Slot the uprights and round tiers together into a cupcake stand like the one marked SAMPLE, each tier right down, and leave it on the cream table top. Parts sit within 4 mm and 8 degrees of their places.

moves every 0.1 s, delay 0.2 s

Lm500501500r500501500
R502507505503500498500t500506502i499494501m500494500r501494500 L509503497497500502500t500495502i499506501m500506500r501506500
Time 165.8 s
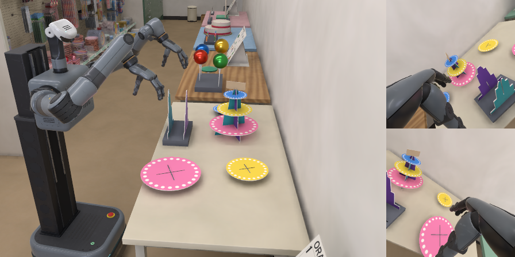C526 R451638608500600500598500478096t517487622i529606624m506607625r482607621e387625542 L474638717500600500402500521096t517513622i529394623m506393625r482393621e397645771

R505518513508501496500t500511502i499489501m500488500r501488500 L523509491494501506500t500489502i499511501m500512500r501512500
R509528520512501494500t500512501i499489501m500488500r501488500 L529518487490502509500i499511501m500512500r501512500
R511534525514501493500t500512500i499488500m500488500r501489500 L527529486486501510500t500489500i499512500m500512500r501512500
R511535527515501492500t500510500i499488500m500488500r501488500 L518538489484500508500t500490500i499512500m500512500r501512500
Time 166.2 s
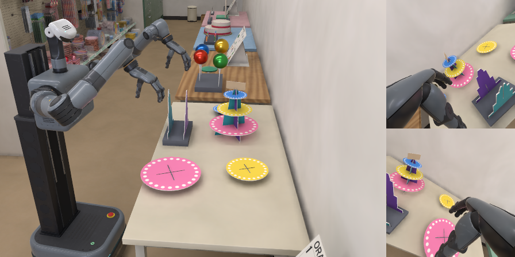C526 R452642611503600505597499478091t517493624i528599625m506601625r483600621e388627541 L478640715496600496402497522091t517508623i528401625m506399625r483400621e400644770

R511535528515500491500t500511500i499489500m500488500r501488500 L507543494483500506500t500490500i499511500m500512500r501512500
R511534529515500490500t500513500i499489500m500488500r501488500 L498544498482499503500t500489500i499511500m500512500r501512500
R512535528516499491500t500511500i499488500m500488500r501488500 L494544501481498501500t500490500i499512500m500512500r501512500
R514536527516498491500t500510500i499488500m500488500r501488500 L490544504482497500500t500491500i499512500m500512500r501512500
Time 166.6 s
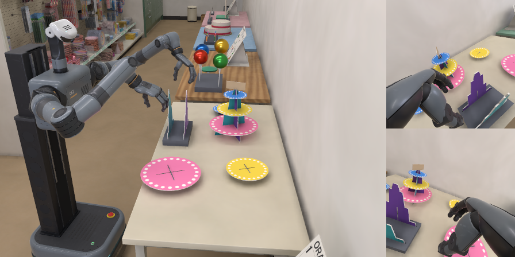C526 R458659625516594529597491476058t517509624i527583625m506584625r484583621e388638540 L486658709482594470404490525059t517493624i527417625m506417625r484417621e403653768

R517536527516496492500t500509500i499494500m500495500r500495500 L487543506482497498500t500491500i499506500m500505500r500505500
R521535525516494493500t500504500i500496500m500495500r500496500 L484543510482497497500t500490500i500504500m500505500r500504500
R524534522515492495500t500505499i500494499m500497499r500498500 L482544513482497496500t500498499i500504499m500502499
R528531518514490498500t500501500i500498500m500497500 L481541513484497496500t501489498i499509498m500506499
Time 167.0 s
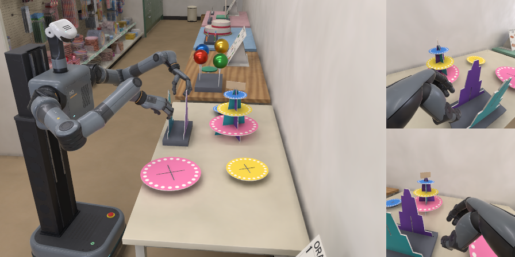C526 R465674638524582551596486478034t517521624i526571625m506572625r485572621e389652540 L481677710486582444403498523036t517481624i526429625m506428625r485429621e389673769

R533526513513489500500t500505499i500497499m500499500 L482535512487497497500t500499500i500501500m500501500
R534520506511489502500t501512497i500495498m500497499 L488523508491498499500t500492499i500503500m500501500
R534513500509490503500t500501500i500502500m500501500e510512514 L495510503t499502501i500496501m500498501
R526506497507493502500m500501500e508510512
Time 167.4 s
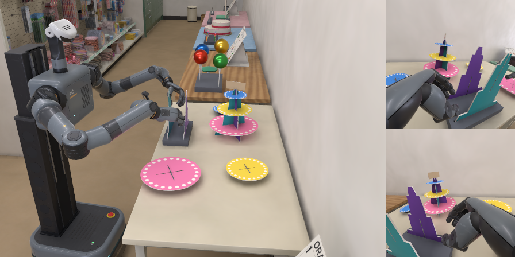C526 R477685647516570570599488490026t517525623i525567624m506569624r485570621e390664545 L473693715493568427402508517024t518474623i525434624m506432624r485431621e369691764

R513503497e503506506
R503500498
hold
Rt500499500
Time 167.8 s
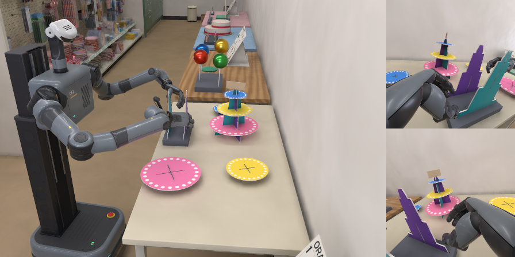C526 R486688646507564576600491498027t517526623i526569624m506569624r485570621e394667549 L473694716493567426402508517027t517475624i525432625m506431625r485431621e367693763

hold
hold
hold
R501503512500500501500 L498504488500500499500
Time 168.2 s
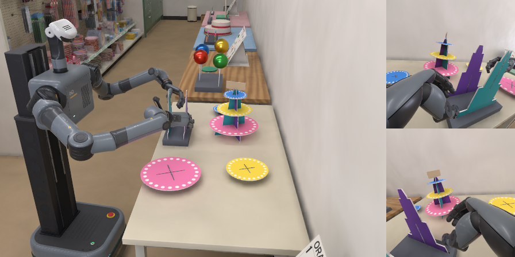C526 R486688646508564576600491497028t517525623i526569624m506569624r485570621e393667549 L473694716493567426402508517028t517475624i525431625m506431625r485431621e367693763

R503507525500500502500 L497508476500500498500
R504509530500500502500 L496509471500500498500
R505508528 L496509471
R503508527500500501500 L496508473500500499500
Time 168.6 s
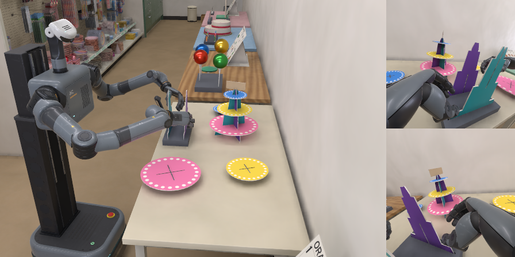C526 R486689651507564576600492497028t517525623i526569624m506569624r485570621e396668553 L472696710494567426402509517028t517475624i525431625m506431625r485431621e366694762

R502507526 L497507474
R502507525 L497507474
R502507523 L498507476
R501504515 L499504486
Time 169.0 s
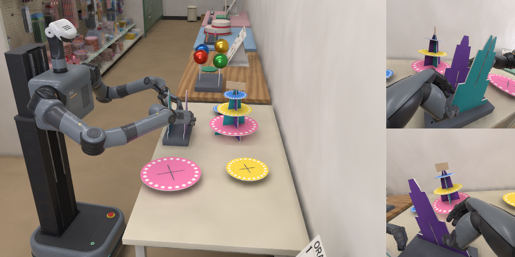C526 R488693663506564576600494498028t517525623i526569624m506569624r485570621e402668561 L471700698494567426402511517028t517475624i525431625m506431625r485431621e366696760

L499501496
hold
hold
hold
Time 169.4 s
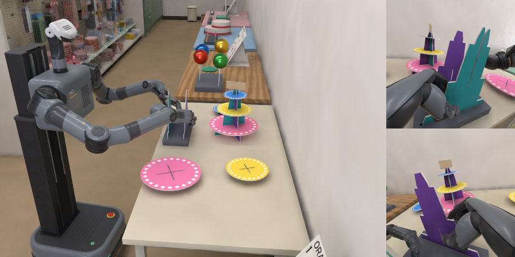C526 R488695670506564576600494498028t517525623i526569624m506569624r485570621e405669566 L470702692494567426402511517028t517475624i525431625m506431625r485431621e366697758

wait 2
Rt500505500i500496500m500496500r500495500 Lt500494500i500505500m500506500r500505500
hold
Ri500496500m500496500r500494500 Lt500494500i500505500m500506500r500505500
Rt500504500i500496500m500496500r500494500 Lt500495500i499505500m500506500r500505500
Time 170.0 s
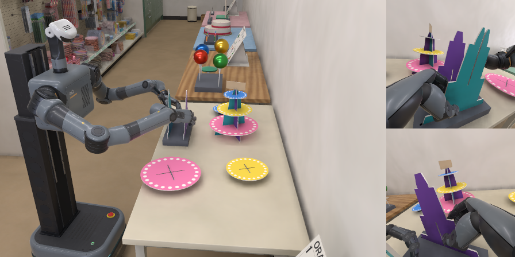C526 R488695670506564576600494497027t517525623i525568625m506569624r485569621e404669566 L470702692495567426402511517026t517475624i525432625m506432625r486432621e366697758

Ri500496500m500496500r500494500 Lt500495500i500505500m500506500r500505500
Rt500503500i500496500m500496500r501494500 Lt500495500i499506500m500506500r500506500
Rt500504500i500495500m500496500r501494500 Lt500495500i499506500m500506500r500506500
Rt500504500i500495500m500496500r501494500 Lt500495500i499506500m500506500r501506500
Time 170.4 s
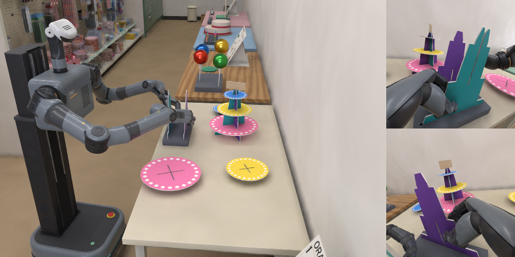C526 R488695670506564576600494497014t517531623i525562625m506562624r486560621e404669566 L470702692495567426402511517009t517466624i525440625m506441625r486439621e366697758

Rt500504500i500495500m500495500r501494500 Lt500495500i499506500m500505500r501506500
Rt500504500i500495500m500495500 Lt500498499i500502499m500501499r501506500
Rt500504500i500495500m500495500 L500500499t501488496i499507497m500503498r501506500
Rt500504500i500495500m500495500 Lt503478490i499512494m500506496
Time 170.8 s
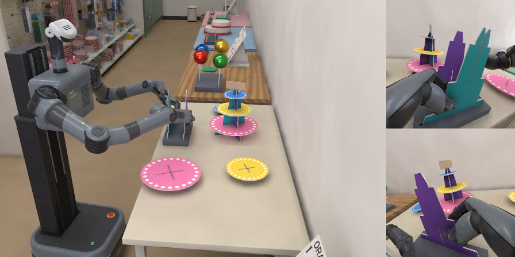C526 R488695670506564576600494497004t517536623i524557625m506557624r487553621e404669566 L470701692495567426402511517000t517463625i524445626m506447626r487447621e366697758

Rt500505498i500497498m500500499r500498499 Lt504471487i499516493m500508496r500505498
R500500500t501516494i499492496m500498498 Lt504473487r500506497
Rt503525488i499486493m500495496 Li499516493m500508496
Rt504526488i499484493m500494497r500496498
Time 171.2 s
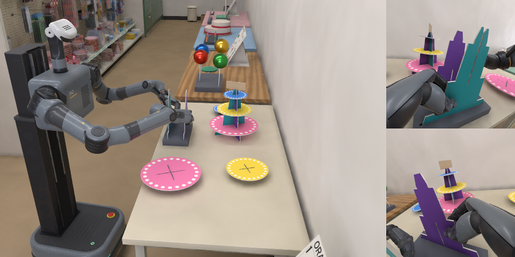C526 R488695670506564576600494497000t517538624i524554625m506554624r487551621e404669566 L470702692495567426402511517000t517461623i524446625m506448624r487450622e366697758

R499492500500500499500m500494497 L500492500
R499479500i499483493 L501479500500500501500
R500466496500501498500t503524489 L504473497500500502500
R504458490 L508477491500501502500
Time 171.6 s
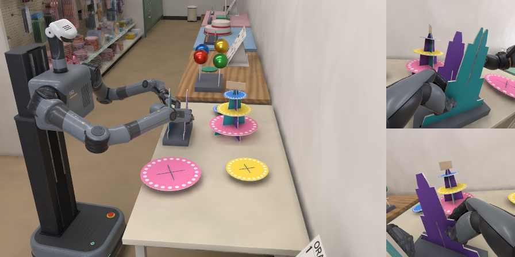C526 R488692670506564576600493497000t517540623i524555625m506553623r487551621e405669565 L471699692494567426402511517000t517460623i524446625m506448624r487450621e367697758

R509455484500502499500 L513484484500502501500
R514453479500503500500 L517492479500503501500
R516453475500503500500 L518497478500503500500
R515453475500503500500 L518497477500503499500
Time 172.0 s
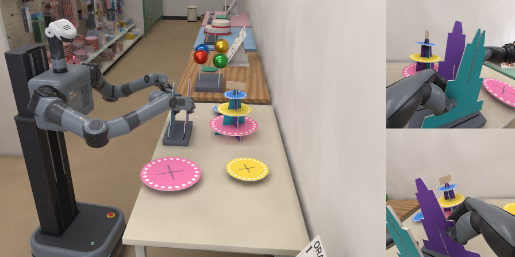C526 R491674665510564576599491495000t517540623i524554625m506553623r487550621e406661563 L475690687491567426402508519000t517460623i524446625m506448624r487451621e376695759

R515453475500503500500 L518497477500503500500
R515452475500503500500 L518497477500503500500
R516453475500503500500 L519497477500503500500
R516453475500504500500 L519497477500503499500
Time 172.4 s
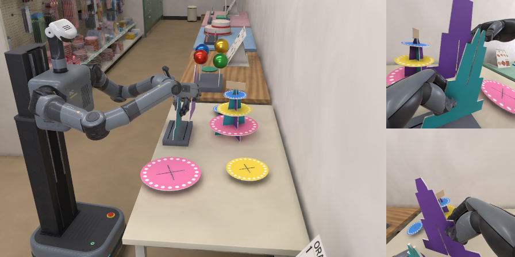C526 R498654654513564575599492490000t517540623i524554625m506553623r487550621e406651560 L483689677487567427403508524000t517460623i524446625m506448624r487451621e389694756

R515453475500504500500 L518497477500503499500
R515453475500504499500 L518497477500502500500
R515455473500506499500 L520497474
R515458471500510500500 L524497469500497500500
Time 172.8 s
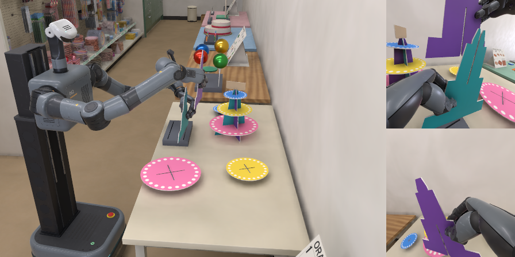C526 R506633643517564575598492485000t517540623i524554625m506553623r487550621e407641561 L491688666484567428405508529000t517460623i524446625m506448624r487451621e401692750

R514466471500515500500 L525498466499494499500
R511476473500518500500 L524499467500491499500i499517492m500507497
R509486476500519500500e494485497 L523500469500489499500
R507492479500520499500e497488498 L521500471500487499500
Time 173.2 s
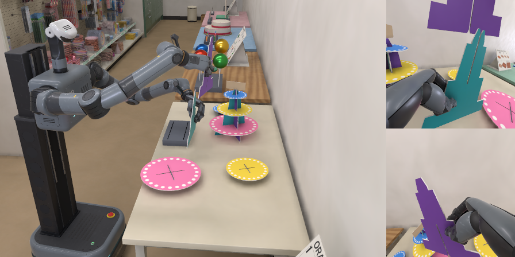C526 R513617630530564570594492468000t517540623i524554625m506553623r487550621e407630563 L502688653487567427403508525000t517460623i524446625m506448624r487451621e411691740

R506497481500520500500e497488499 L520500472500487500500
R505497482500519500500e496486500 L519500472499487500500
R505498483499519500500 L519501472499486499500
R505498483499519500500 L519501472500486499500
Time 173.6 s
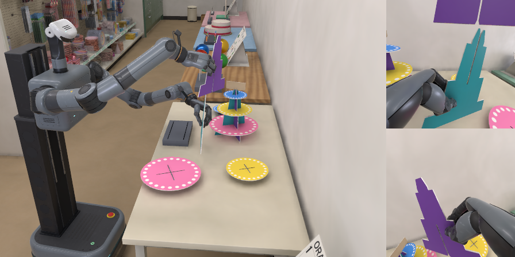C526 R516613620549564559581492442000t517540623i524554625m506553623r487550621e405624562 L512688640500568426401508507000t517460623i524446625m506448624r487451621e418692728

R505499483500519500500 L519500473500487500500
R505499483500520500500i499482491m500495498 L520501473500487500500
R506499484500519500500 L519501473500487499500
R506499485499518500500 L518501474500487499500
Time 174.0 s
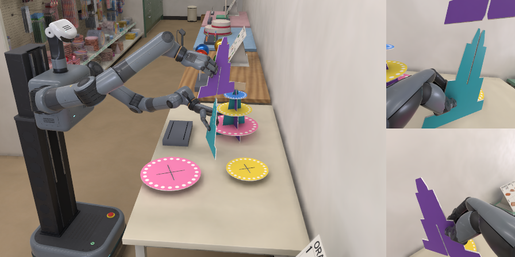C526 R519613612564564542561492421000t517540623i524554625m506553623r487550621e405619564 L521688628514568428401508488000t517460623i524446625m506448624r487451621e422692713

R504499488499514500500 L513501481500490499500
R501499495500507500500 L506500491
L501500499
L499499501
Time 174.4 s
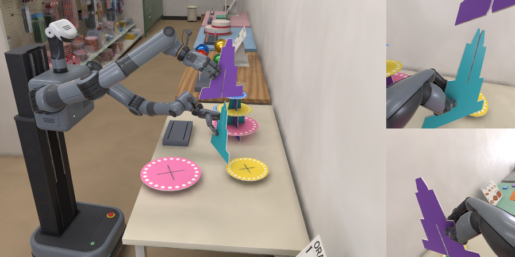C526 R522613605572564526541491409000t517540623i524554625m506553623r487550621e406615570 L528689618525568431404509473000t517460623i524446625m506448624r487451621e425689699

hold
hold
hold
hold
B500500499
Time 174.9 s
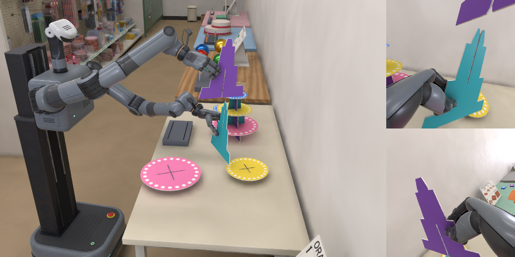C526 R522613605572564526541491409000t517540623i524554625m506553623r487550621e406614570 L528689619526568431404509473000t517460623i524446625m506448624r487451621e425689698

B504500491
B510500477
R501501497 L501501498 B516499460
L501502496 B521499446
R500501494 B525498437
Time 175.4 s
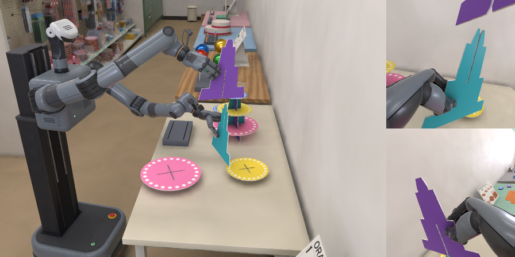C526 R522612598573564523537491407000t517540623i524554625m506553623r487550621e406614568 L529688610523567430403509477000t517460623i524446625m506448624r487451621e428689696

L499499497500500500500 B528498432
B529498432
B527498437
L500500501 B524499443
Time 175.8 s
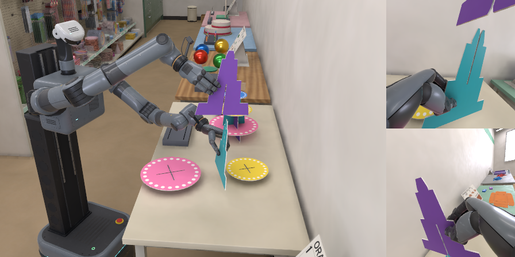C526 R518613557576564508518491402000t517540623i524554625m506553623r487550621e398614553 L527689568509568427400509497000t517460623i524446625m506448624r487451621e444689674

B520499454
B514499467
R500499503 L500499503 B507500483
R501498505 L501498504
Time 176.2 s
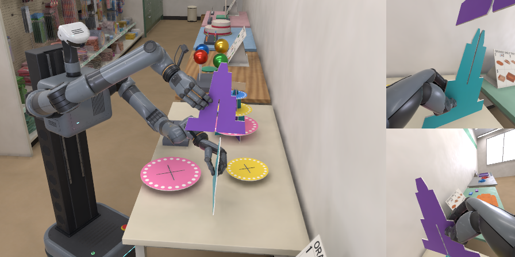C526 R510613528576564497503492400000t517540623i524554625m506553623r487550621e389614540 L520689538498568426401509511000t517460623i524446625m506448624r487451621e455689651

hold
R500499503
Lt503474488i499517492m500506497r500505497
hold
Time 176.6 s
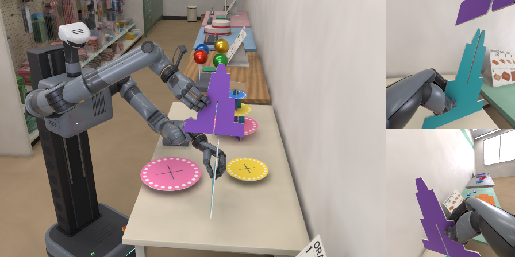C526 R508612524576564495500491400000t517540623i524554625m506553623r487550621e388614538 L519689533496568426401509514000t517460623i524446625m506448624r487451621e457689648

hold
hold
R499501501 L500501501
R498510501498501498500 L499510500499500498500
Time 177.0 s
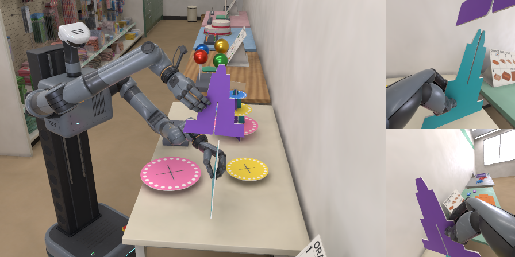C526 R508613523576564495500491400000t517540623i524554625m506553623r487550621e388614538 L519689533496568426401509514000t517461623i524446625m506448624r487452621e457689648

R498520500497502496500 L498520499499500497500
R498525501497502496500 L498526500499500496500
R497525501497502496500 L498525500498500496500
R498521502497501497500 L499520501498500497500
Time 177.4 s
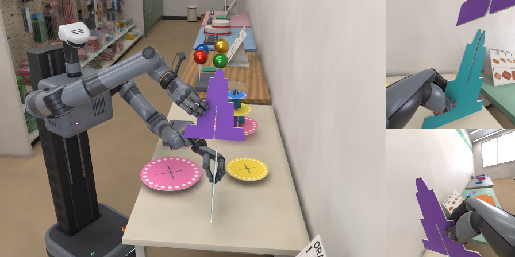C526 R507619523579561491498489401000t517540623i524554625m506553623r487550621e387616536 L518695533498567426402512514000t517461623i524446625m506448624r487451621e455691648

R498517501 L499513500
R500513501 L500507501
R500511501500501500500 L500504501
R500506501 L501502501
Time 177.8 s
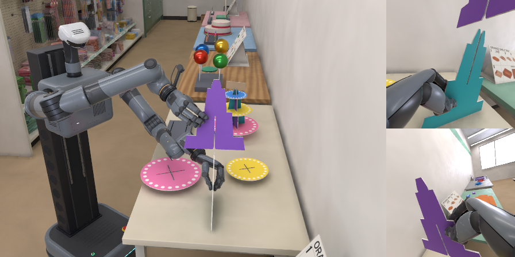C526 R507627524580558488496485401000t517540623i524554625m506553623r487550621e384620533 L518702533500566425402516514000t517461623i524446625m506448624r487452621e452695650

R500501501500500500500
hold
hold
hold
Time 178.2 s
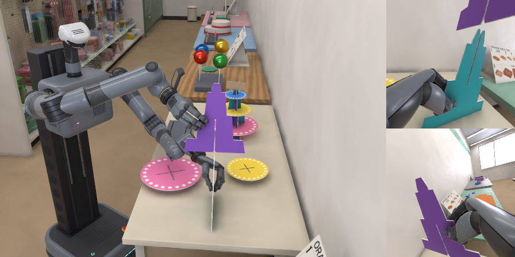C526 R507630524580558488496485401000t517540623i524554625m506553623r487550621e385621532 L518703533500566425402516514000t517461623i524446625m506448624r487451621e452695650

hold
Lr500504498
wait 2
R500502499
R501506498501500500500
R501510498
R500514500
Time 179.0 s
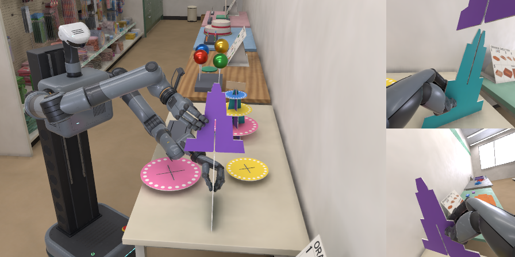C526 R507630524580558488496485401000t517540623i524554625m506553623r487550621e385621532 L518703533500566425402516514000t517460623i524446625m506448624r487451621e452695650

R499519500
R499524500
R500529501t502523489
R500534501
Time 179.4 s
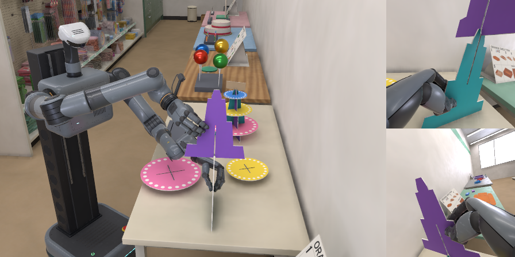C526 R507636523580558488496486401000t517540623i524554625m506553623r487550621e384624531 L518703533500566425402516514000t517460623i524446625m506448624r487451621e452695650

R500536501
R499535500
R499532501
R500528501
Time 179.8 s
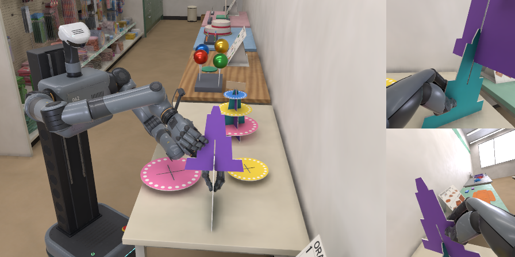C526 R507651523580558488496486401000t517540623i524554624m506553623r487550621e384629530 L518703533500566425402516514000t517460623i524446625m506448624r487451621e452695650

R500521500
R499515500
R499513500
R500515501
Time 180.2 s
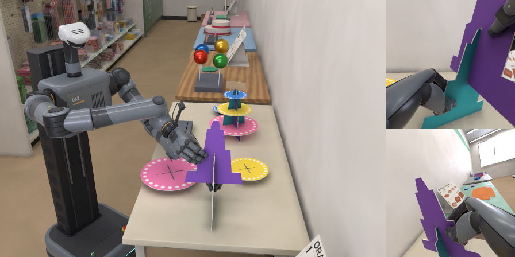C526 R507662524580558489496486401000t517540622i524554624m506553623r487550621e385634529 L518703533500566425402516514000t517460623i524446625m506448624r487451621e452695650

R500517501
R500518500 Li499518491
R500512500
hold
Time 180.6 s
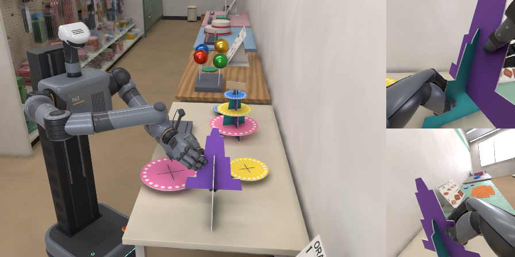C526 R507670524580558488496486401000t517540622i524554624m506553623r487550621e385637529 L518703533500566425402516514000t517460623i524446625m506448624r487451621e452695650

R499499500
hold
hold
hold
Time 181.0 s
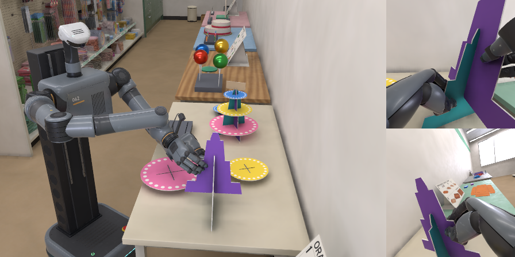C526 R507673524580558489496486401000t517540622i524554624m506553623r487550621e385638529 L518703533500566425402516514000t517460623i524446624m506448624r487451621e452695650

hold
R500501500 Lt501487495i499509496m500503498r500502499
R500503500 Lt499500500i500501500m500501500r500501500
R500504500 Lt500501500i500499500m500499500r500499500
R499504500 Lt500501500i500499500m500498500r500498500
R499504501 Lt500501500i500498500m500497500r500497500
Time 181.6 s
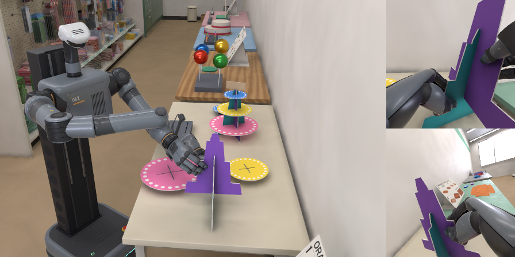C526 R507674523580558489496486401000t517540622i524554624m506553623r487550621e385638529 L518703533500566425402516514000t517462624i524445625m506448625r487451621e452695650

R500504500 L499499502t500502500i500497500m500497500r500497500
R500504500 L500496513t500508500i501490500m500490500r499487500
R500504500499501499500 L500493526t500510500i501490500m500489500
R500504501 L500490533i501493500m500490500r499492500e505509530
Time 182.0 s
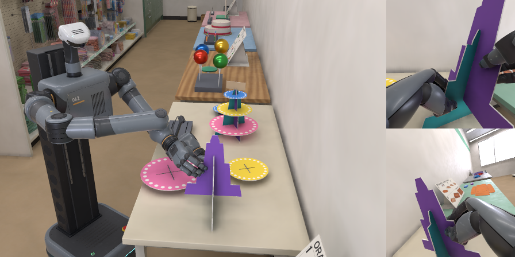C526 R507676523580558489496486401000t517540622i524554624m506553623r487550621e385639529 L518703534500566425402516514005t517464624i524442625m506444625r487448621e452696650

R499505501500500500500 L500489535t500504500r499493500e505507532
R499512501 L500490533e503506529
R500520500e504501503 L500492528e501504525
R500526500e506500504 L500495517
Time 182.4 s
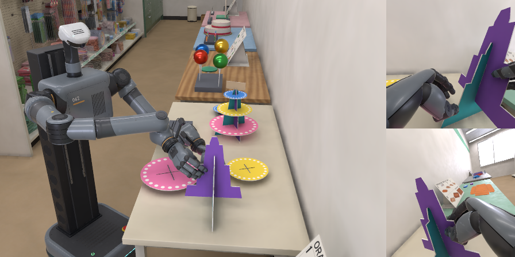C526 R507678524581558488495486401000t517540622i524554624m506553623r487550621e386640530 L518699548500566424402516514023t517473624i525433625m506433625r486435621e453699662

R500526501e508498505
R499525499e506502504 L500500499
R499519499e505500504
R499515500e506499504
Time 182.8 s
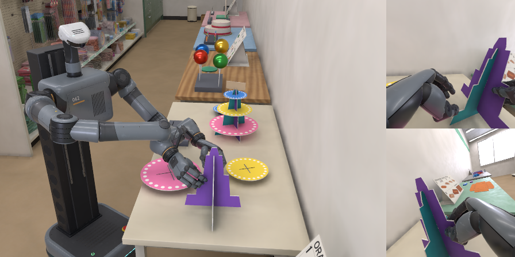C526 R507689524581558488495486401000t517540622i524554624m506553623r487550621e388641531 L519697554500566425402516514024t517474624i525433625m506433625r486433621e454700669

R500509500e504499503
R500505501t503523490i498481491m500496498e504500502 L500499501
R500501501
hold
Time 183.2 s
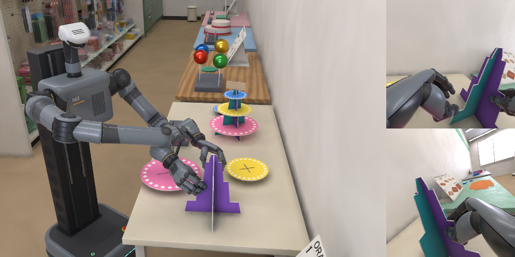C526 R506695523581558488495486401000t517540622i524554624m506553623r487550621e390641533 L519697554500566425402516514024t517474624i525433625m506433625r486433621e454700668

hold
hold
Rt501512496i499490496m500498499r500498499 L509502513502498505500
R499500500t500501500i500499500m500499500r500499500 L518504525503495510500
Rt500499500i500501500m500501500r500501500 L523505532504494513500
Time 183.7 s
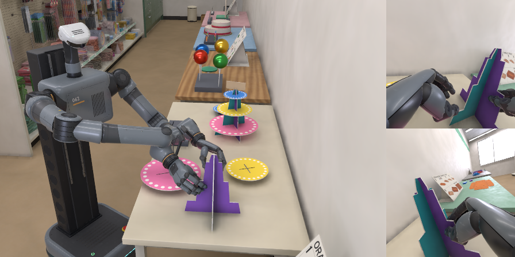C526 R506695524581558488495486401000t517540623i524554624m506553623r487550621e390640533 L518697554500566425402516514024t517474624i525433625m506433625r486433621e454701668

Rt500499500i500502500m500502500r500502500 L524506535505493515500
Rt500499499i500502499m500503499r500503500 L523504534505492515500e511488510
R499500500t500498500i500502500m500503500r500503500 L522503531505492515500
R498499501t500491500i501509500m500509501r499510500 L521503529505491515500
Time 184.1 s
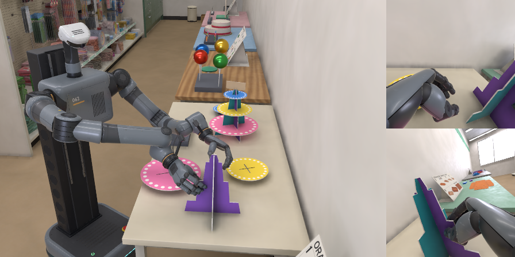C526 R506695524581558488495486401001t517537623i524556625m506554624r487552621e390640533 L527699567494569428400497506024t517474624i525433625m506433625r486433621e457698673

R494499501t500490500i501510500m500510501 L519504528505490514500
R483494502t500492501m500509501r499508500 L518503526505490514500
R470490504r499507500 L517502525505490514500
R461488505 L515502523505489513500
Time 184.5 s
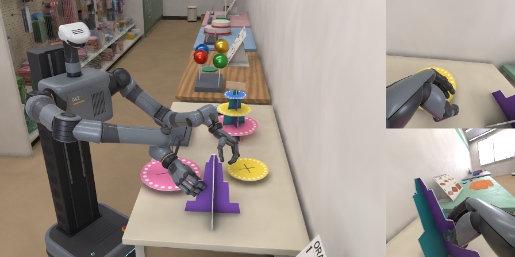C526 R506695524581558488495486401012t517532623i525561625m506560624r486558621e389640532 L535701579488571431403477493024t517474624i525433625m506433625r486433621e461694675

R459490506502501501500 L515502522504488512500
R466495506507503504500 L515502521504488512500
R477501506512504506500 L515502522504488512500
R485505506515505507500 L514501521504487512500
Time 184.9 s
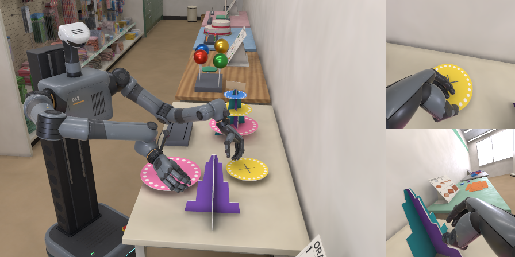C526 R490691526580558488495487401024t517526624i525567624m506567624r486567621e378634525 L543702591484573433414457474024t517474624i525433625m506433625r486433621e465689673

R489507506517505508500 L514501519503486512500
R489507507517505509500 L513501518503486511500
R488507507516504509500 L512501517503487511500
R487506507516503509500 L511501517502486510500
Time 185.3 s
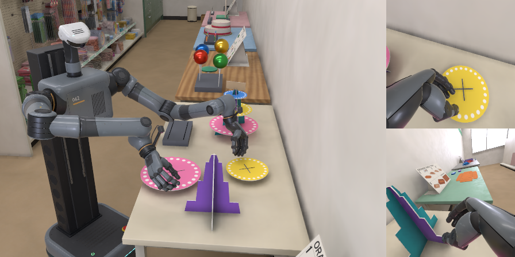C526 R481693529573568496488507401024t517526624i525567624m506567625r486567621e373632523 L549703600483573434430444456024t517474624i525433625m506433625r486433621e468684670

R487506508516503509500 L511501516502486510500
R486506509517503509500 L511501515502486510500
R485507509517502509500 L510499514501485510500
R484507509517501509500 L509500513500485510500
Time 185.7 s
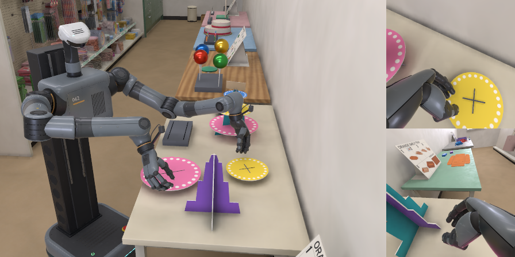C526 R476696533564577509479529406024t517527624i525567624m506567625r486567621e371633522 L554703608485572433451435441024t517474624i525433625m506433625r486433621e471678666

R483506510517501509500 L509500513500485510500
R482507512516501508500 L510499512500485509500
R481507513517500508500 L508499511500487508500
R480508514517499508500 L504499507500492505500
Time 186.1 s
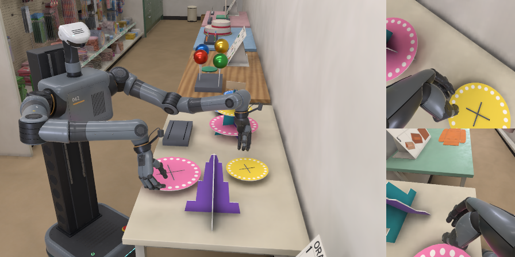C526 R468699538553580528471548417024t517527624i525567624m506567625r486567621e367636520 L558704613490571430477430433024t517474624i525433625m506433625r486433621e474670662

R479508514517499507500 L501500503500497502500
R478507514517499506500 L500500500
R480506514516499504500
R487504509510499502500
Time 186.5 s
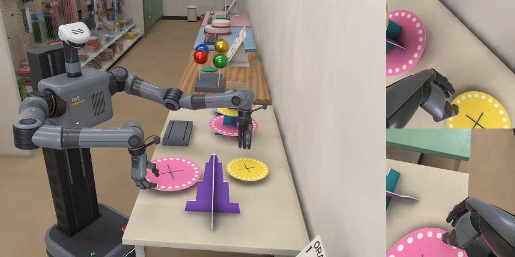C526 R459702545545576548465564432024t517527624i525567624m506567625r486567621e362640518 L561703616493570429491428431024t517474624i525433625m506433625r486433621e475664660

R495502503503499501500
R500500500
hold
hold
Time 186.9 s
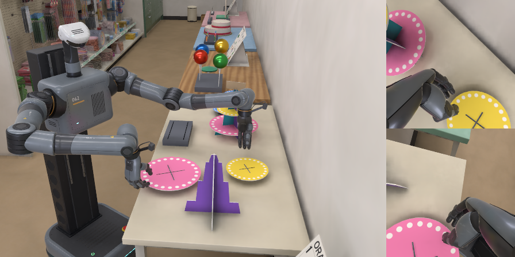C526 R453704549541569559463572441024t517527624i525567624m506567625r486567621e357643517 L561703616493570429491428431024t517474624i525433625m506433625r486433621e475664660

L500499500
hold
hold
hold
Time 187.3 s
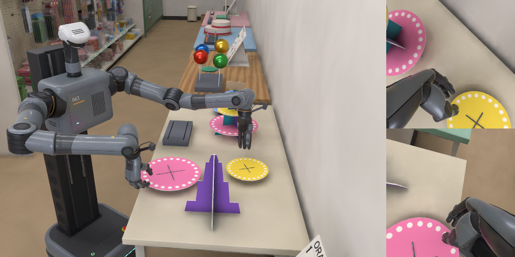C526 R453704549541569559463572441024t517527624i525567624m506567625r486567621e358643517 L561703616493570429491428431024t517474624i525433625m506433625r486433621e475664660

R501513502
R502525504
R503528505
R504524508
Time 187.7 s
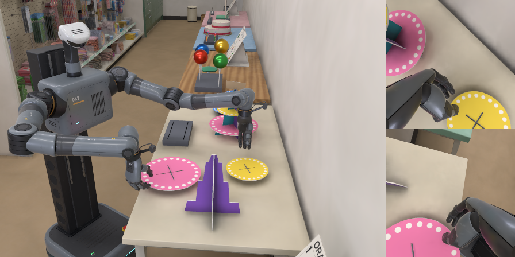C526 R454707550541569559463572441024t517527624i525567624m506567625r486567621e358643517 L561703616493570429491428431024t517474624i525433625m506433625r486433621e475664660

R506516510
R508507512
R508502513
R508500512
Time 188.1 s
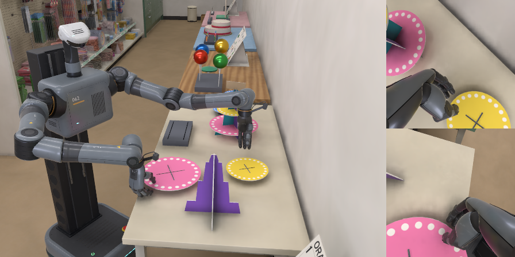C526 R456716553541569559463572441024t517527624i525567624m506567625r486567621e361648518 L561703616493570429491428431024t517474624i525433625m506433625r486433621e475664660

R505500508
hold
hold
hold
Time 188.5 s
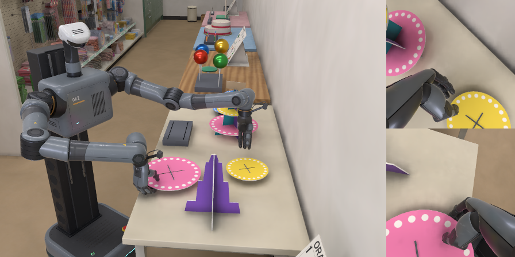C526 R459716558541570559463572441024t517527624i525567624m506567624r486567621e366649519 L561703616493570429491428431024t517474624i525433625m506433625r486433621e475664660

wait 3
Rt500507500i500496500m500495500r500495500
hold
Rt500507500i500496500m500495500r500495500
Rt500506500i500495500m500495500r500495500
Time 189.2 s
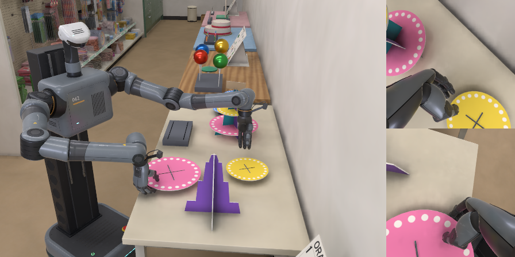C526 R459716557541569559463572441019t517530624i525565625m506565625r486565621e366649519 L561703616493570429491428431024t517474624i525433625m506433625r486433621e475664660

Rt500505500m500495500r500495500
Rt500501499i500501500m500495500r500495500
Rm500495500r500500499
Rm500495500r500501500
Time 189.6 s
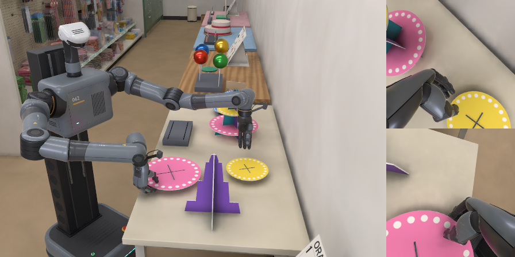C526 R459716557541569559463572441010t517534625i525562625m506558625r486559621e366649519 L561703616493570429491428431024t517474624i525433625m506433625r486433621e475664660

Rt500502500i500499500m500499500r500499500
Rt501513496i499493498m500498498r500499500
Rt502523492i499487496m500495496r500497499
Rt503528487i499485494m500492495r500495498
R499499500503500498500t503526489m500491496
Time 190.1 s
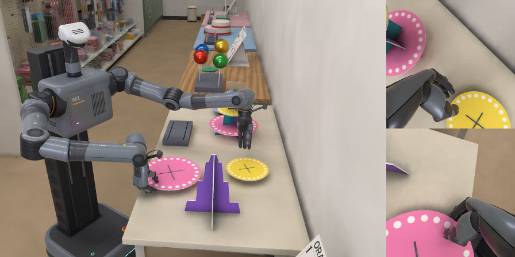C526 R459716557541569559463572441007t517535624i525562625m506556625r486559621e366649519 L561703616493570429491428431024t517474624i525433625m506433625r486433621e475664660

R499497499509499493500i499488496m500491496
R499496498512498489500t504523490
R498496498513498488500m500491495r500495498
R498496498513499488500t504522490i499489496m500489494
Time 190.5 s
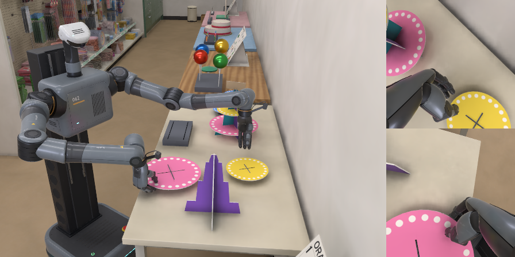C526 R459715558544563564467578446000t516540622i525558623m506555625r486558621e362651518 L561703616493570429491428431024t517474624i525433625m506433625r486433621e475664660

R499495499513499488500
R499495499514499488500e480515500
R499494499514499488500e481515501
R500491499514499488500r500500501
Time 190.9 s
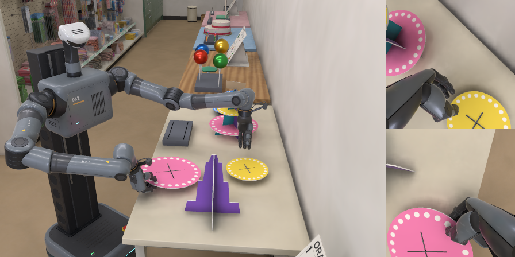C526 R459713558552540575484591463000t517542622i524557623m506554624r487555619e351657517 L561703616493570429491428431024t517474624i525433625m506433625r486433621e475664660

R500487499515500489500
R500485499516500489500
R500483500515500489500m500491496r500498500
R502478497515501489500
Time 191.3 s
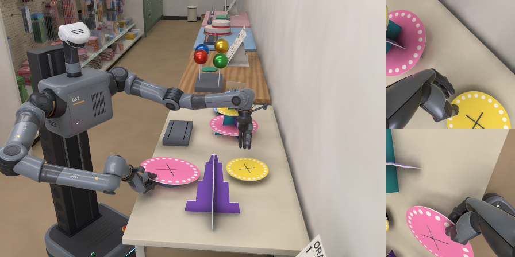C526 R459708557556514582500599483000t517541622i524556623m506554623r487554620e344664518 L561703616493570429491428431024t517474624i525433625m506433625r486433621e475664660

R505471493515501490500
R508464489512502492500
R512458484507503495500r500498499
R515455481503504498500
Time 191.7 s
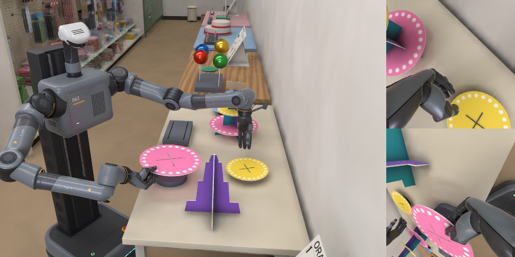C526 R460697556557487581516599505000t517541622i524556623m506553623r487552620e340671521 L561703616493570429491428431024t517474624i525433625m506433625r486433621e475664660

R516454479501504499500
R517455478500505499500
R518457477500505500500
R519459474501506500500
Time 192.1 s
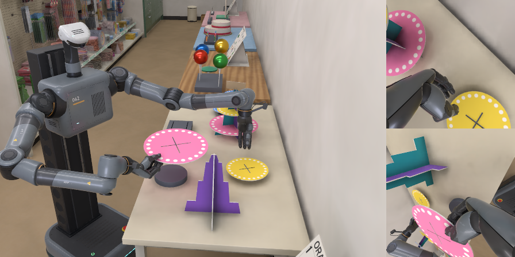C526 R465680549560479578520597511000t517541622i524556623m506553623r487551619e343667519 L561703616493570429491428431024t517474624i525433625m506433625r486433621e475664660

R521464470501507500500e519479497
R524471465500508500500e522481499
R525480461500509500500
R526489459500510500500
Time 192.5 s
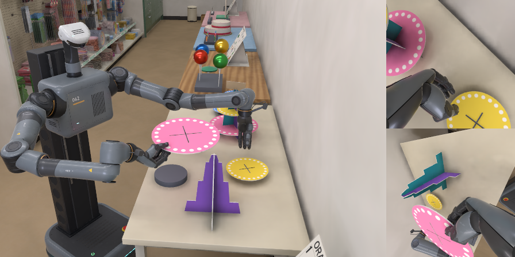C526 R475660536567479572521597509000t517541622i524556623m506553623r487551619e351659517 L561703616493570429491428431024t517474624i525433625m506433625r486433621e475664660

R527495457500511499500
R525499460500511499500
R521501467500510500500
R514501478500507500500
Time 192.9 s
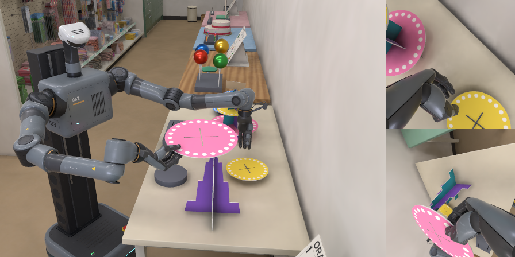C526 R487654517576479562523597505000t517541622i524556623m506553623r487551619e363654519 L561703616493570429491428431024t517474624i525433625m506433625r486433621e475664660

R506501490
hold
hold
hold
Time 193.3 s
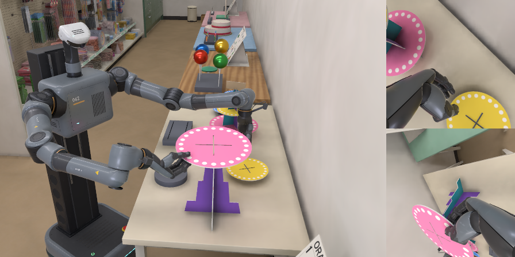C526 R493654507581479554523597503000t517541622i524556623m506553623r487551619e370653522 L561703616493570429491428431024t517474624i525433625m506433625r486433621e475664660

Rt502522490i499492497r500498499
hold
hold
R499507500498501498500
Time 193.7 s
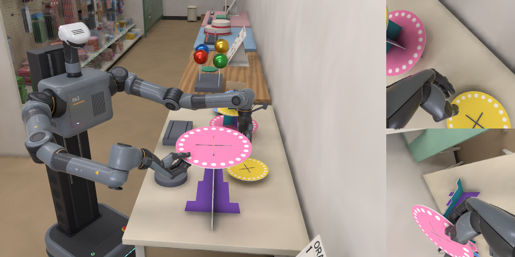C526 R493654507581479554523597503000t517541622i524556623m506553623r487551619e370653522 L561703616493570429491428431024t517474624i525433625m506433625r486433621e475664660

R499515499496501496500
R500518498495501496500
R500516498496501496500
R500512500498501497500
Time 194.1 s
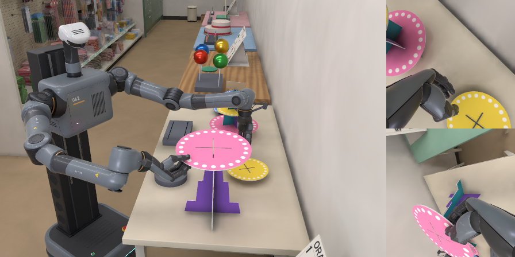C526 R493658506581478554526597500000t517540622i524556623m506553623r487550619e369655521 L561703616493570429491428431024t517474624i525433625m506433625r486433621e475664660

R499507501
hold
R500500502
R500500503
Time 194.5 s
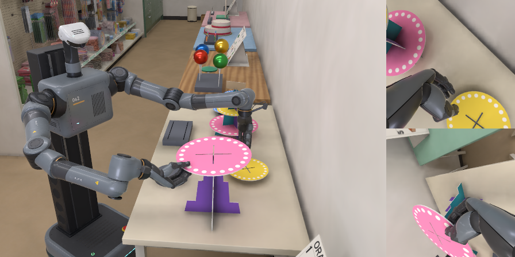C526 R493663506581478554529596496000t517541622i524556623m506553623r487550619e367659522 L561703616493570429491428431024t517474624i525433625m506433625r486433621e475664660

hold
R500500502
hold
R501500500
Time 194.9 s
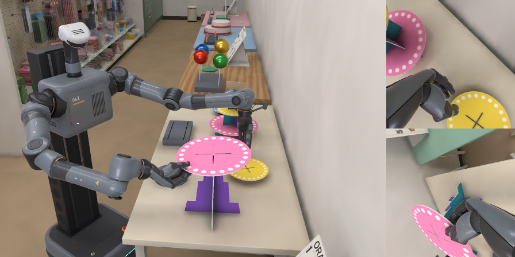C526 R493663507581477554529596496000t517541622i524556623m506553623r487550619e367659521 L561703616493570429491428431024t517474624i525433625m506433625r486433621e475664660

R501500499
R502500499
R502500498
R502500499
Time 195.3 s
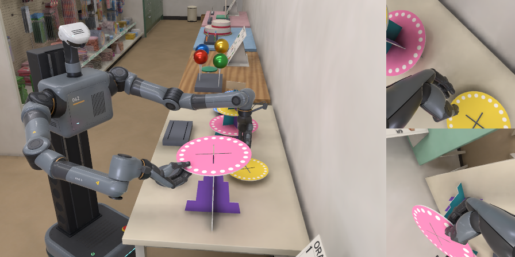C526 R494664507581477554529596496000t517541622i524556623m506553623r487550619e367659522 L561703616493570429491428431024t517474624i525433625m506433625r486433621e475664660

hold
R499501500
R497501500
hold
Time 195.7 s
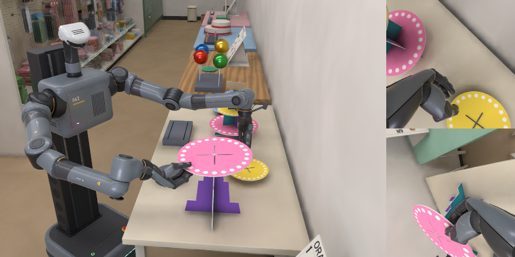C526 R494664507581478554529596496000t517540622i524556623m506553623r487550619e368659522 L561703616493570429491428431024t517474624i525433625m506433625r486433621e475664660

R499500500
hold
hold
Ri500493498m500493497r500498499
hold
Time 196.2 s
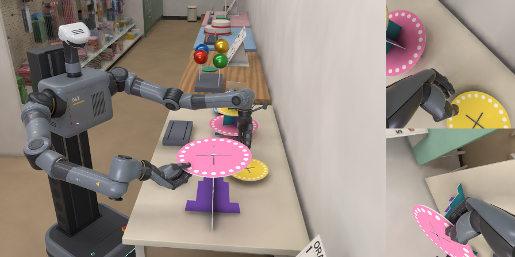C526 R494664506581478554529596496000t517540622i524556623m506553623r487550619e367660522 L561703616493570429491428431024t517474624i525433625m506433625r486433621e475664660

hold
hold
R499505501499501502500
R499510502499502504500
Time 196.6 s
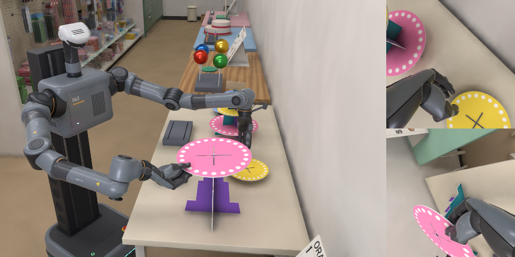C526 R494664506581478554529596496000t517541622i524556623m506553623r487550619e367660522 L561703616493570429491428431024t517474624i525433625m506433625r486433621e475664660

R499511502499501504500
R500509501
R500508500
R500508500
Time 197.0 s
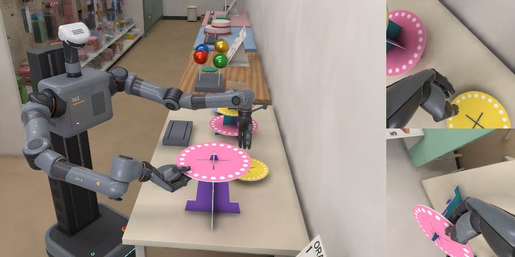C526 R494668507583482553524597494000t517541622i524556623m506553623r487550619e367659521 L561703616493570429491428431024t517474624i525433625m506433625r486433621e475664660

R500504500
R500501501
hold
hold
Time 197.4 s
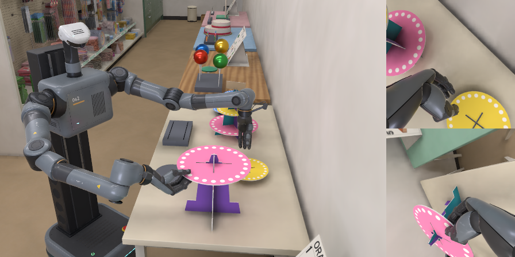C526 R494671507583482553524597494000t517541622i524556623m506553623r487550619e367661522 L561703616493570429491428431024t517474624i525433625m506433625r486433621e475664660

hold
R499512500
R499525500
R500531500500501500500
R500530500
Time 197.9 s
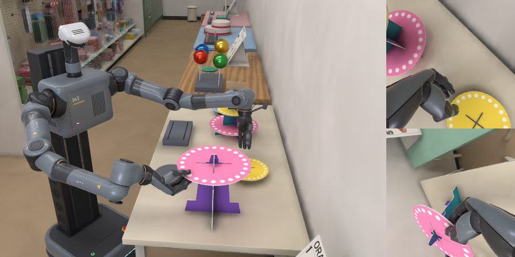C526 R494673507583483553524597494000t517541622i524556623m506553623r487550619e367662522 L561703616493570429491428431024t517474624i525433625m506433625r486433621e475664660

R499526501
R499519500
R500514501
R500511500
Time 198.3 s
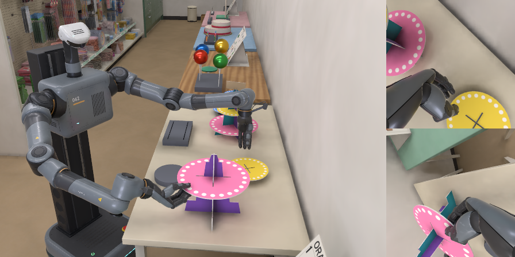C526 R493686507584483552524597493000t517541622i524556623m506553623r487550619e367668524 L561703616493570429491428431024t517474624i525433625m506433625r486433621e475664660

R500506500
hold
hold
hold
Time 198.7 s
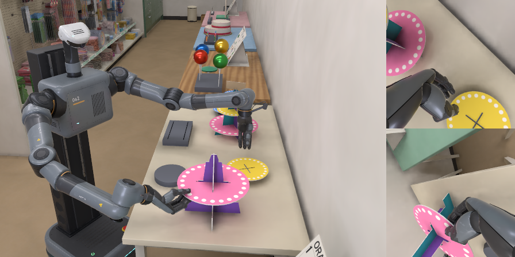C526 R494691507584483552524597493000t517541622i524556623m506553623r487550619e368670525 L561703616493570429491428431024t517474624i525433625m506433625r486433621e475664660

hold
hold
hold
R500511500498500503500t501522490r500497498
R500521500496500506500
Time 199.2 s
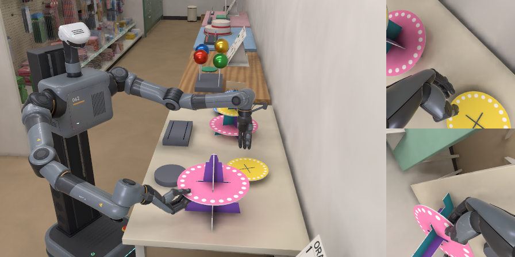C526 R494691507584483552524597493000t517541622i524556623m506553623r487550619e368670525 L561703616493570429491428431024t517474624i525433625m506433625r486433621e475664660

R500525500495500508500
R500523500494500509500r500499499
R500518500494500509500
R500513501495500508500
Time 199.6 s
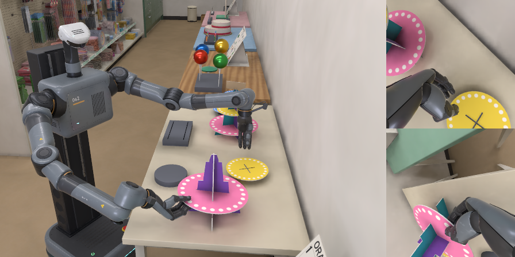C526 R494700507585494553515598487000t517540622i524556623m506553623r487549618e370670526 L561703616493570429491428431024t517474624i525433625m506433625r486433621e475664660

R500511500495500508500
R500512500495500509500
R500511500495500509500
R500510500495500509500
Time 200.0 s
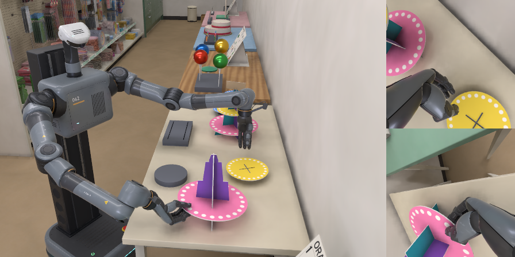C526 R494707507584509553502598479000t517541622i524557623m506553623r487550618e372667526 L561703616493570429491428431024t517474624i525433625m506433625r486433621e475664660

R500506500496500505500
hold
R499501500500500501500
hold
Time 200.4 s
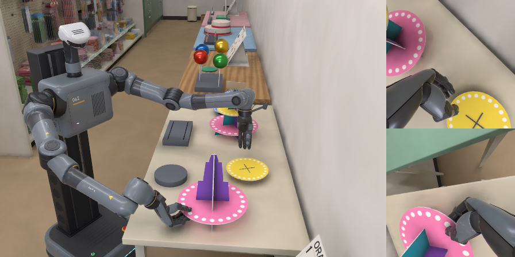C526 R494711507583520552493596473000t517541622i524557624m506553624r487551618e376664527 L561703616493570429491428431024t517474624i525433625m506433625r486433621e475664660

hold
hold
Rt502520491i500491497m500492496
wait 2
R499499500t501511496i500496498m500496498r500499499 L499512499
Rt500501500i500501500m500500501r500500501 L498525497500499500500
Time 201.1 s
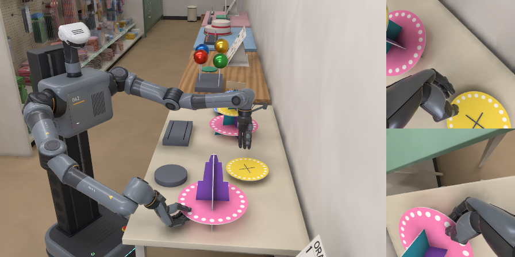C526 R494711507583521552493596473000t517541622i524557624m506553624r487551618e376664527 L561703616493570429491428431024t517474624i525433625m506433625r486433621e475664660

Rt500499500m500501500r500501500 L498529495
Rt500499500i500501500m500502500r500501500 L498524493
Rt500498499i500502500m500502499r500502500 L498516489
Rt500498500i500503500m500503500r500503500 L499508486
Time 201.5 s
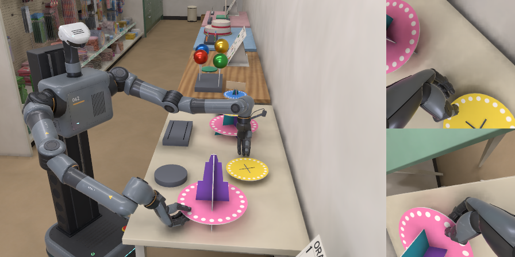C526 R493711507583521552492596473001t517539623i525558624m506555624r487552619e375664526 L560713615493570429492428431024t517474624i525433625m506433625r486433621e474667659

R500499500t500489500i501510500m500510500r499509501 L499503485
R499499499t500489501i501509501m500510501r499509501 L499500486
R491498494i500505501r499510502 L499499492
R482497489m500503500
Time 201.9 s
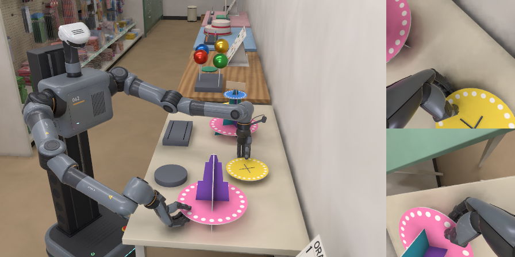C526 R493711507583521552492596474014t517533623i525565624m506562624r486559619e375664526 L560717609493570429492428431024t517474624i525433625m506433625r486433621e473665655

R475494485i500499500r500504501 L499500500
R471490482i500499500
R471485482r500501500
R475483485t500499500
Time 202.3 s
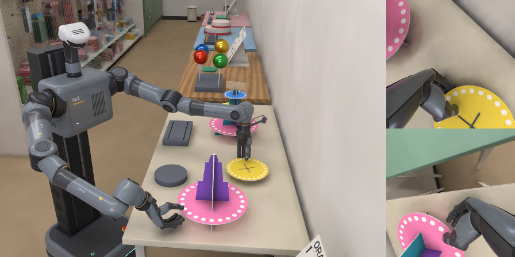C526 R485709502583521552492596473023t517527623i525568625m506567624r486566621e369663523 L559716607494570429492428431024t517474624i525433625m506433625r486433621e473664653

R486488492
hold
hold
hold
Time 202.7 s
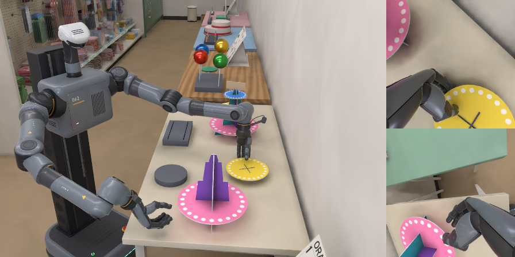C526 R476703497583521552492596473024t517526623i525567625m506567624r486567621e360660519 L559716607494570429492428431024t517474624i525433625m506433625r486433621e473664653

hold
hold
hold
R500500500
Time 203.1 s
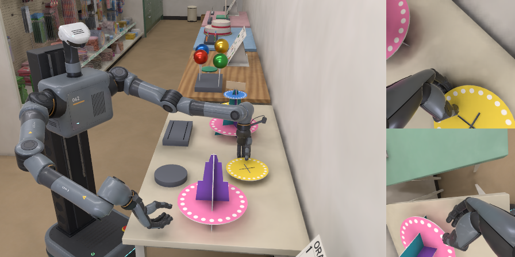C526 R477703497583521552492596474024t517526623i525567625m506567624r486567621e360660519 L559716607494570429492428431024t517474624i525433625m506433625r486433621e473664653

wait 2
Lt500494500i499506500m500505500r500504500
hold
Li499506500m500505500r500504500
Lt500495500i499506500m500505500r500505500
Lt500496500i499506500m500505500
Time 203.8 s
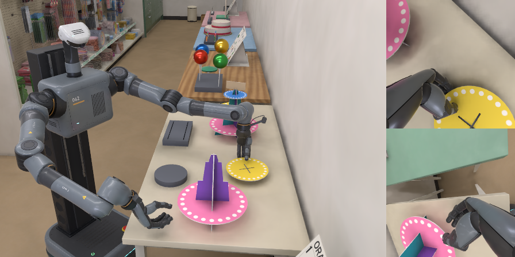C526 R477703497583521552492596474024t517526623i525567625m506567624r486567621e360660519 L559716607494570429492428431016t517470624i525437625m506436625r486435621e473664653

Lt500496500i499507500m500505500r500505500
Lt500501500i500501499m500505500r500505500
Lm500505500r500505500
Lm500505500r500505500
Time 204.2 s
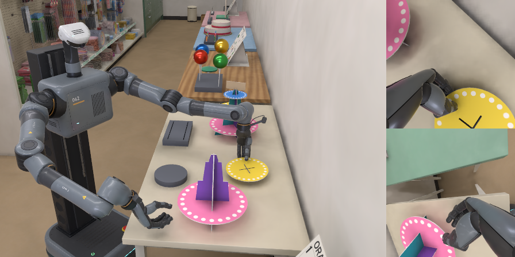C526 R477703497583521552492596474024t517526623i525567625m506567624r486567621e360660519 L559716607494570429492428431008t516467624i524442626m506443625r486441621e473664653

Lt502486496i499510497m500502498r501507500
Lt503475491i499516495m500503497
L500500500t504468487i498518493m500505496r500504498
L500500500496500500500m500506497r500506497
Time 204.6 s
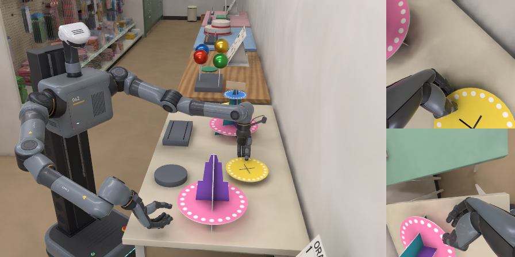C526 R477703497583521552492596474024t517526623i525567625m506567624r486567621e360660519 L559716607494570429492428431006t516468624i524444624m506447625r487446622e473664653

L500499501489500500500t504473489r501507497
L500498502484501500500t504476490i499517493m500507496
L500497503482501500500e498521523
L500496503481501500500
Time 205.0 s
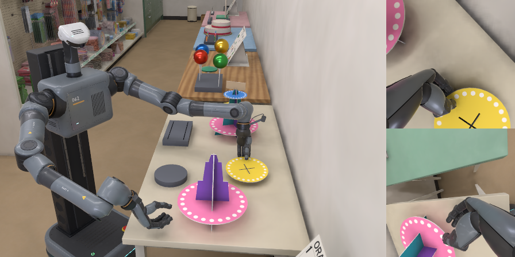C526 R476703496583521552492596474024t517526623i525567625m506567624r486567621e360660519 L559715607494561421491421440000t516462623i524447624m506446624r487447622e473668656

L500495502481501500500
L500493501481501500500
L500490501482501500500
L499480500482501500500t504475489m500504498
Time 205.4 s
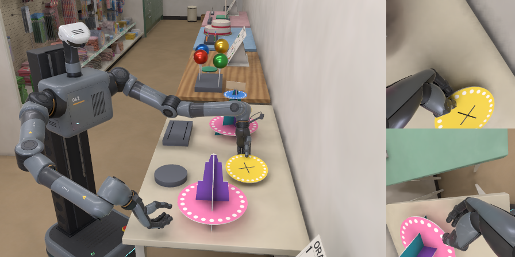C526 R477703497583521552492596474024t517526623i525567625m506567624r486567621e360660519 L560713607493536407491407465000t516462623i524448624m506448623r487450621e472676665

L498467498482501501500
L494459491485501501500
L488456482491502501500
R499500499 L484456474495504501500
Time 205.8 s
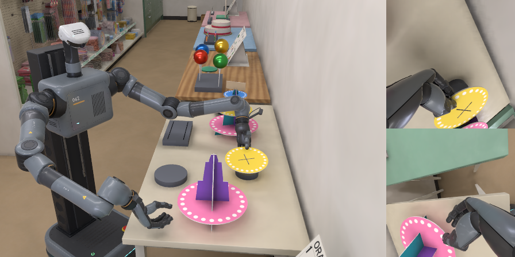C526 R477703497583521552492596474024t517526623i525567625m506567624r486567621e360660519 L559701606492510401491401491000t516462623i524448624m506448622r487450621e471679668

L482457471498504500500m500503499
L481459470499504500500
L481459470500504500500
R500500501 L481460469500504500500
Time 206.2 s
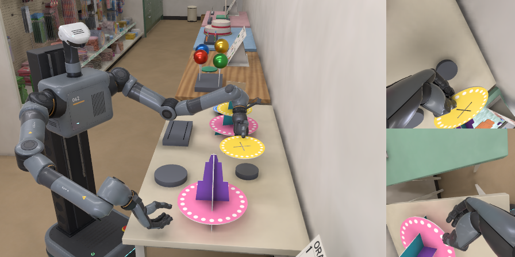C526 R477703496583521552492596474024t517526623i525567625m506567624r486567621e360660519 L552682595487504401491400497000t516462623i524448624m506448623r487450621e470679664

L480462467500504500500
L479466464499505500500
L478471461499505500500
L477479458500504500500
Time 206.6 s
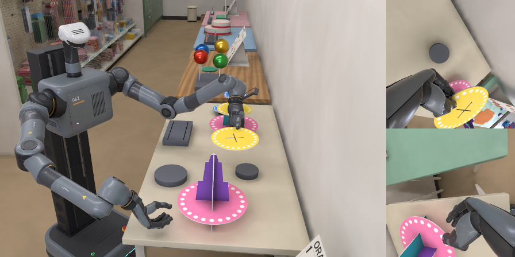C526 R477703497583521552492596474024t517526623i525567625m506567624r486567621e360660519 L543665581481504402491400498000t516462623i524448624m506448623r487450621e471674657

L477486455500504500500
L477492453500504500500
L477496452500504500500m500502499r500504498
L478499455500504500500
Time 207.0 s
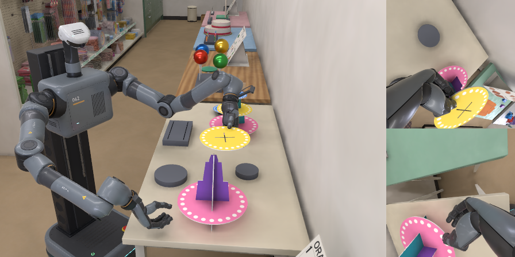C526 R476703497583521552492596474024t517526623i525567625m506567624r486567621e360660519 L533657561475504403491400498000t516462623i524448624m506448623r487450621e469668647

L482500462499503500500
L488500475
L495500490
L499499498500500500500
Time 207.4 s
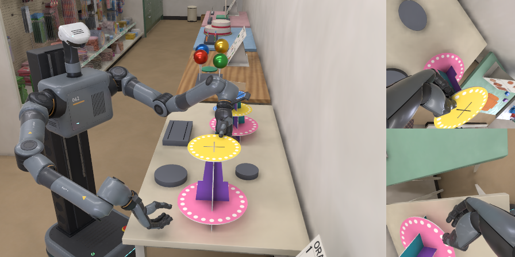C526 R476703496583521552492596474024t517526623i525567625m506567624r486567621e360660519 L524656543469503405491400499000t516462623i524448624m506448623r487450620e466662637

hold
L500500501
hold
Lt505475489i499515493m500501500
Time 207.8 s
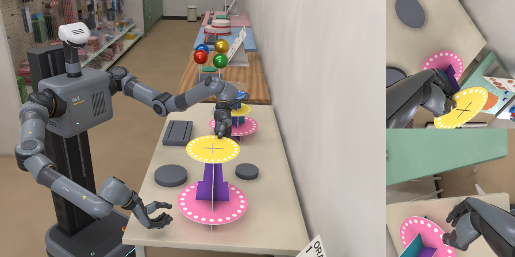C526 R477703497583521552492596474024t517526623i525567625m506567624r486567621e360660519 L524656542470503405491400499000t516462623i524448624m506448623r487450620e465661636

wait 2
L500506501498500500500
L501514503495500501500
L502517504494500501500e499519509
L503515504494500501500
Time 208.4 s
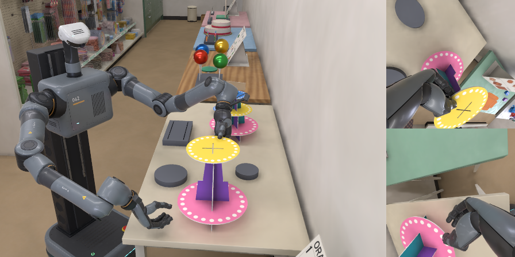C526 R476703496583521552492596474024t517526623i525567625m506567624r486567621e360660519 L524657542470503405491400500000t517462623i524448624m506448623r487450620e465663636

L501511503
L500507501
hold
L502501500
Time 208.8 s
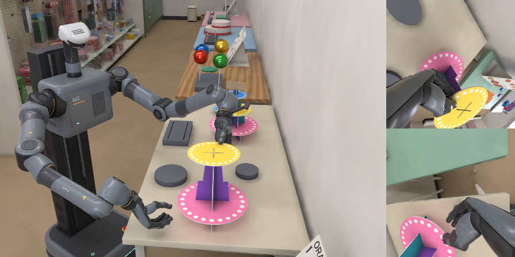C526 R477703497583521552492596474024t517526623i525567625m506567624r486567621e360660519 L525664543470495405493401507000t517462623i524448624m506448623r487450620e465669639

hold
L502500500
L502500500
hold
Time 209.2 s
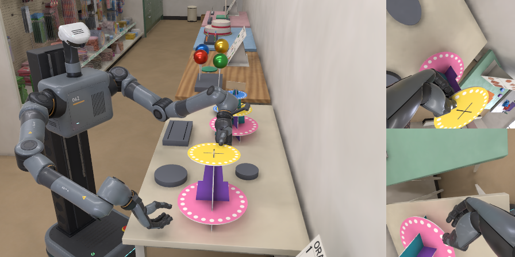C526 R477703497583521552492596474024t517526623i525567625m506567624r486567621e360660519 L525664543470495405493401508000t517462623i524448624m506448623r487451620e465669639

L500500499
L499500499
L498500498
L498500498
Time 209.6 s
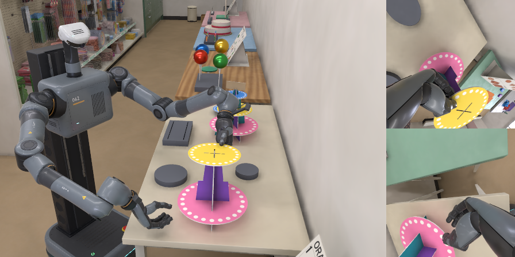C526 R476703497583521552492596474024t517526623i525567625m506567624r486567621e360660519 L526664543470495405492401508000t517462623i524448624m506448623r487451620e465668639

L499500498
L499500498
L499501500t504476489i499516492m500501500r500504498
L500502503
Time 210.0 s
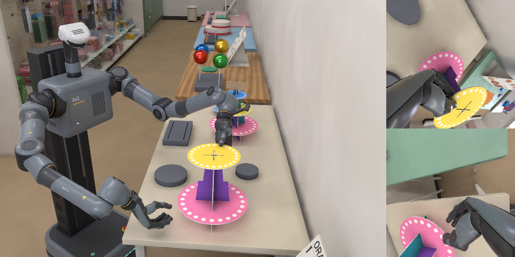C526 R477703496583521552492596474024t517526623i525567625m506567624r486567621e360660519 L525665542470495405493401507000t517462623i524448624m506448623r487451620e465668639

hold
hold
hold
hold
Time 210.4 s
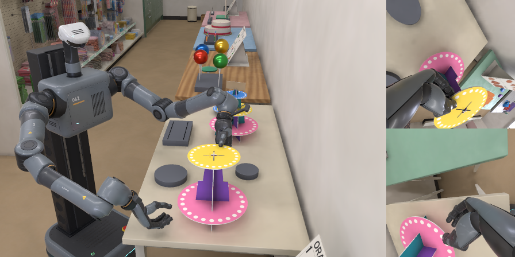C526 R476703496583521552492596474024t517526623i525567625m506567624r486567621e360660519 L525665543470495405492401507000t517462623i524448624m506448624r487451620e464669639

hold
L500505500502500500500
L499510500504500500500
L499511500
L499510500502500500500
L500509500
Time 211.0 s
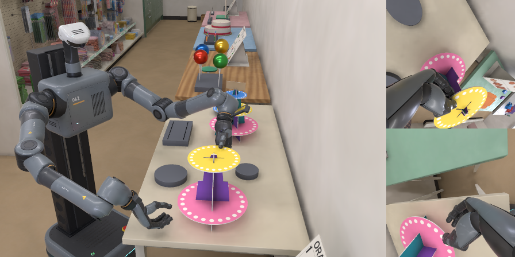C526 R476703496583521552492596474024t517526623i525567625m506567624r486567621e360660519 L525668543470498405492400504000t517462623i524449624m506448624r487451620e464669639

L500508500
L500505500
hold
hold
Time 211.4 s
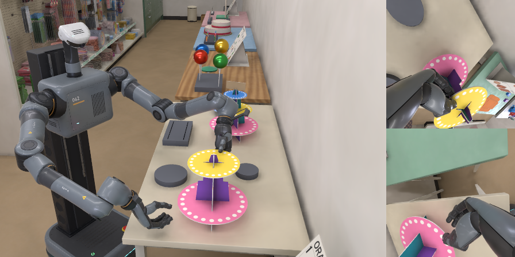C526 R477703496583521552492596474024t517526623i525567625m506567624r486567621e360660519 L525672543470500405492400503000t517463623i524449624m506448624r487451620e464670639

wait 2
L500511500
L500522500499500501500
L500527500
L500526500
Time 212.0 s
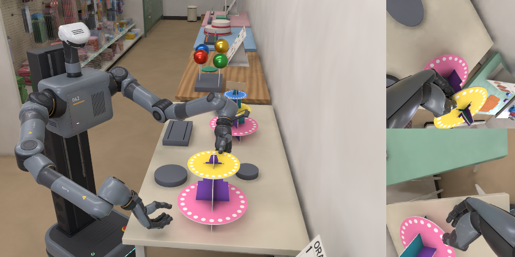C526 R476703497583521552492596474024t517526623i525567625m506567624r486567621e360660519 L525674542470500405492400503000t517463623i524449624m506448624r487451620e464671639

L499525500
L499521500
L500516501
L500510501
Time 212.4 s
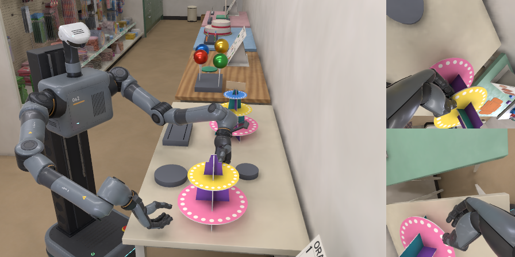C526 R477703497583521552492596474024t517526623i525567625m506567624r486567621e360660519 L525685542469499405493400503000t517463623i524449624m506448624r487451620e462675640

L500504500
hold
hold
hold
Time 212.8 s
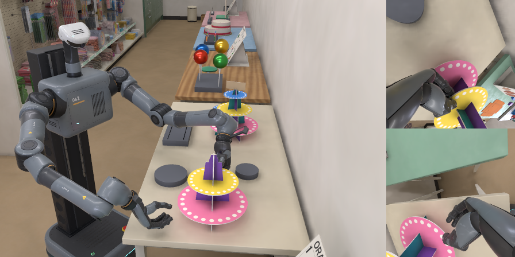C526 R477703497583521552492596474024t517526623i525567625m506567624r486567621e360660519 L525690543470499405493400503000t517463623i524449624m506448624r487451620e462676640

hold
R493492503 Lt502487496i499508497m500500501r500502499
R486485505 L500499501t500499500i500501500m500501500r500500501
R483482505 Lt500501500i500499500m500499500r500499500
R482483505 L499499499t500501499i500498499m500498499r500498500
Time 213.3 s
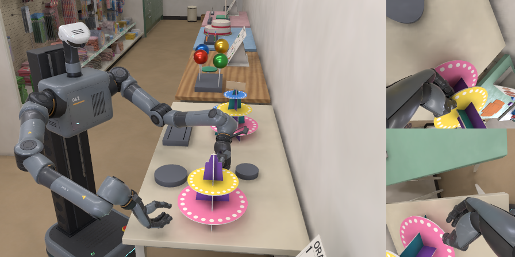C526 R476702497583521552492596474024t517526623i525567625m506567624r486567621e358659519 L525691543470499405493400503000t516463623i524448624m506448624r487451620e462676640

R484483506e479487496 L500499500t500501499i500498499m500497499r500497500
R486484506e482487497 Lt500502500i500497500m500496500r500497500
R491490503 L501499503t500508500i501489501m500490501r499487501
R497496501 L502499506t500508501i501488501m500488501r499489500
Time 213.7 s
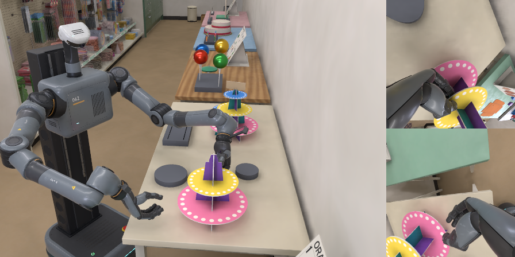C526 R468695499583521552492596473024t517526623i525567625m506567624r486567621e348654516 L525690542469499405493400503002t516465623i524446623m506446623r487449620e461676640

L506499517
R501500500 L510497530r499494500
L512487538
L511478541
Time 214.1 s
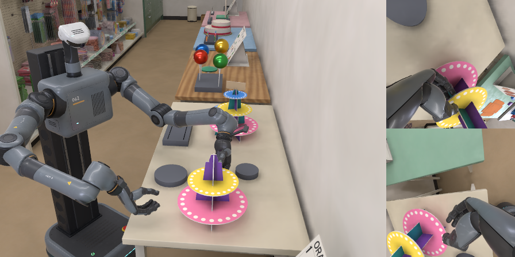C526 R466692500583521552492596474024t517526623i525567625m506567624r486567621e345652516 L526690546470499405493400503022t516473624i525434625m506435624r486437621e462678642

L505472542501498500500
L500469544503495500500
L496468545504493500500
R499500500 L493467544504493499500
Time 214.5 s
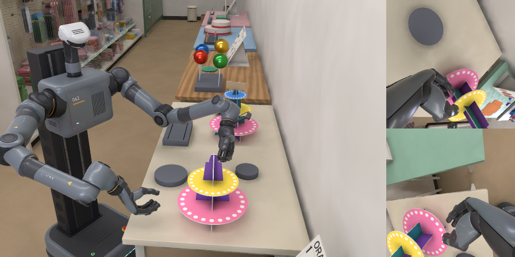C526 R466692500583521552492596474024t517526623i525567625m506567624r486567621e346652516 L530681564472500404493400503024t516474624i525433625m506433624r486433621e464682651

L492468545504493499500e502508523
L493470546505493500500e508502534
L493472548505492500500e511497546
R501499501 L493474550505492500500e511493553
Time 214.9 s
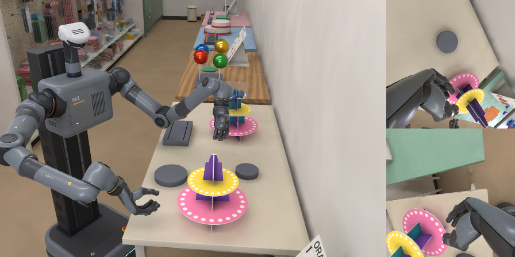C526 R466692500583521552492596474024t517526623i525567625m506567624r486567621e346652516 L528668583483506402492400495024t516474624i525433625m506433624r486433621e463688660

L492476550505493501500e509488556
L491477550505493501500e505484558
L491480551505492501500e500480561
R499500500 L492483553505492501500e494477562
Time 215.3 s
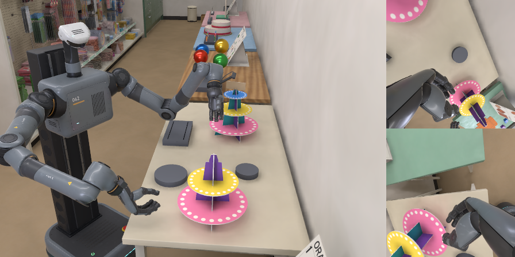C526 R466692500583521552492596474024t517526623i525567625m506567624r486567621e346652516 L526656605496514401493401486024t516474624i525433625m506433624r486433621e468685682

L491487554505492501500e488475561
L491491554505491501500e481474559
L492496554506491501500e475474556
L492499554506491502500e471476550
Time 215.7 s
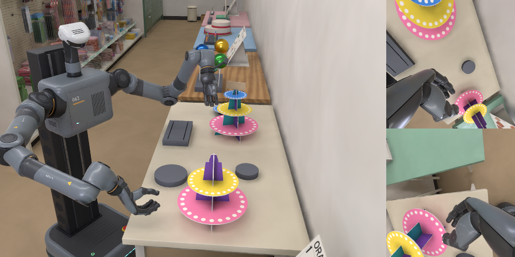C526 R466692500583521552492596474024t517526623i525567625m506567624r486567621e346652516 L522649628509521403496402478024t516474624i525433625m506433624r486433621e465676708

L492503553506491502500e468481543
L493506553506491502500e467487536
L493510553506490502500e467493529
L494514553505490503500e467499524
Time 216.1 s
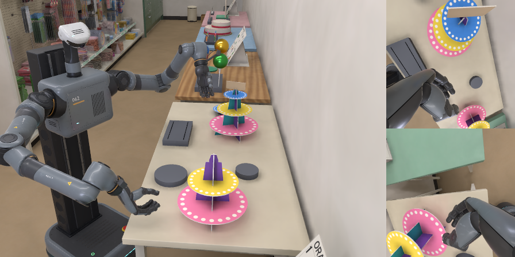C526 R466692500583521552492596474024t517526623i525567625m506567624r486567621e346652516 L519649652522530407502405470024t516474624i525433625m506433624r486433621e453667730

L495517552505489503500e467499521
L497519551506489503500e468497519
L498520550506489503500e469498516
L498522550505488503500e472504511
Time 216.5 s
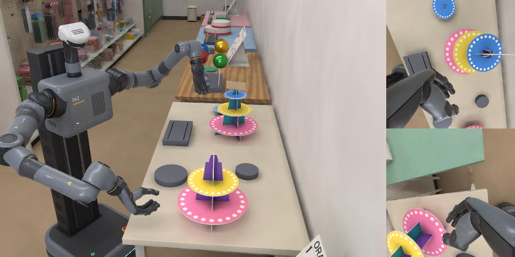C526 R466692500583521552492596474024t517526623i525567625m506567624r486567621e345652516 L517655675535538414510408463024t516474624i525433625m506433624r486433621e438665741

L499524549505488503500e472501511
L500525548505488504500e473495511
L501526547505487504500e479497507
L502526546504487504500e483502504
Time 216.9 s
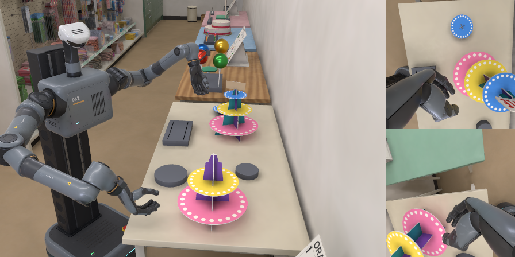C526 R466692500583521552492596474024t517526623i525567625m506567624r486567621e346652516 L516665697547546425521411459024t516474624i525433625m506433624r486433621e425666747

L504527545504487504500e486502503
L505527546505486504500
L506527545504486505500
L506527545504486505500
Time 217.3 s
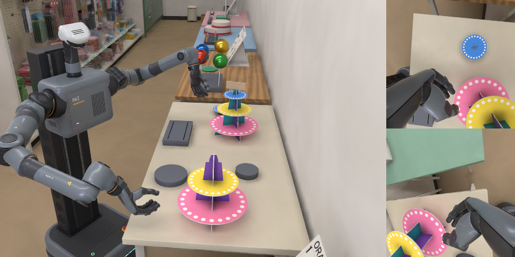C526 R466692500583521552492596474024t517526623i525567625m506567624r486567621e346652516 L517677718557554438534416459024t516474624i525433625m506433624r486433621e417666750

L507527545504485505500
L508527544503484505500
L509527544503484505500
L510526543503485505500
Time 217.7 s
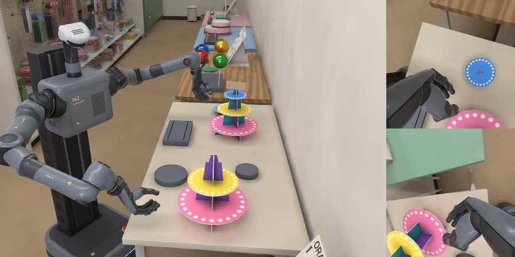C526 R466692500583521552492596474024t517526623i525567625m506567624r486567621e345652516 L520689738564561454549421463024t516474624i525433625m506433624r486433621e415665750

L509523538503487504500
L507518530503489503500
L504509516502493502500
L502502504
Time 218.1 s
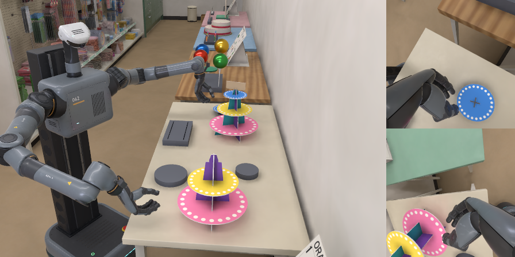C526 R466692500583521552492596474024t517526623i525567625m506567624r486567621e345652516 L524700758567568471562426472024t516474624i525433625m506433624r486433621e420664749

L500500500
hold
hold
hold
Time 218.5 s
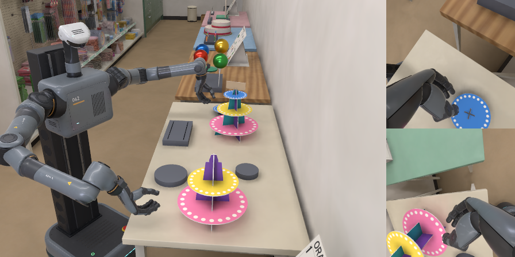C526 R466692500583521552492596474024t517526623i525567625m506567624r486567621e345652516 L525703762568569476565428475024t516474624i525433625m506433624r486433621e422664749

hold
L502511499
L503522499
L505525499
L507523498
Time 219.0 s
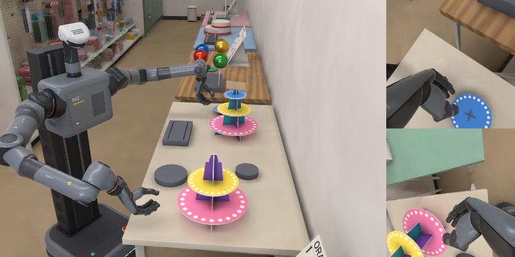C526 R466692500583521552492596474024t517526623i525567625m506567624r486567621e346652516 L526706762568570476565428474024t516474624i525433625m506433624r486433621e422665749

L509517496
L511509496
L513503495
L512501495
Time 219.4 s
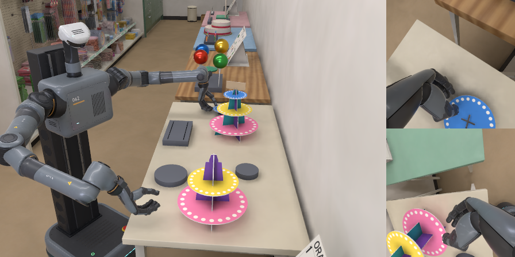C526 R466692500583521552492596474024t517526623i525567625m506567624r486567621e346652516 L529715761568569476565428475024t516474624i525433625m506433624r486433621e424667747

L508500497
hold
hold
L499499501
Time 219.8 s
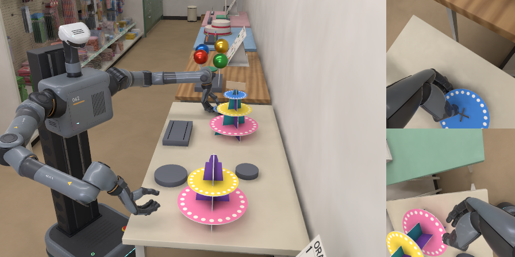C526 R466692500583521552492596474024t517526623i525567625m506567624r486567621e345652516 L533716759568569476565428475024t516474624i525433625m506433624r486433621e429667745

hold
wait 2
Lt501493500i500505500m500504500r500505500
hold
Li500505500m500504500r500505500
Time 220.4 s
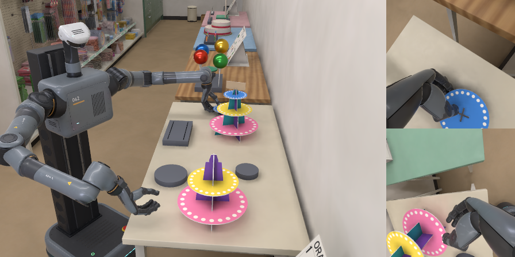C526 R466692500583521552492596474024t517526623i525567625m506567624r486567621e345652516 L533716759568569476565428474024t516474624i525433625m506433624r486433621e429667745

Lt500495500i500505500m500504500r500505500
Lt500495500i500505500m500504500r500505500
Lt500495500i500505500m500504500r500505500
Lt500500499i500500499m500505500r500506500
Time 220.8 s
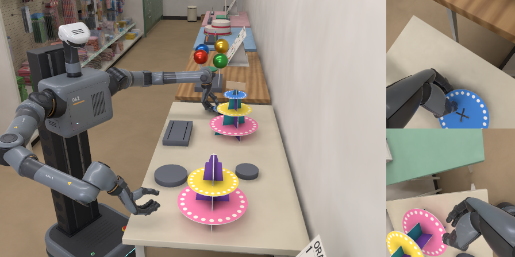C526 R466692500583521552492596474024t517526623i525567625m506567624r486567621e346652516 L533716759568569476565428474011t517467624i525439625m506438624r486439621e429667745

Lt500500499i500500499m500505500r500500499
Lm500505500r500499499
Li500499500m500505500
Lt500495499i500501500m500500499
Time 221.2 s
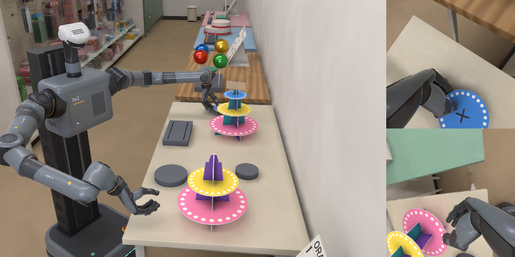C526 R466692500583521552492596474024t517526623i525567625m506567624r486567621e346652516 L533715759568569476564428474007t517467624i525441624m506444625r487443621e429667745

Lt501489497i500504499m500501498
Lt502484495i499507498m500502498r500501500
Lt502485495m500505498
L499500500499500496500i499507498r500502499
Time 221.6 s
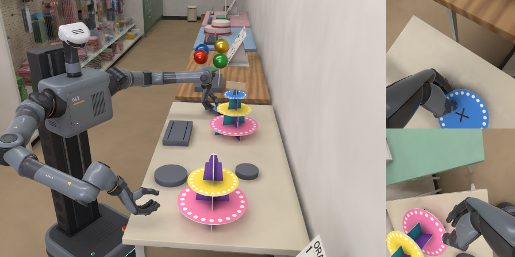C526 R466692500583521552492596474024t517526623i525567625m506567624r486567621e346652516 L533715759568569476564428474004t517464623i525442624m506444624r486442621e429667745

L499499500497501488500r500503499
L498497500496501483500m500505498
L498495501495501482500t501488496m500506497
L498495501495501481500e472518499
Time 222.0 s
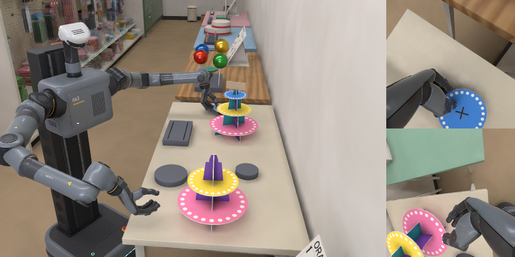C526 R466692500583521552492596474024t517526623i525567625m506567624r486567621e345652516 L533715759575560474555420476000t517461622i524444624m506445624r487443620e425670746

L498495501496501481500
L498492501496501482500
L499486500495501482500
L499476497495502484500
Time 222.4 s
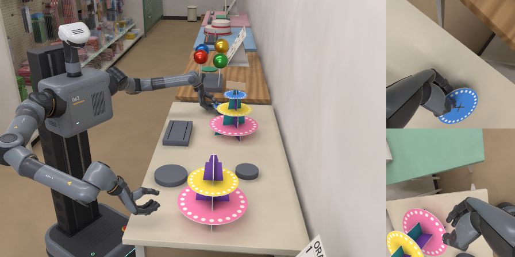C526 R466692500583521552492596474024t517526623i525567625m506567624r486567621e346652516 L533712760588535470531407481000t517460622i524444624m506446624r487445620e412678746

L497462492495504486500
L493455484496507490500i500506498m500505498
L488457475498512494500e491493505
L486461468499516498500
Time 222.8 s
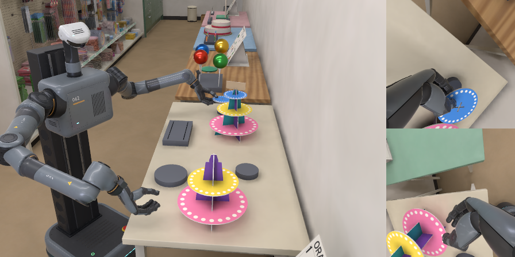C526 R466692500583521552492596474024t517526623i525567625m506567624r486567621e346652516 L532701758593514465510401487000t517460622i524444624m506446624r487445620e405684743

L486462464499518500500
L487463463500518500500
L487463463500518500500
L486463463500518500500
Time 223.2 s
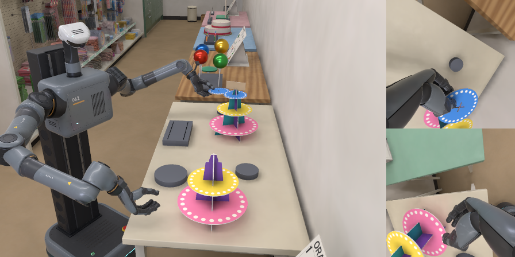C526 R466692500583521552492596474024t517526623i525567625m506567624r486567621e346652516 L526680742582508443502401488000t517460622i524444624m506447624r487445620e403680745

L486463463500518500500
L486463463500518500500
L487463463499518500500
L487463462499519500500
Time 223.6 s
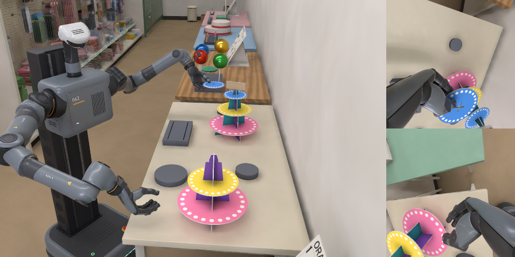C526 R466692500583521552492596474024t517526623i525567625m506567624r486567621e346652516 L519664725565508424498401488000t517460622i524444624m506447624r487445620e406676747

L487463462500519500500
L488463460500518500500
L491465458500518501500
L498469456500517501500e528474500
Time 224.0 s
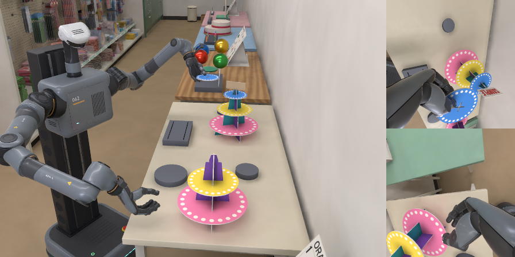C526 R466692500583521552492596474024t517526623i525567625m506567624r486567621e346652516 L514650711546508411495401489000t517460622i524444624m506447624r487445620e414671748

L505474453500516500500
L512480451500514500500
L519487450500512500500
L525492451500510500500
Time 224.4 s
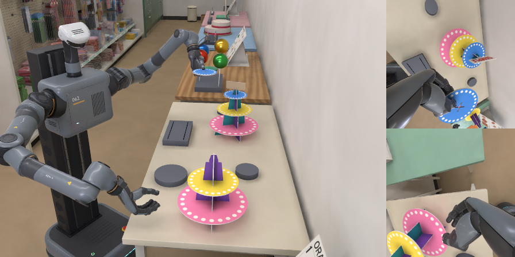C526 R466692500583521552492596474024t517526623i525567625m506567624r486567621e346652516 L512635688519508402493401490000t517460622i524444624m506447624r487445620e427660748

L529497453500509500500
L531499453499508499500t500490497i500506498m500505498
L531500453499507499500e525448476
L529501457500506500500e518438470
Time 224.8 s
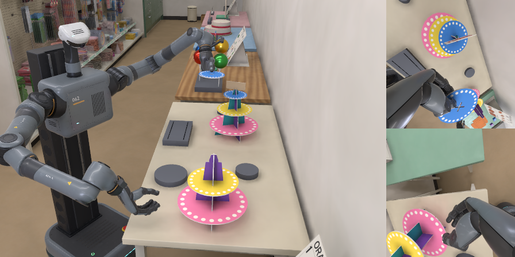C526 R466692500583521552492596474024t517526623i525567625m506567624r486567621e345652516 L523632666503508400492401491000t517460622i524445624m506447624r487445620e441645742

L525500464500504500500
L518499476500502499500
L509500490
R500499501
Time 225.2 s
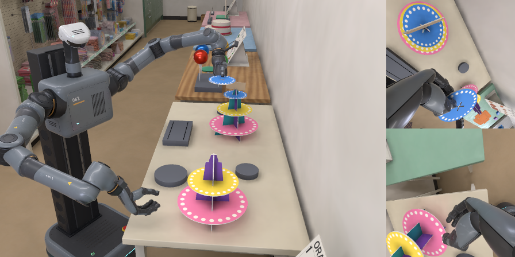C526 R466692500583521552492596474024t517526623i525567625m506567624r486567621e345652516 L534632648493508401490401492000t517461623i524445624m506447624r487445620e450619729

hold
L501500501
hold
hold
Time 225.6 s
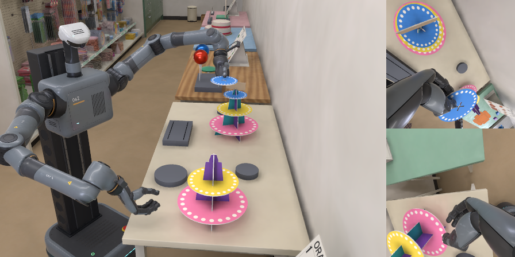C526 R466692501583521552492596473024t517526623i525567625m506567624r486567621e346652516 L535632647494508401490401493000t517461623i524445624m506447624r487445620e450613724

R499500499 L500500499
L500500500
Lm500506497
hold
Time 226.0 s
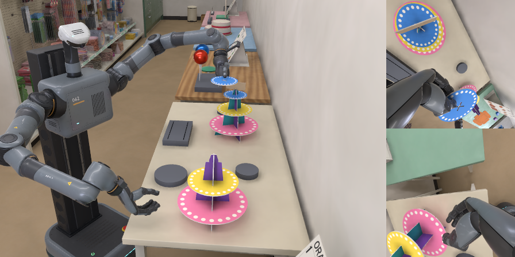C526 R466692500583521552492596474024t517526623i525567625m506567624r486567621e346652516 L535632647494508401490401492000t517461623i524445624m506447624r487445620e450613724

B501500497
B504500488
B508500473
R499501499 L500500497500501500500 B512500457
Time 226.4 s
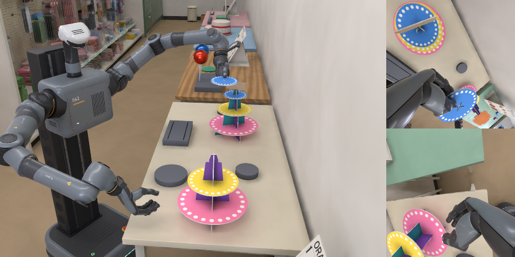C526 R465692500583521552492596474024t517526623i525567625m506567624r486567621e345652516 L535632646493508401490401492000t517461623i524445624m506447624r487445620e451613724

B516499445
R499501497500501500500 B519499436
R499500498 L500500498 B521499429
L500500499 B522498425
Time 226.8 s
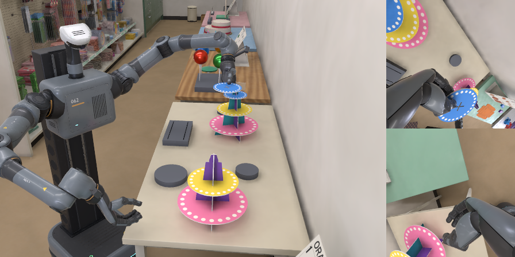C526 R450692483589521540489596475024t517526623i525567625m506567624r486567621e335652515 L538632619480508402489401494000t517461623i524445624m506447624r487445620e462613710

R499500500 B522498423
B522498426
B521498431
B518498439
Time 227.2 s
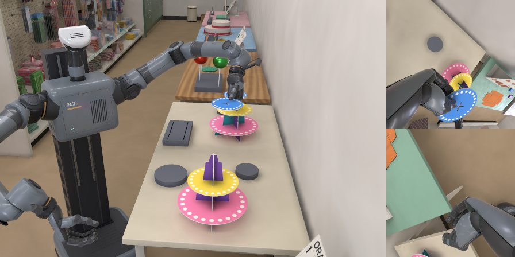C526 R418692460596521519483596478024t517526623i525567625m506567624r486567621e314652516 L535632573459508409488401497000t517461623i524445624m506447624r487445620e481612679

B515499449
R501499502 L500499503 B512499462
B508499475
R502499501 L501500503 B504499489
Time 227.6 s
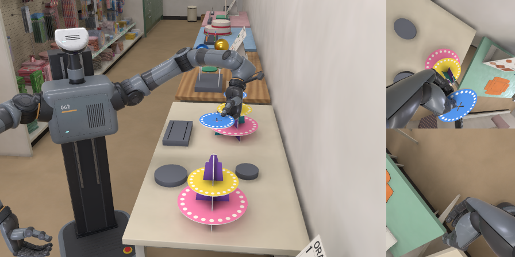C526 R390692447598521502480596481024t517526623i525567625m506567624r486567621e296652522 L525632537443508418487401499000t517461623i524445624m506447624r487445620e491612649

R502498501 L502500503
hold
hold
R500501500500499500500
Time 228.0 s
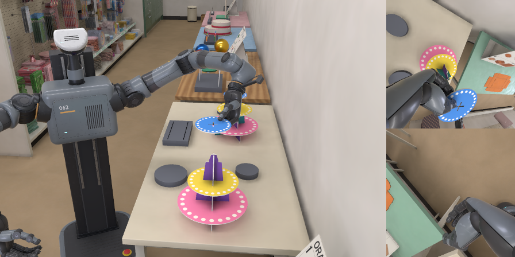C526 R386692445598521499479596482024t517526623i525567625m506567624r486567621e292652523 L523632532441508420487401499000t517461623i524445624m506447624r487445620e493613642

hold
R500500500500500500500
hold
hold
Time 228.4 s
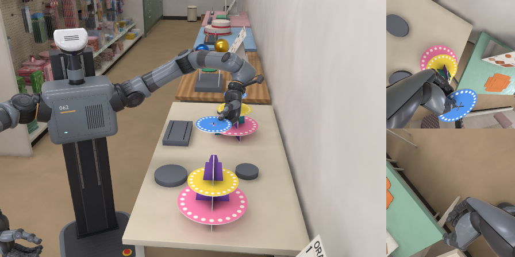C526 R386692445598521500479596482024t517526623i525567625m506567624r486567621e293652523 L523632532441508420487401499000t517461623i524445624m506447624r487445620e493613642

hold
L500511500499500500500 B500500500
L500523500498500500500
L501529501497500500500
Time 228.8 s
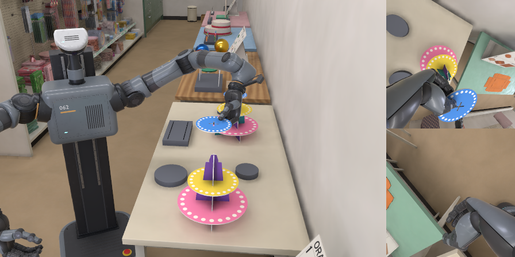C526 R386692445598521499479596482024t517526623i525567625m506567624r486567621e293652523 L523632532441508420487401499000t517461623i524445624m506447624r487445620e493613642

L501529501497499500500
L500528500497499500500
L500527500
L500528500498500500500
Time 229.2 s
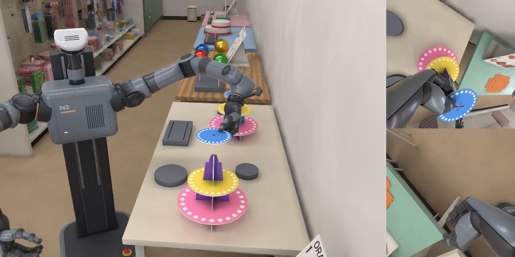C526 R387692445598521499479596482024t517526623i525567625m506567624r486567621e293652523 L524645532441505419487401504000t517461623i524445624m506447624r487445620e495618646

L500528500497499500500
L501524501
L501518501
L500510500500500499500
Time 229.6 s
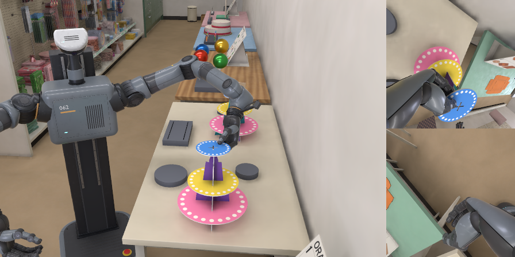C526 R386692445598521499479596482024t517526623i525567625m506567624r486567621e293652523 L524657532442501419487401507000t517461623i524445624m506447624r487445620e495621647

hold
hold
hold
hold
hold
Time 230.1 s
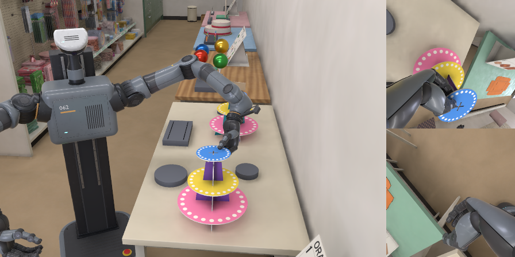C526 R386692445598521499479596482024t517526623i525567625m506567624r486567621e293652523 L524660532442502419486401507000t517461623i524445624m506447624r487445620e495620646

hold
L500502500
L500504500499500501500
hold
L502501500
Li500507497
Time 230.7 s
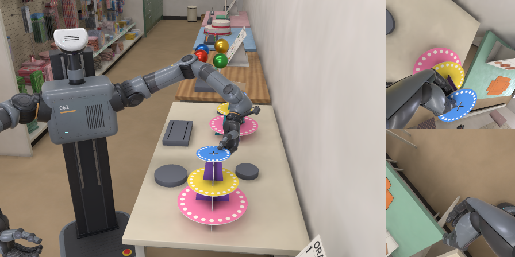C526 R386692445598521499479596482024t517526623i525567625m506567624r486567621e293652523 L524661532442501419487401508000t517461623i524445624m506447624r487445620e495619646

L502500500
L502500500
hold
hold
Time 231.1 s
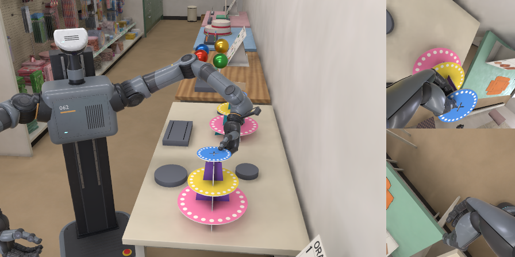C526 R386692445598521499479596482024t517526623i525567625m506567624r486567621e293652523 L525661532442501419487401508000t517461623i524445623m506447624r487445620e495618645

L499500499
L498500498
L498500498
L499500498
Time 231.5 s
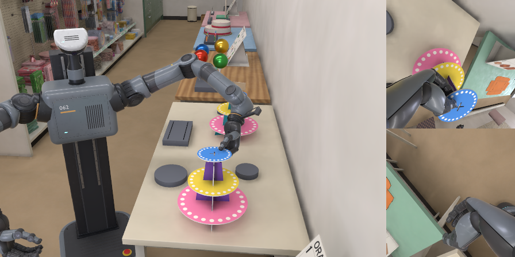C526 R386692445598521499479596482024t517526623i525567625m506567624r486567621e293652523 L525661532442501419487401508000t517461623i524446623m506447624r487445620e495618644

L499500498
L500501500
L500501502
L500501502
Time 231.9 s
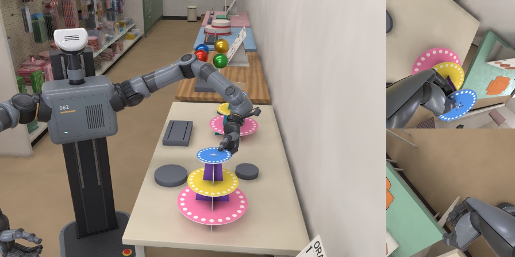C526 R386692445598521499479596482024t517526623i525567625m506567624r486567621e293652523 L524662531442501419487401508000t517461623i524446623m506447624r487445620e495618644

hold
hold
hold
hold
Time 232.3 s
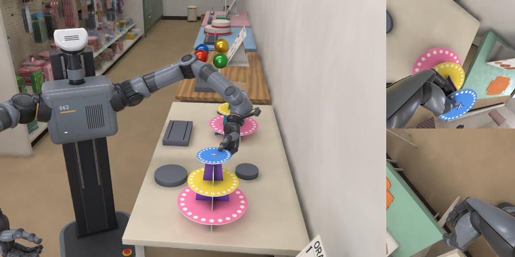C526 R386692445598521499479596482024t517526623i525567625m506567624r486567621e293652523 L524662531442501419487401508000t517461623i524446623m506447624r487445620e495619644

L500506500502501501500e501502496
L500511500504501503500e502502491
L500515500505501503500e502502490
L500511499e502502493
L500509500e501502497
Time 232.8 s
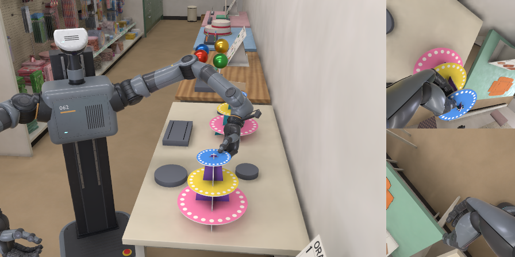C526 R386692445598521499479596482024t517526623i525567625m506567624r486567621e293652523 L524665532441502419490401505000t517461623i524446623m506447624r487445620e495619643

hold
hold
hold
L500501500500500501500
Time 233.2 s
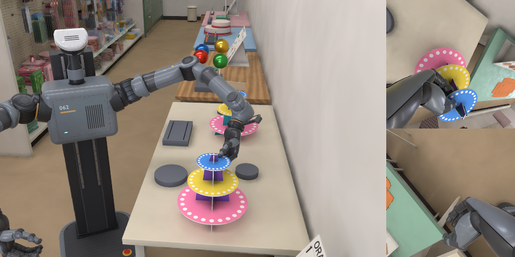C526 R386692445598521499479596482024t517526623i525567625m506567624r486567621e293652523 L524668531440503420491400503000t517461623i524446623m506447624r487445620e496620641

Li500505498
hold
hold
L500499500t501493498i500504499m500504498
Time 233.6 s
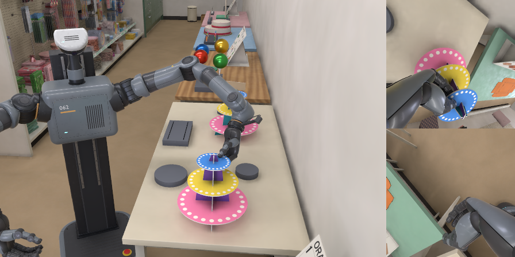C526 R386692445598521499479596482024t517526623i525567625m506567624r486567621e293652523 L524669531441503420491400503000t517461623i524446623m506447624r487445620e496620640

Lt500498500i500501500m500501500
L500499501t500501500i500499500m500499500r500499500
Lt500501500i500498500m500498500r500498500
Lt500502500i500498500m500498500r500497500
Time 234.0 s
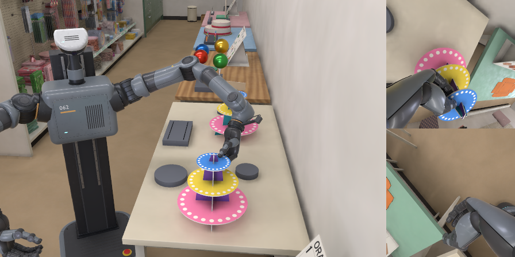C526 R386692445598521499479596482024t517526623i525567625m506567624r486567621e293652523 L524668531441503420491400503000t517462623i524445624m506447624r487445620e496620640

Lt500502500i500497500m500498500r500497500
Lt500507500i501493500m500491500r499493500
L501499501t500509500i501491501m500489500r499492501
L508498510r499493501
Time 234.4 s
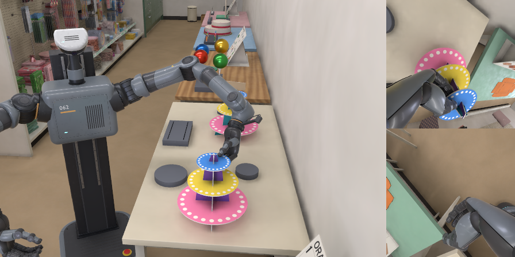C526 R386692445598521499479596482024t517526623i525567625m506567624r486567621e293652523 L524668531441503420491400503004t517464623i524443624m506444624r486442620e496620641

L516496521
L521491528t500502500i500498500
L523486532r500499500
L525483534m500499500
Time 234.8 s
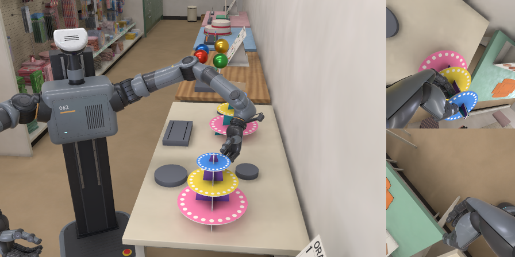C526 R386692445598521499479596482024t517526623i525567625m506567624r486567621e293652523 L528667536441503420491400503022t517472623i525434625m506434624r486434621e496621643

L526482535e500508514
L524486533
L522490530
L513497518
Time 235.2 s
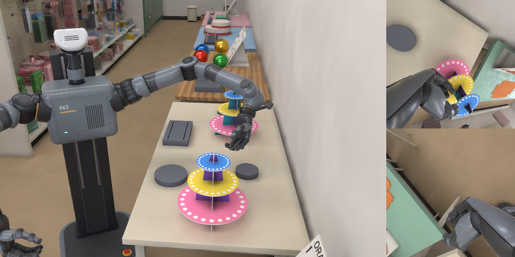C526 R386692445598521500479596482024t517526623i525567625m506567624r486567621e293652523 L538661550441503419491400503024t517473623i525433624m506433624r486433621e496623649

hold
hold
hold
hold
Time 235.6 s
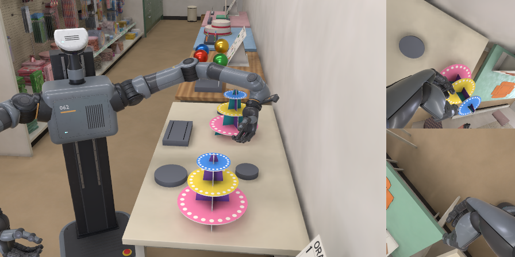C526 R387692445598521499479596481024t517526623i525567625m506567624r486567621e293652523 L544659559441503419491400503024t517473623i525433624m506433624r486433621e496624651

L501500501
hold
hold
hold
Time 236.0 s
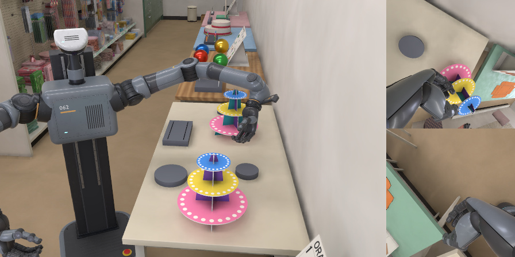C526 R386692445598521499479596482024t517526623i525567625m506567624r486567621e293652523 L544658558441503420491400503024t517473623i525433624m506433624r486433621e496624650

hold
hold
hold
hold
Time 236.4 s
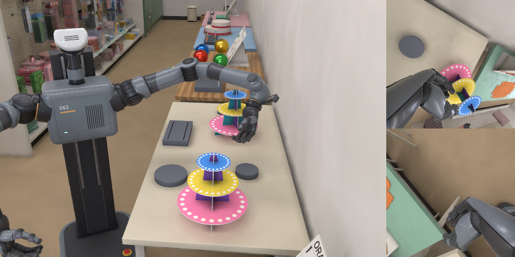C526 R386692445598521499479596482024t517526623i525567625m506567624r486567621e293652523 L544658558441503420491400503024t517473623i525433624m506433624r486433621e496624650

hold
hold
hold
hold
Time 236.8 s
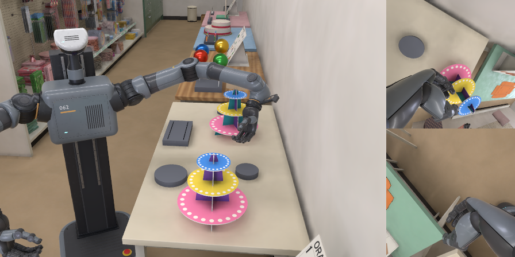C526 R386692445598521499479596482024t517526623i525567625m506567624r486567621e293652523 L544659558441503420491400503024t517473623i525433624m506433624r486433621e496624650

done
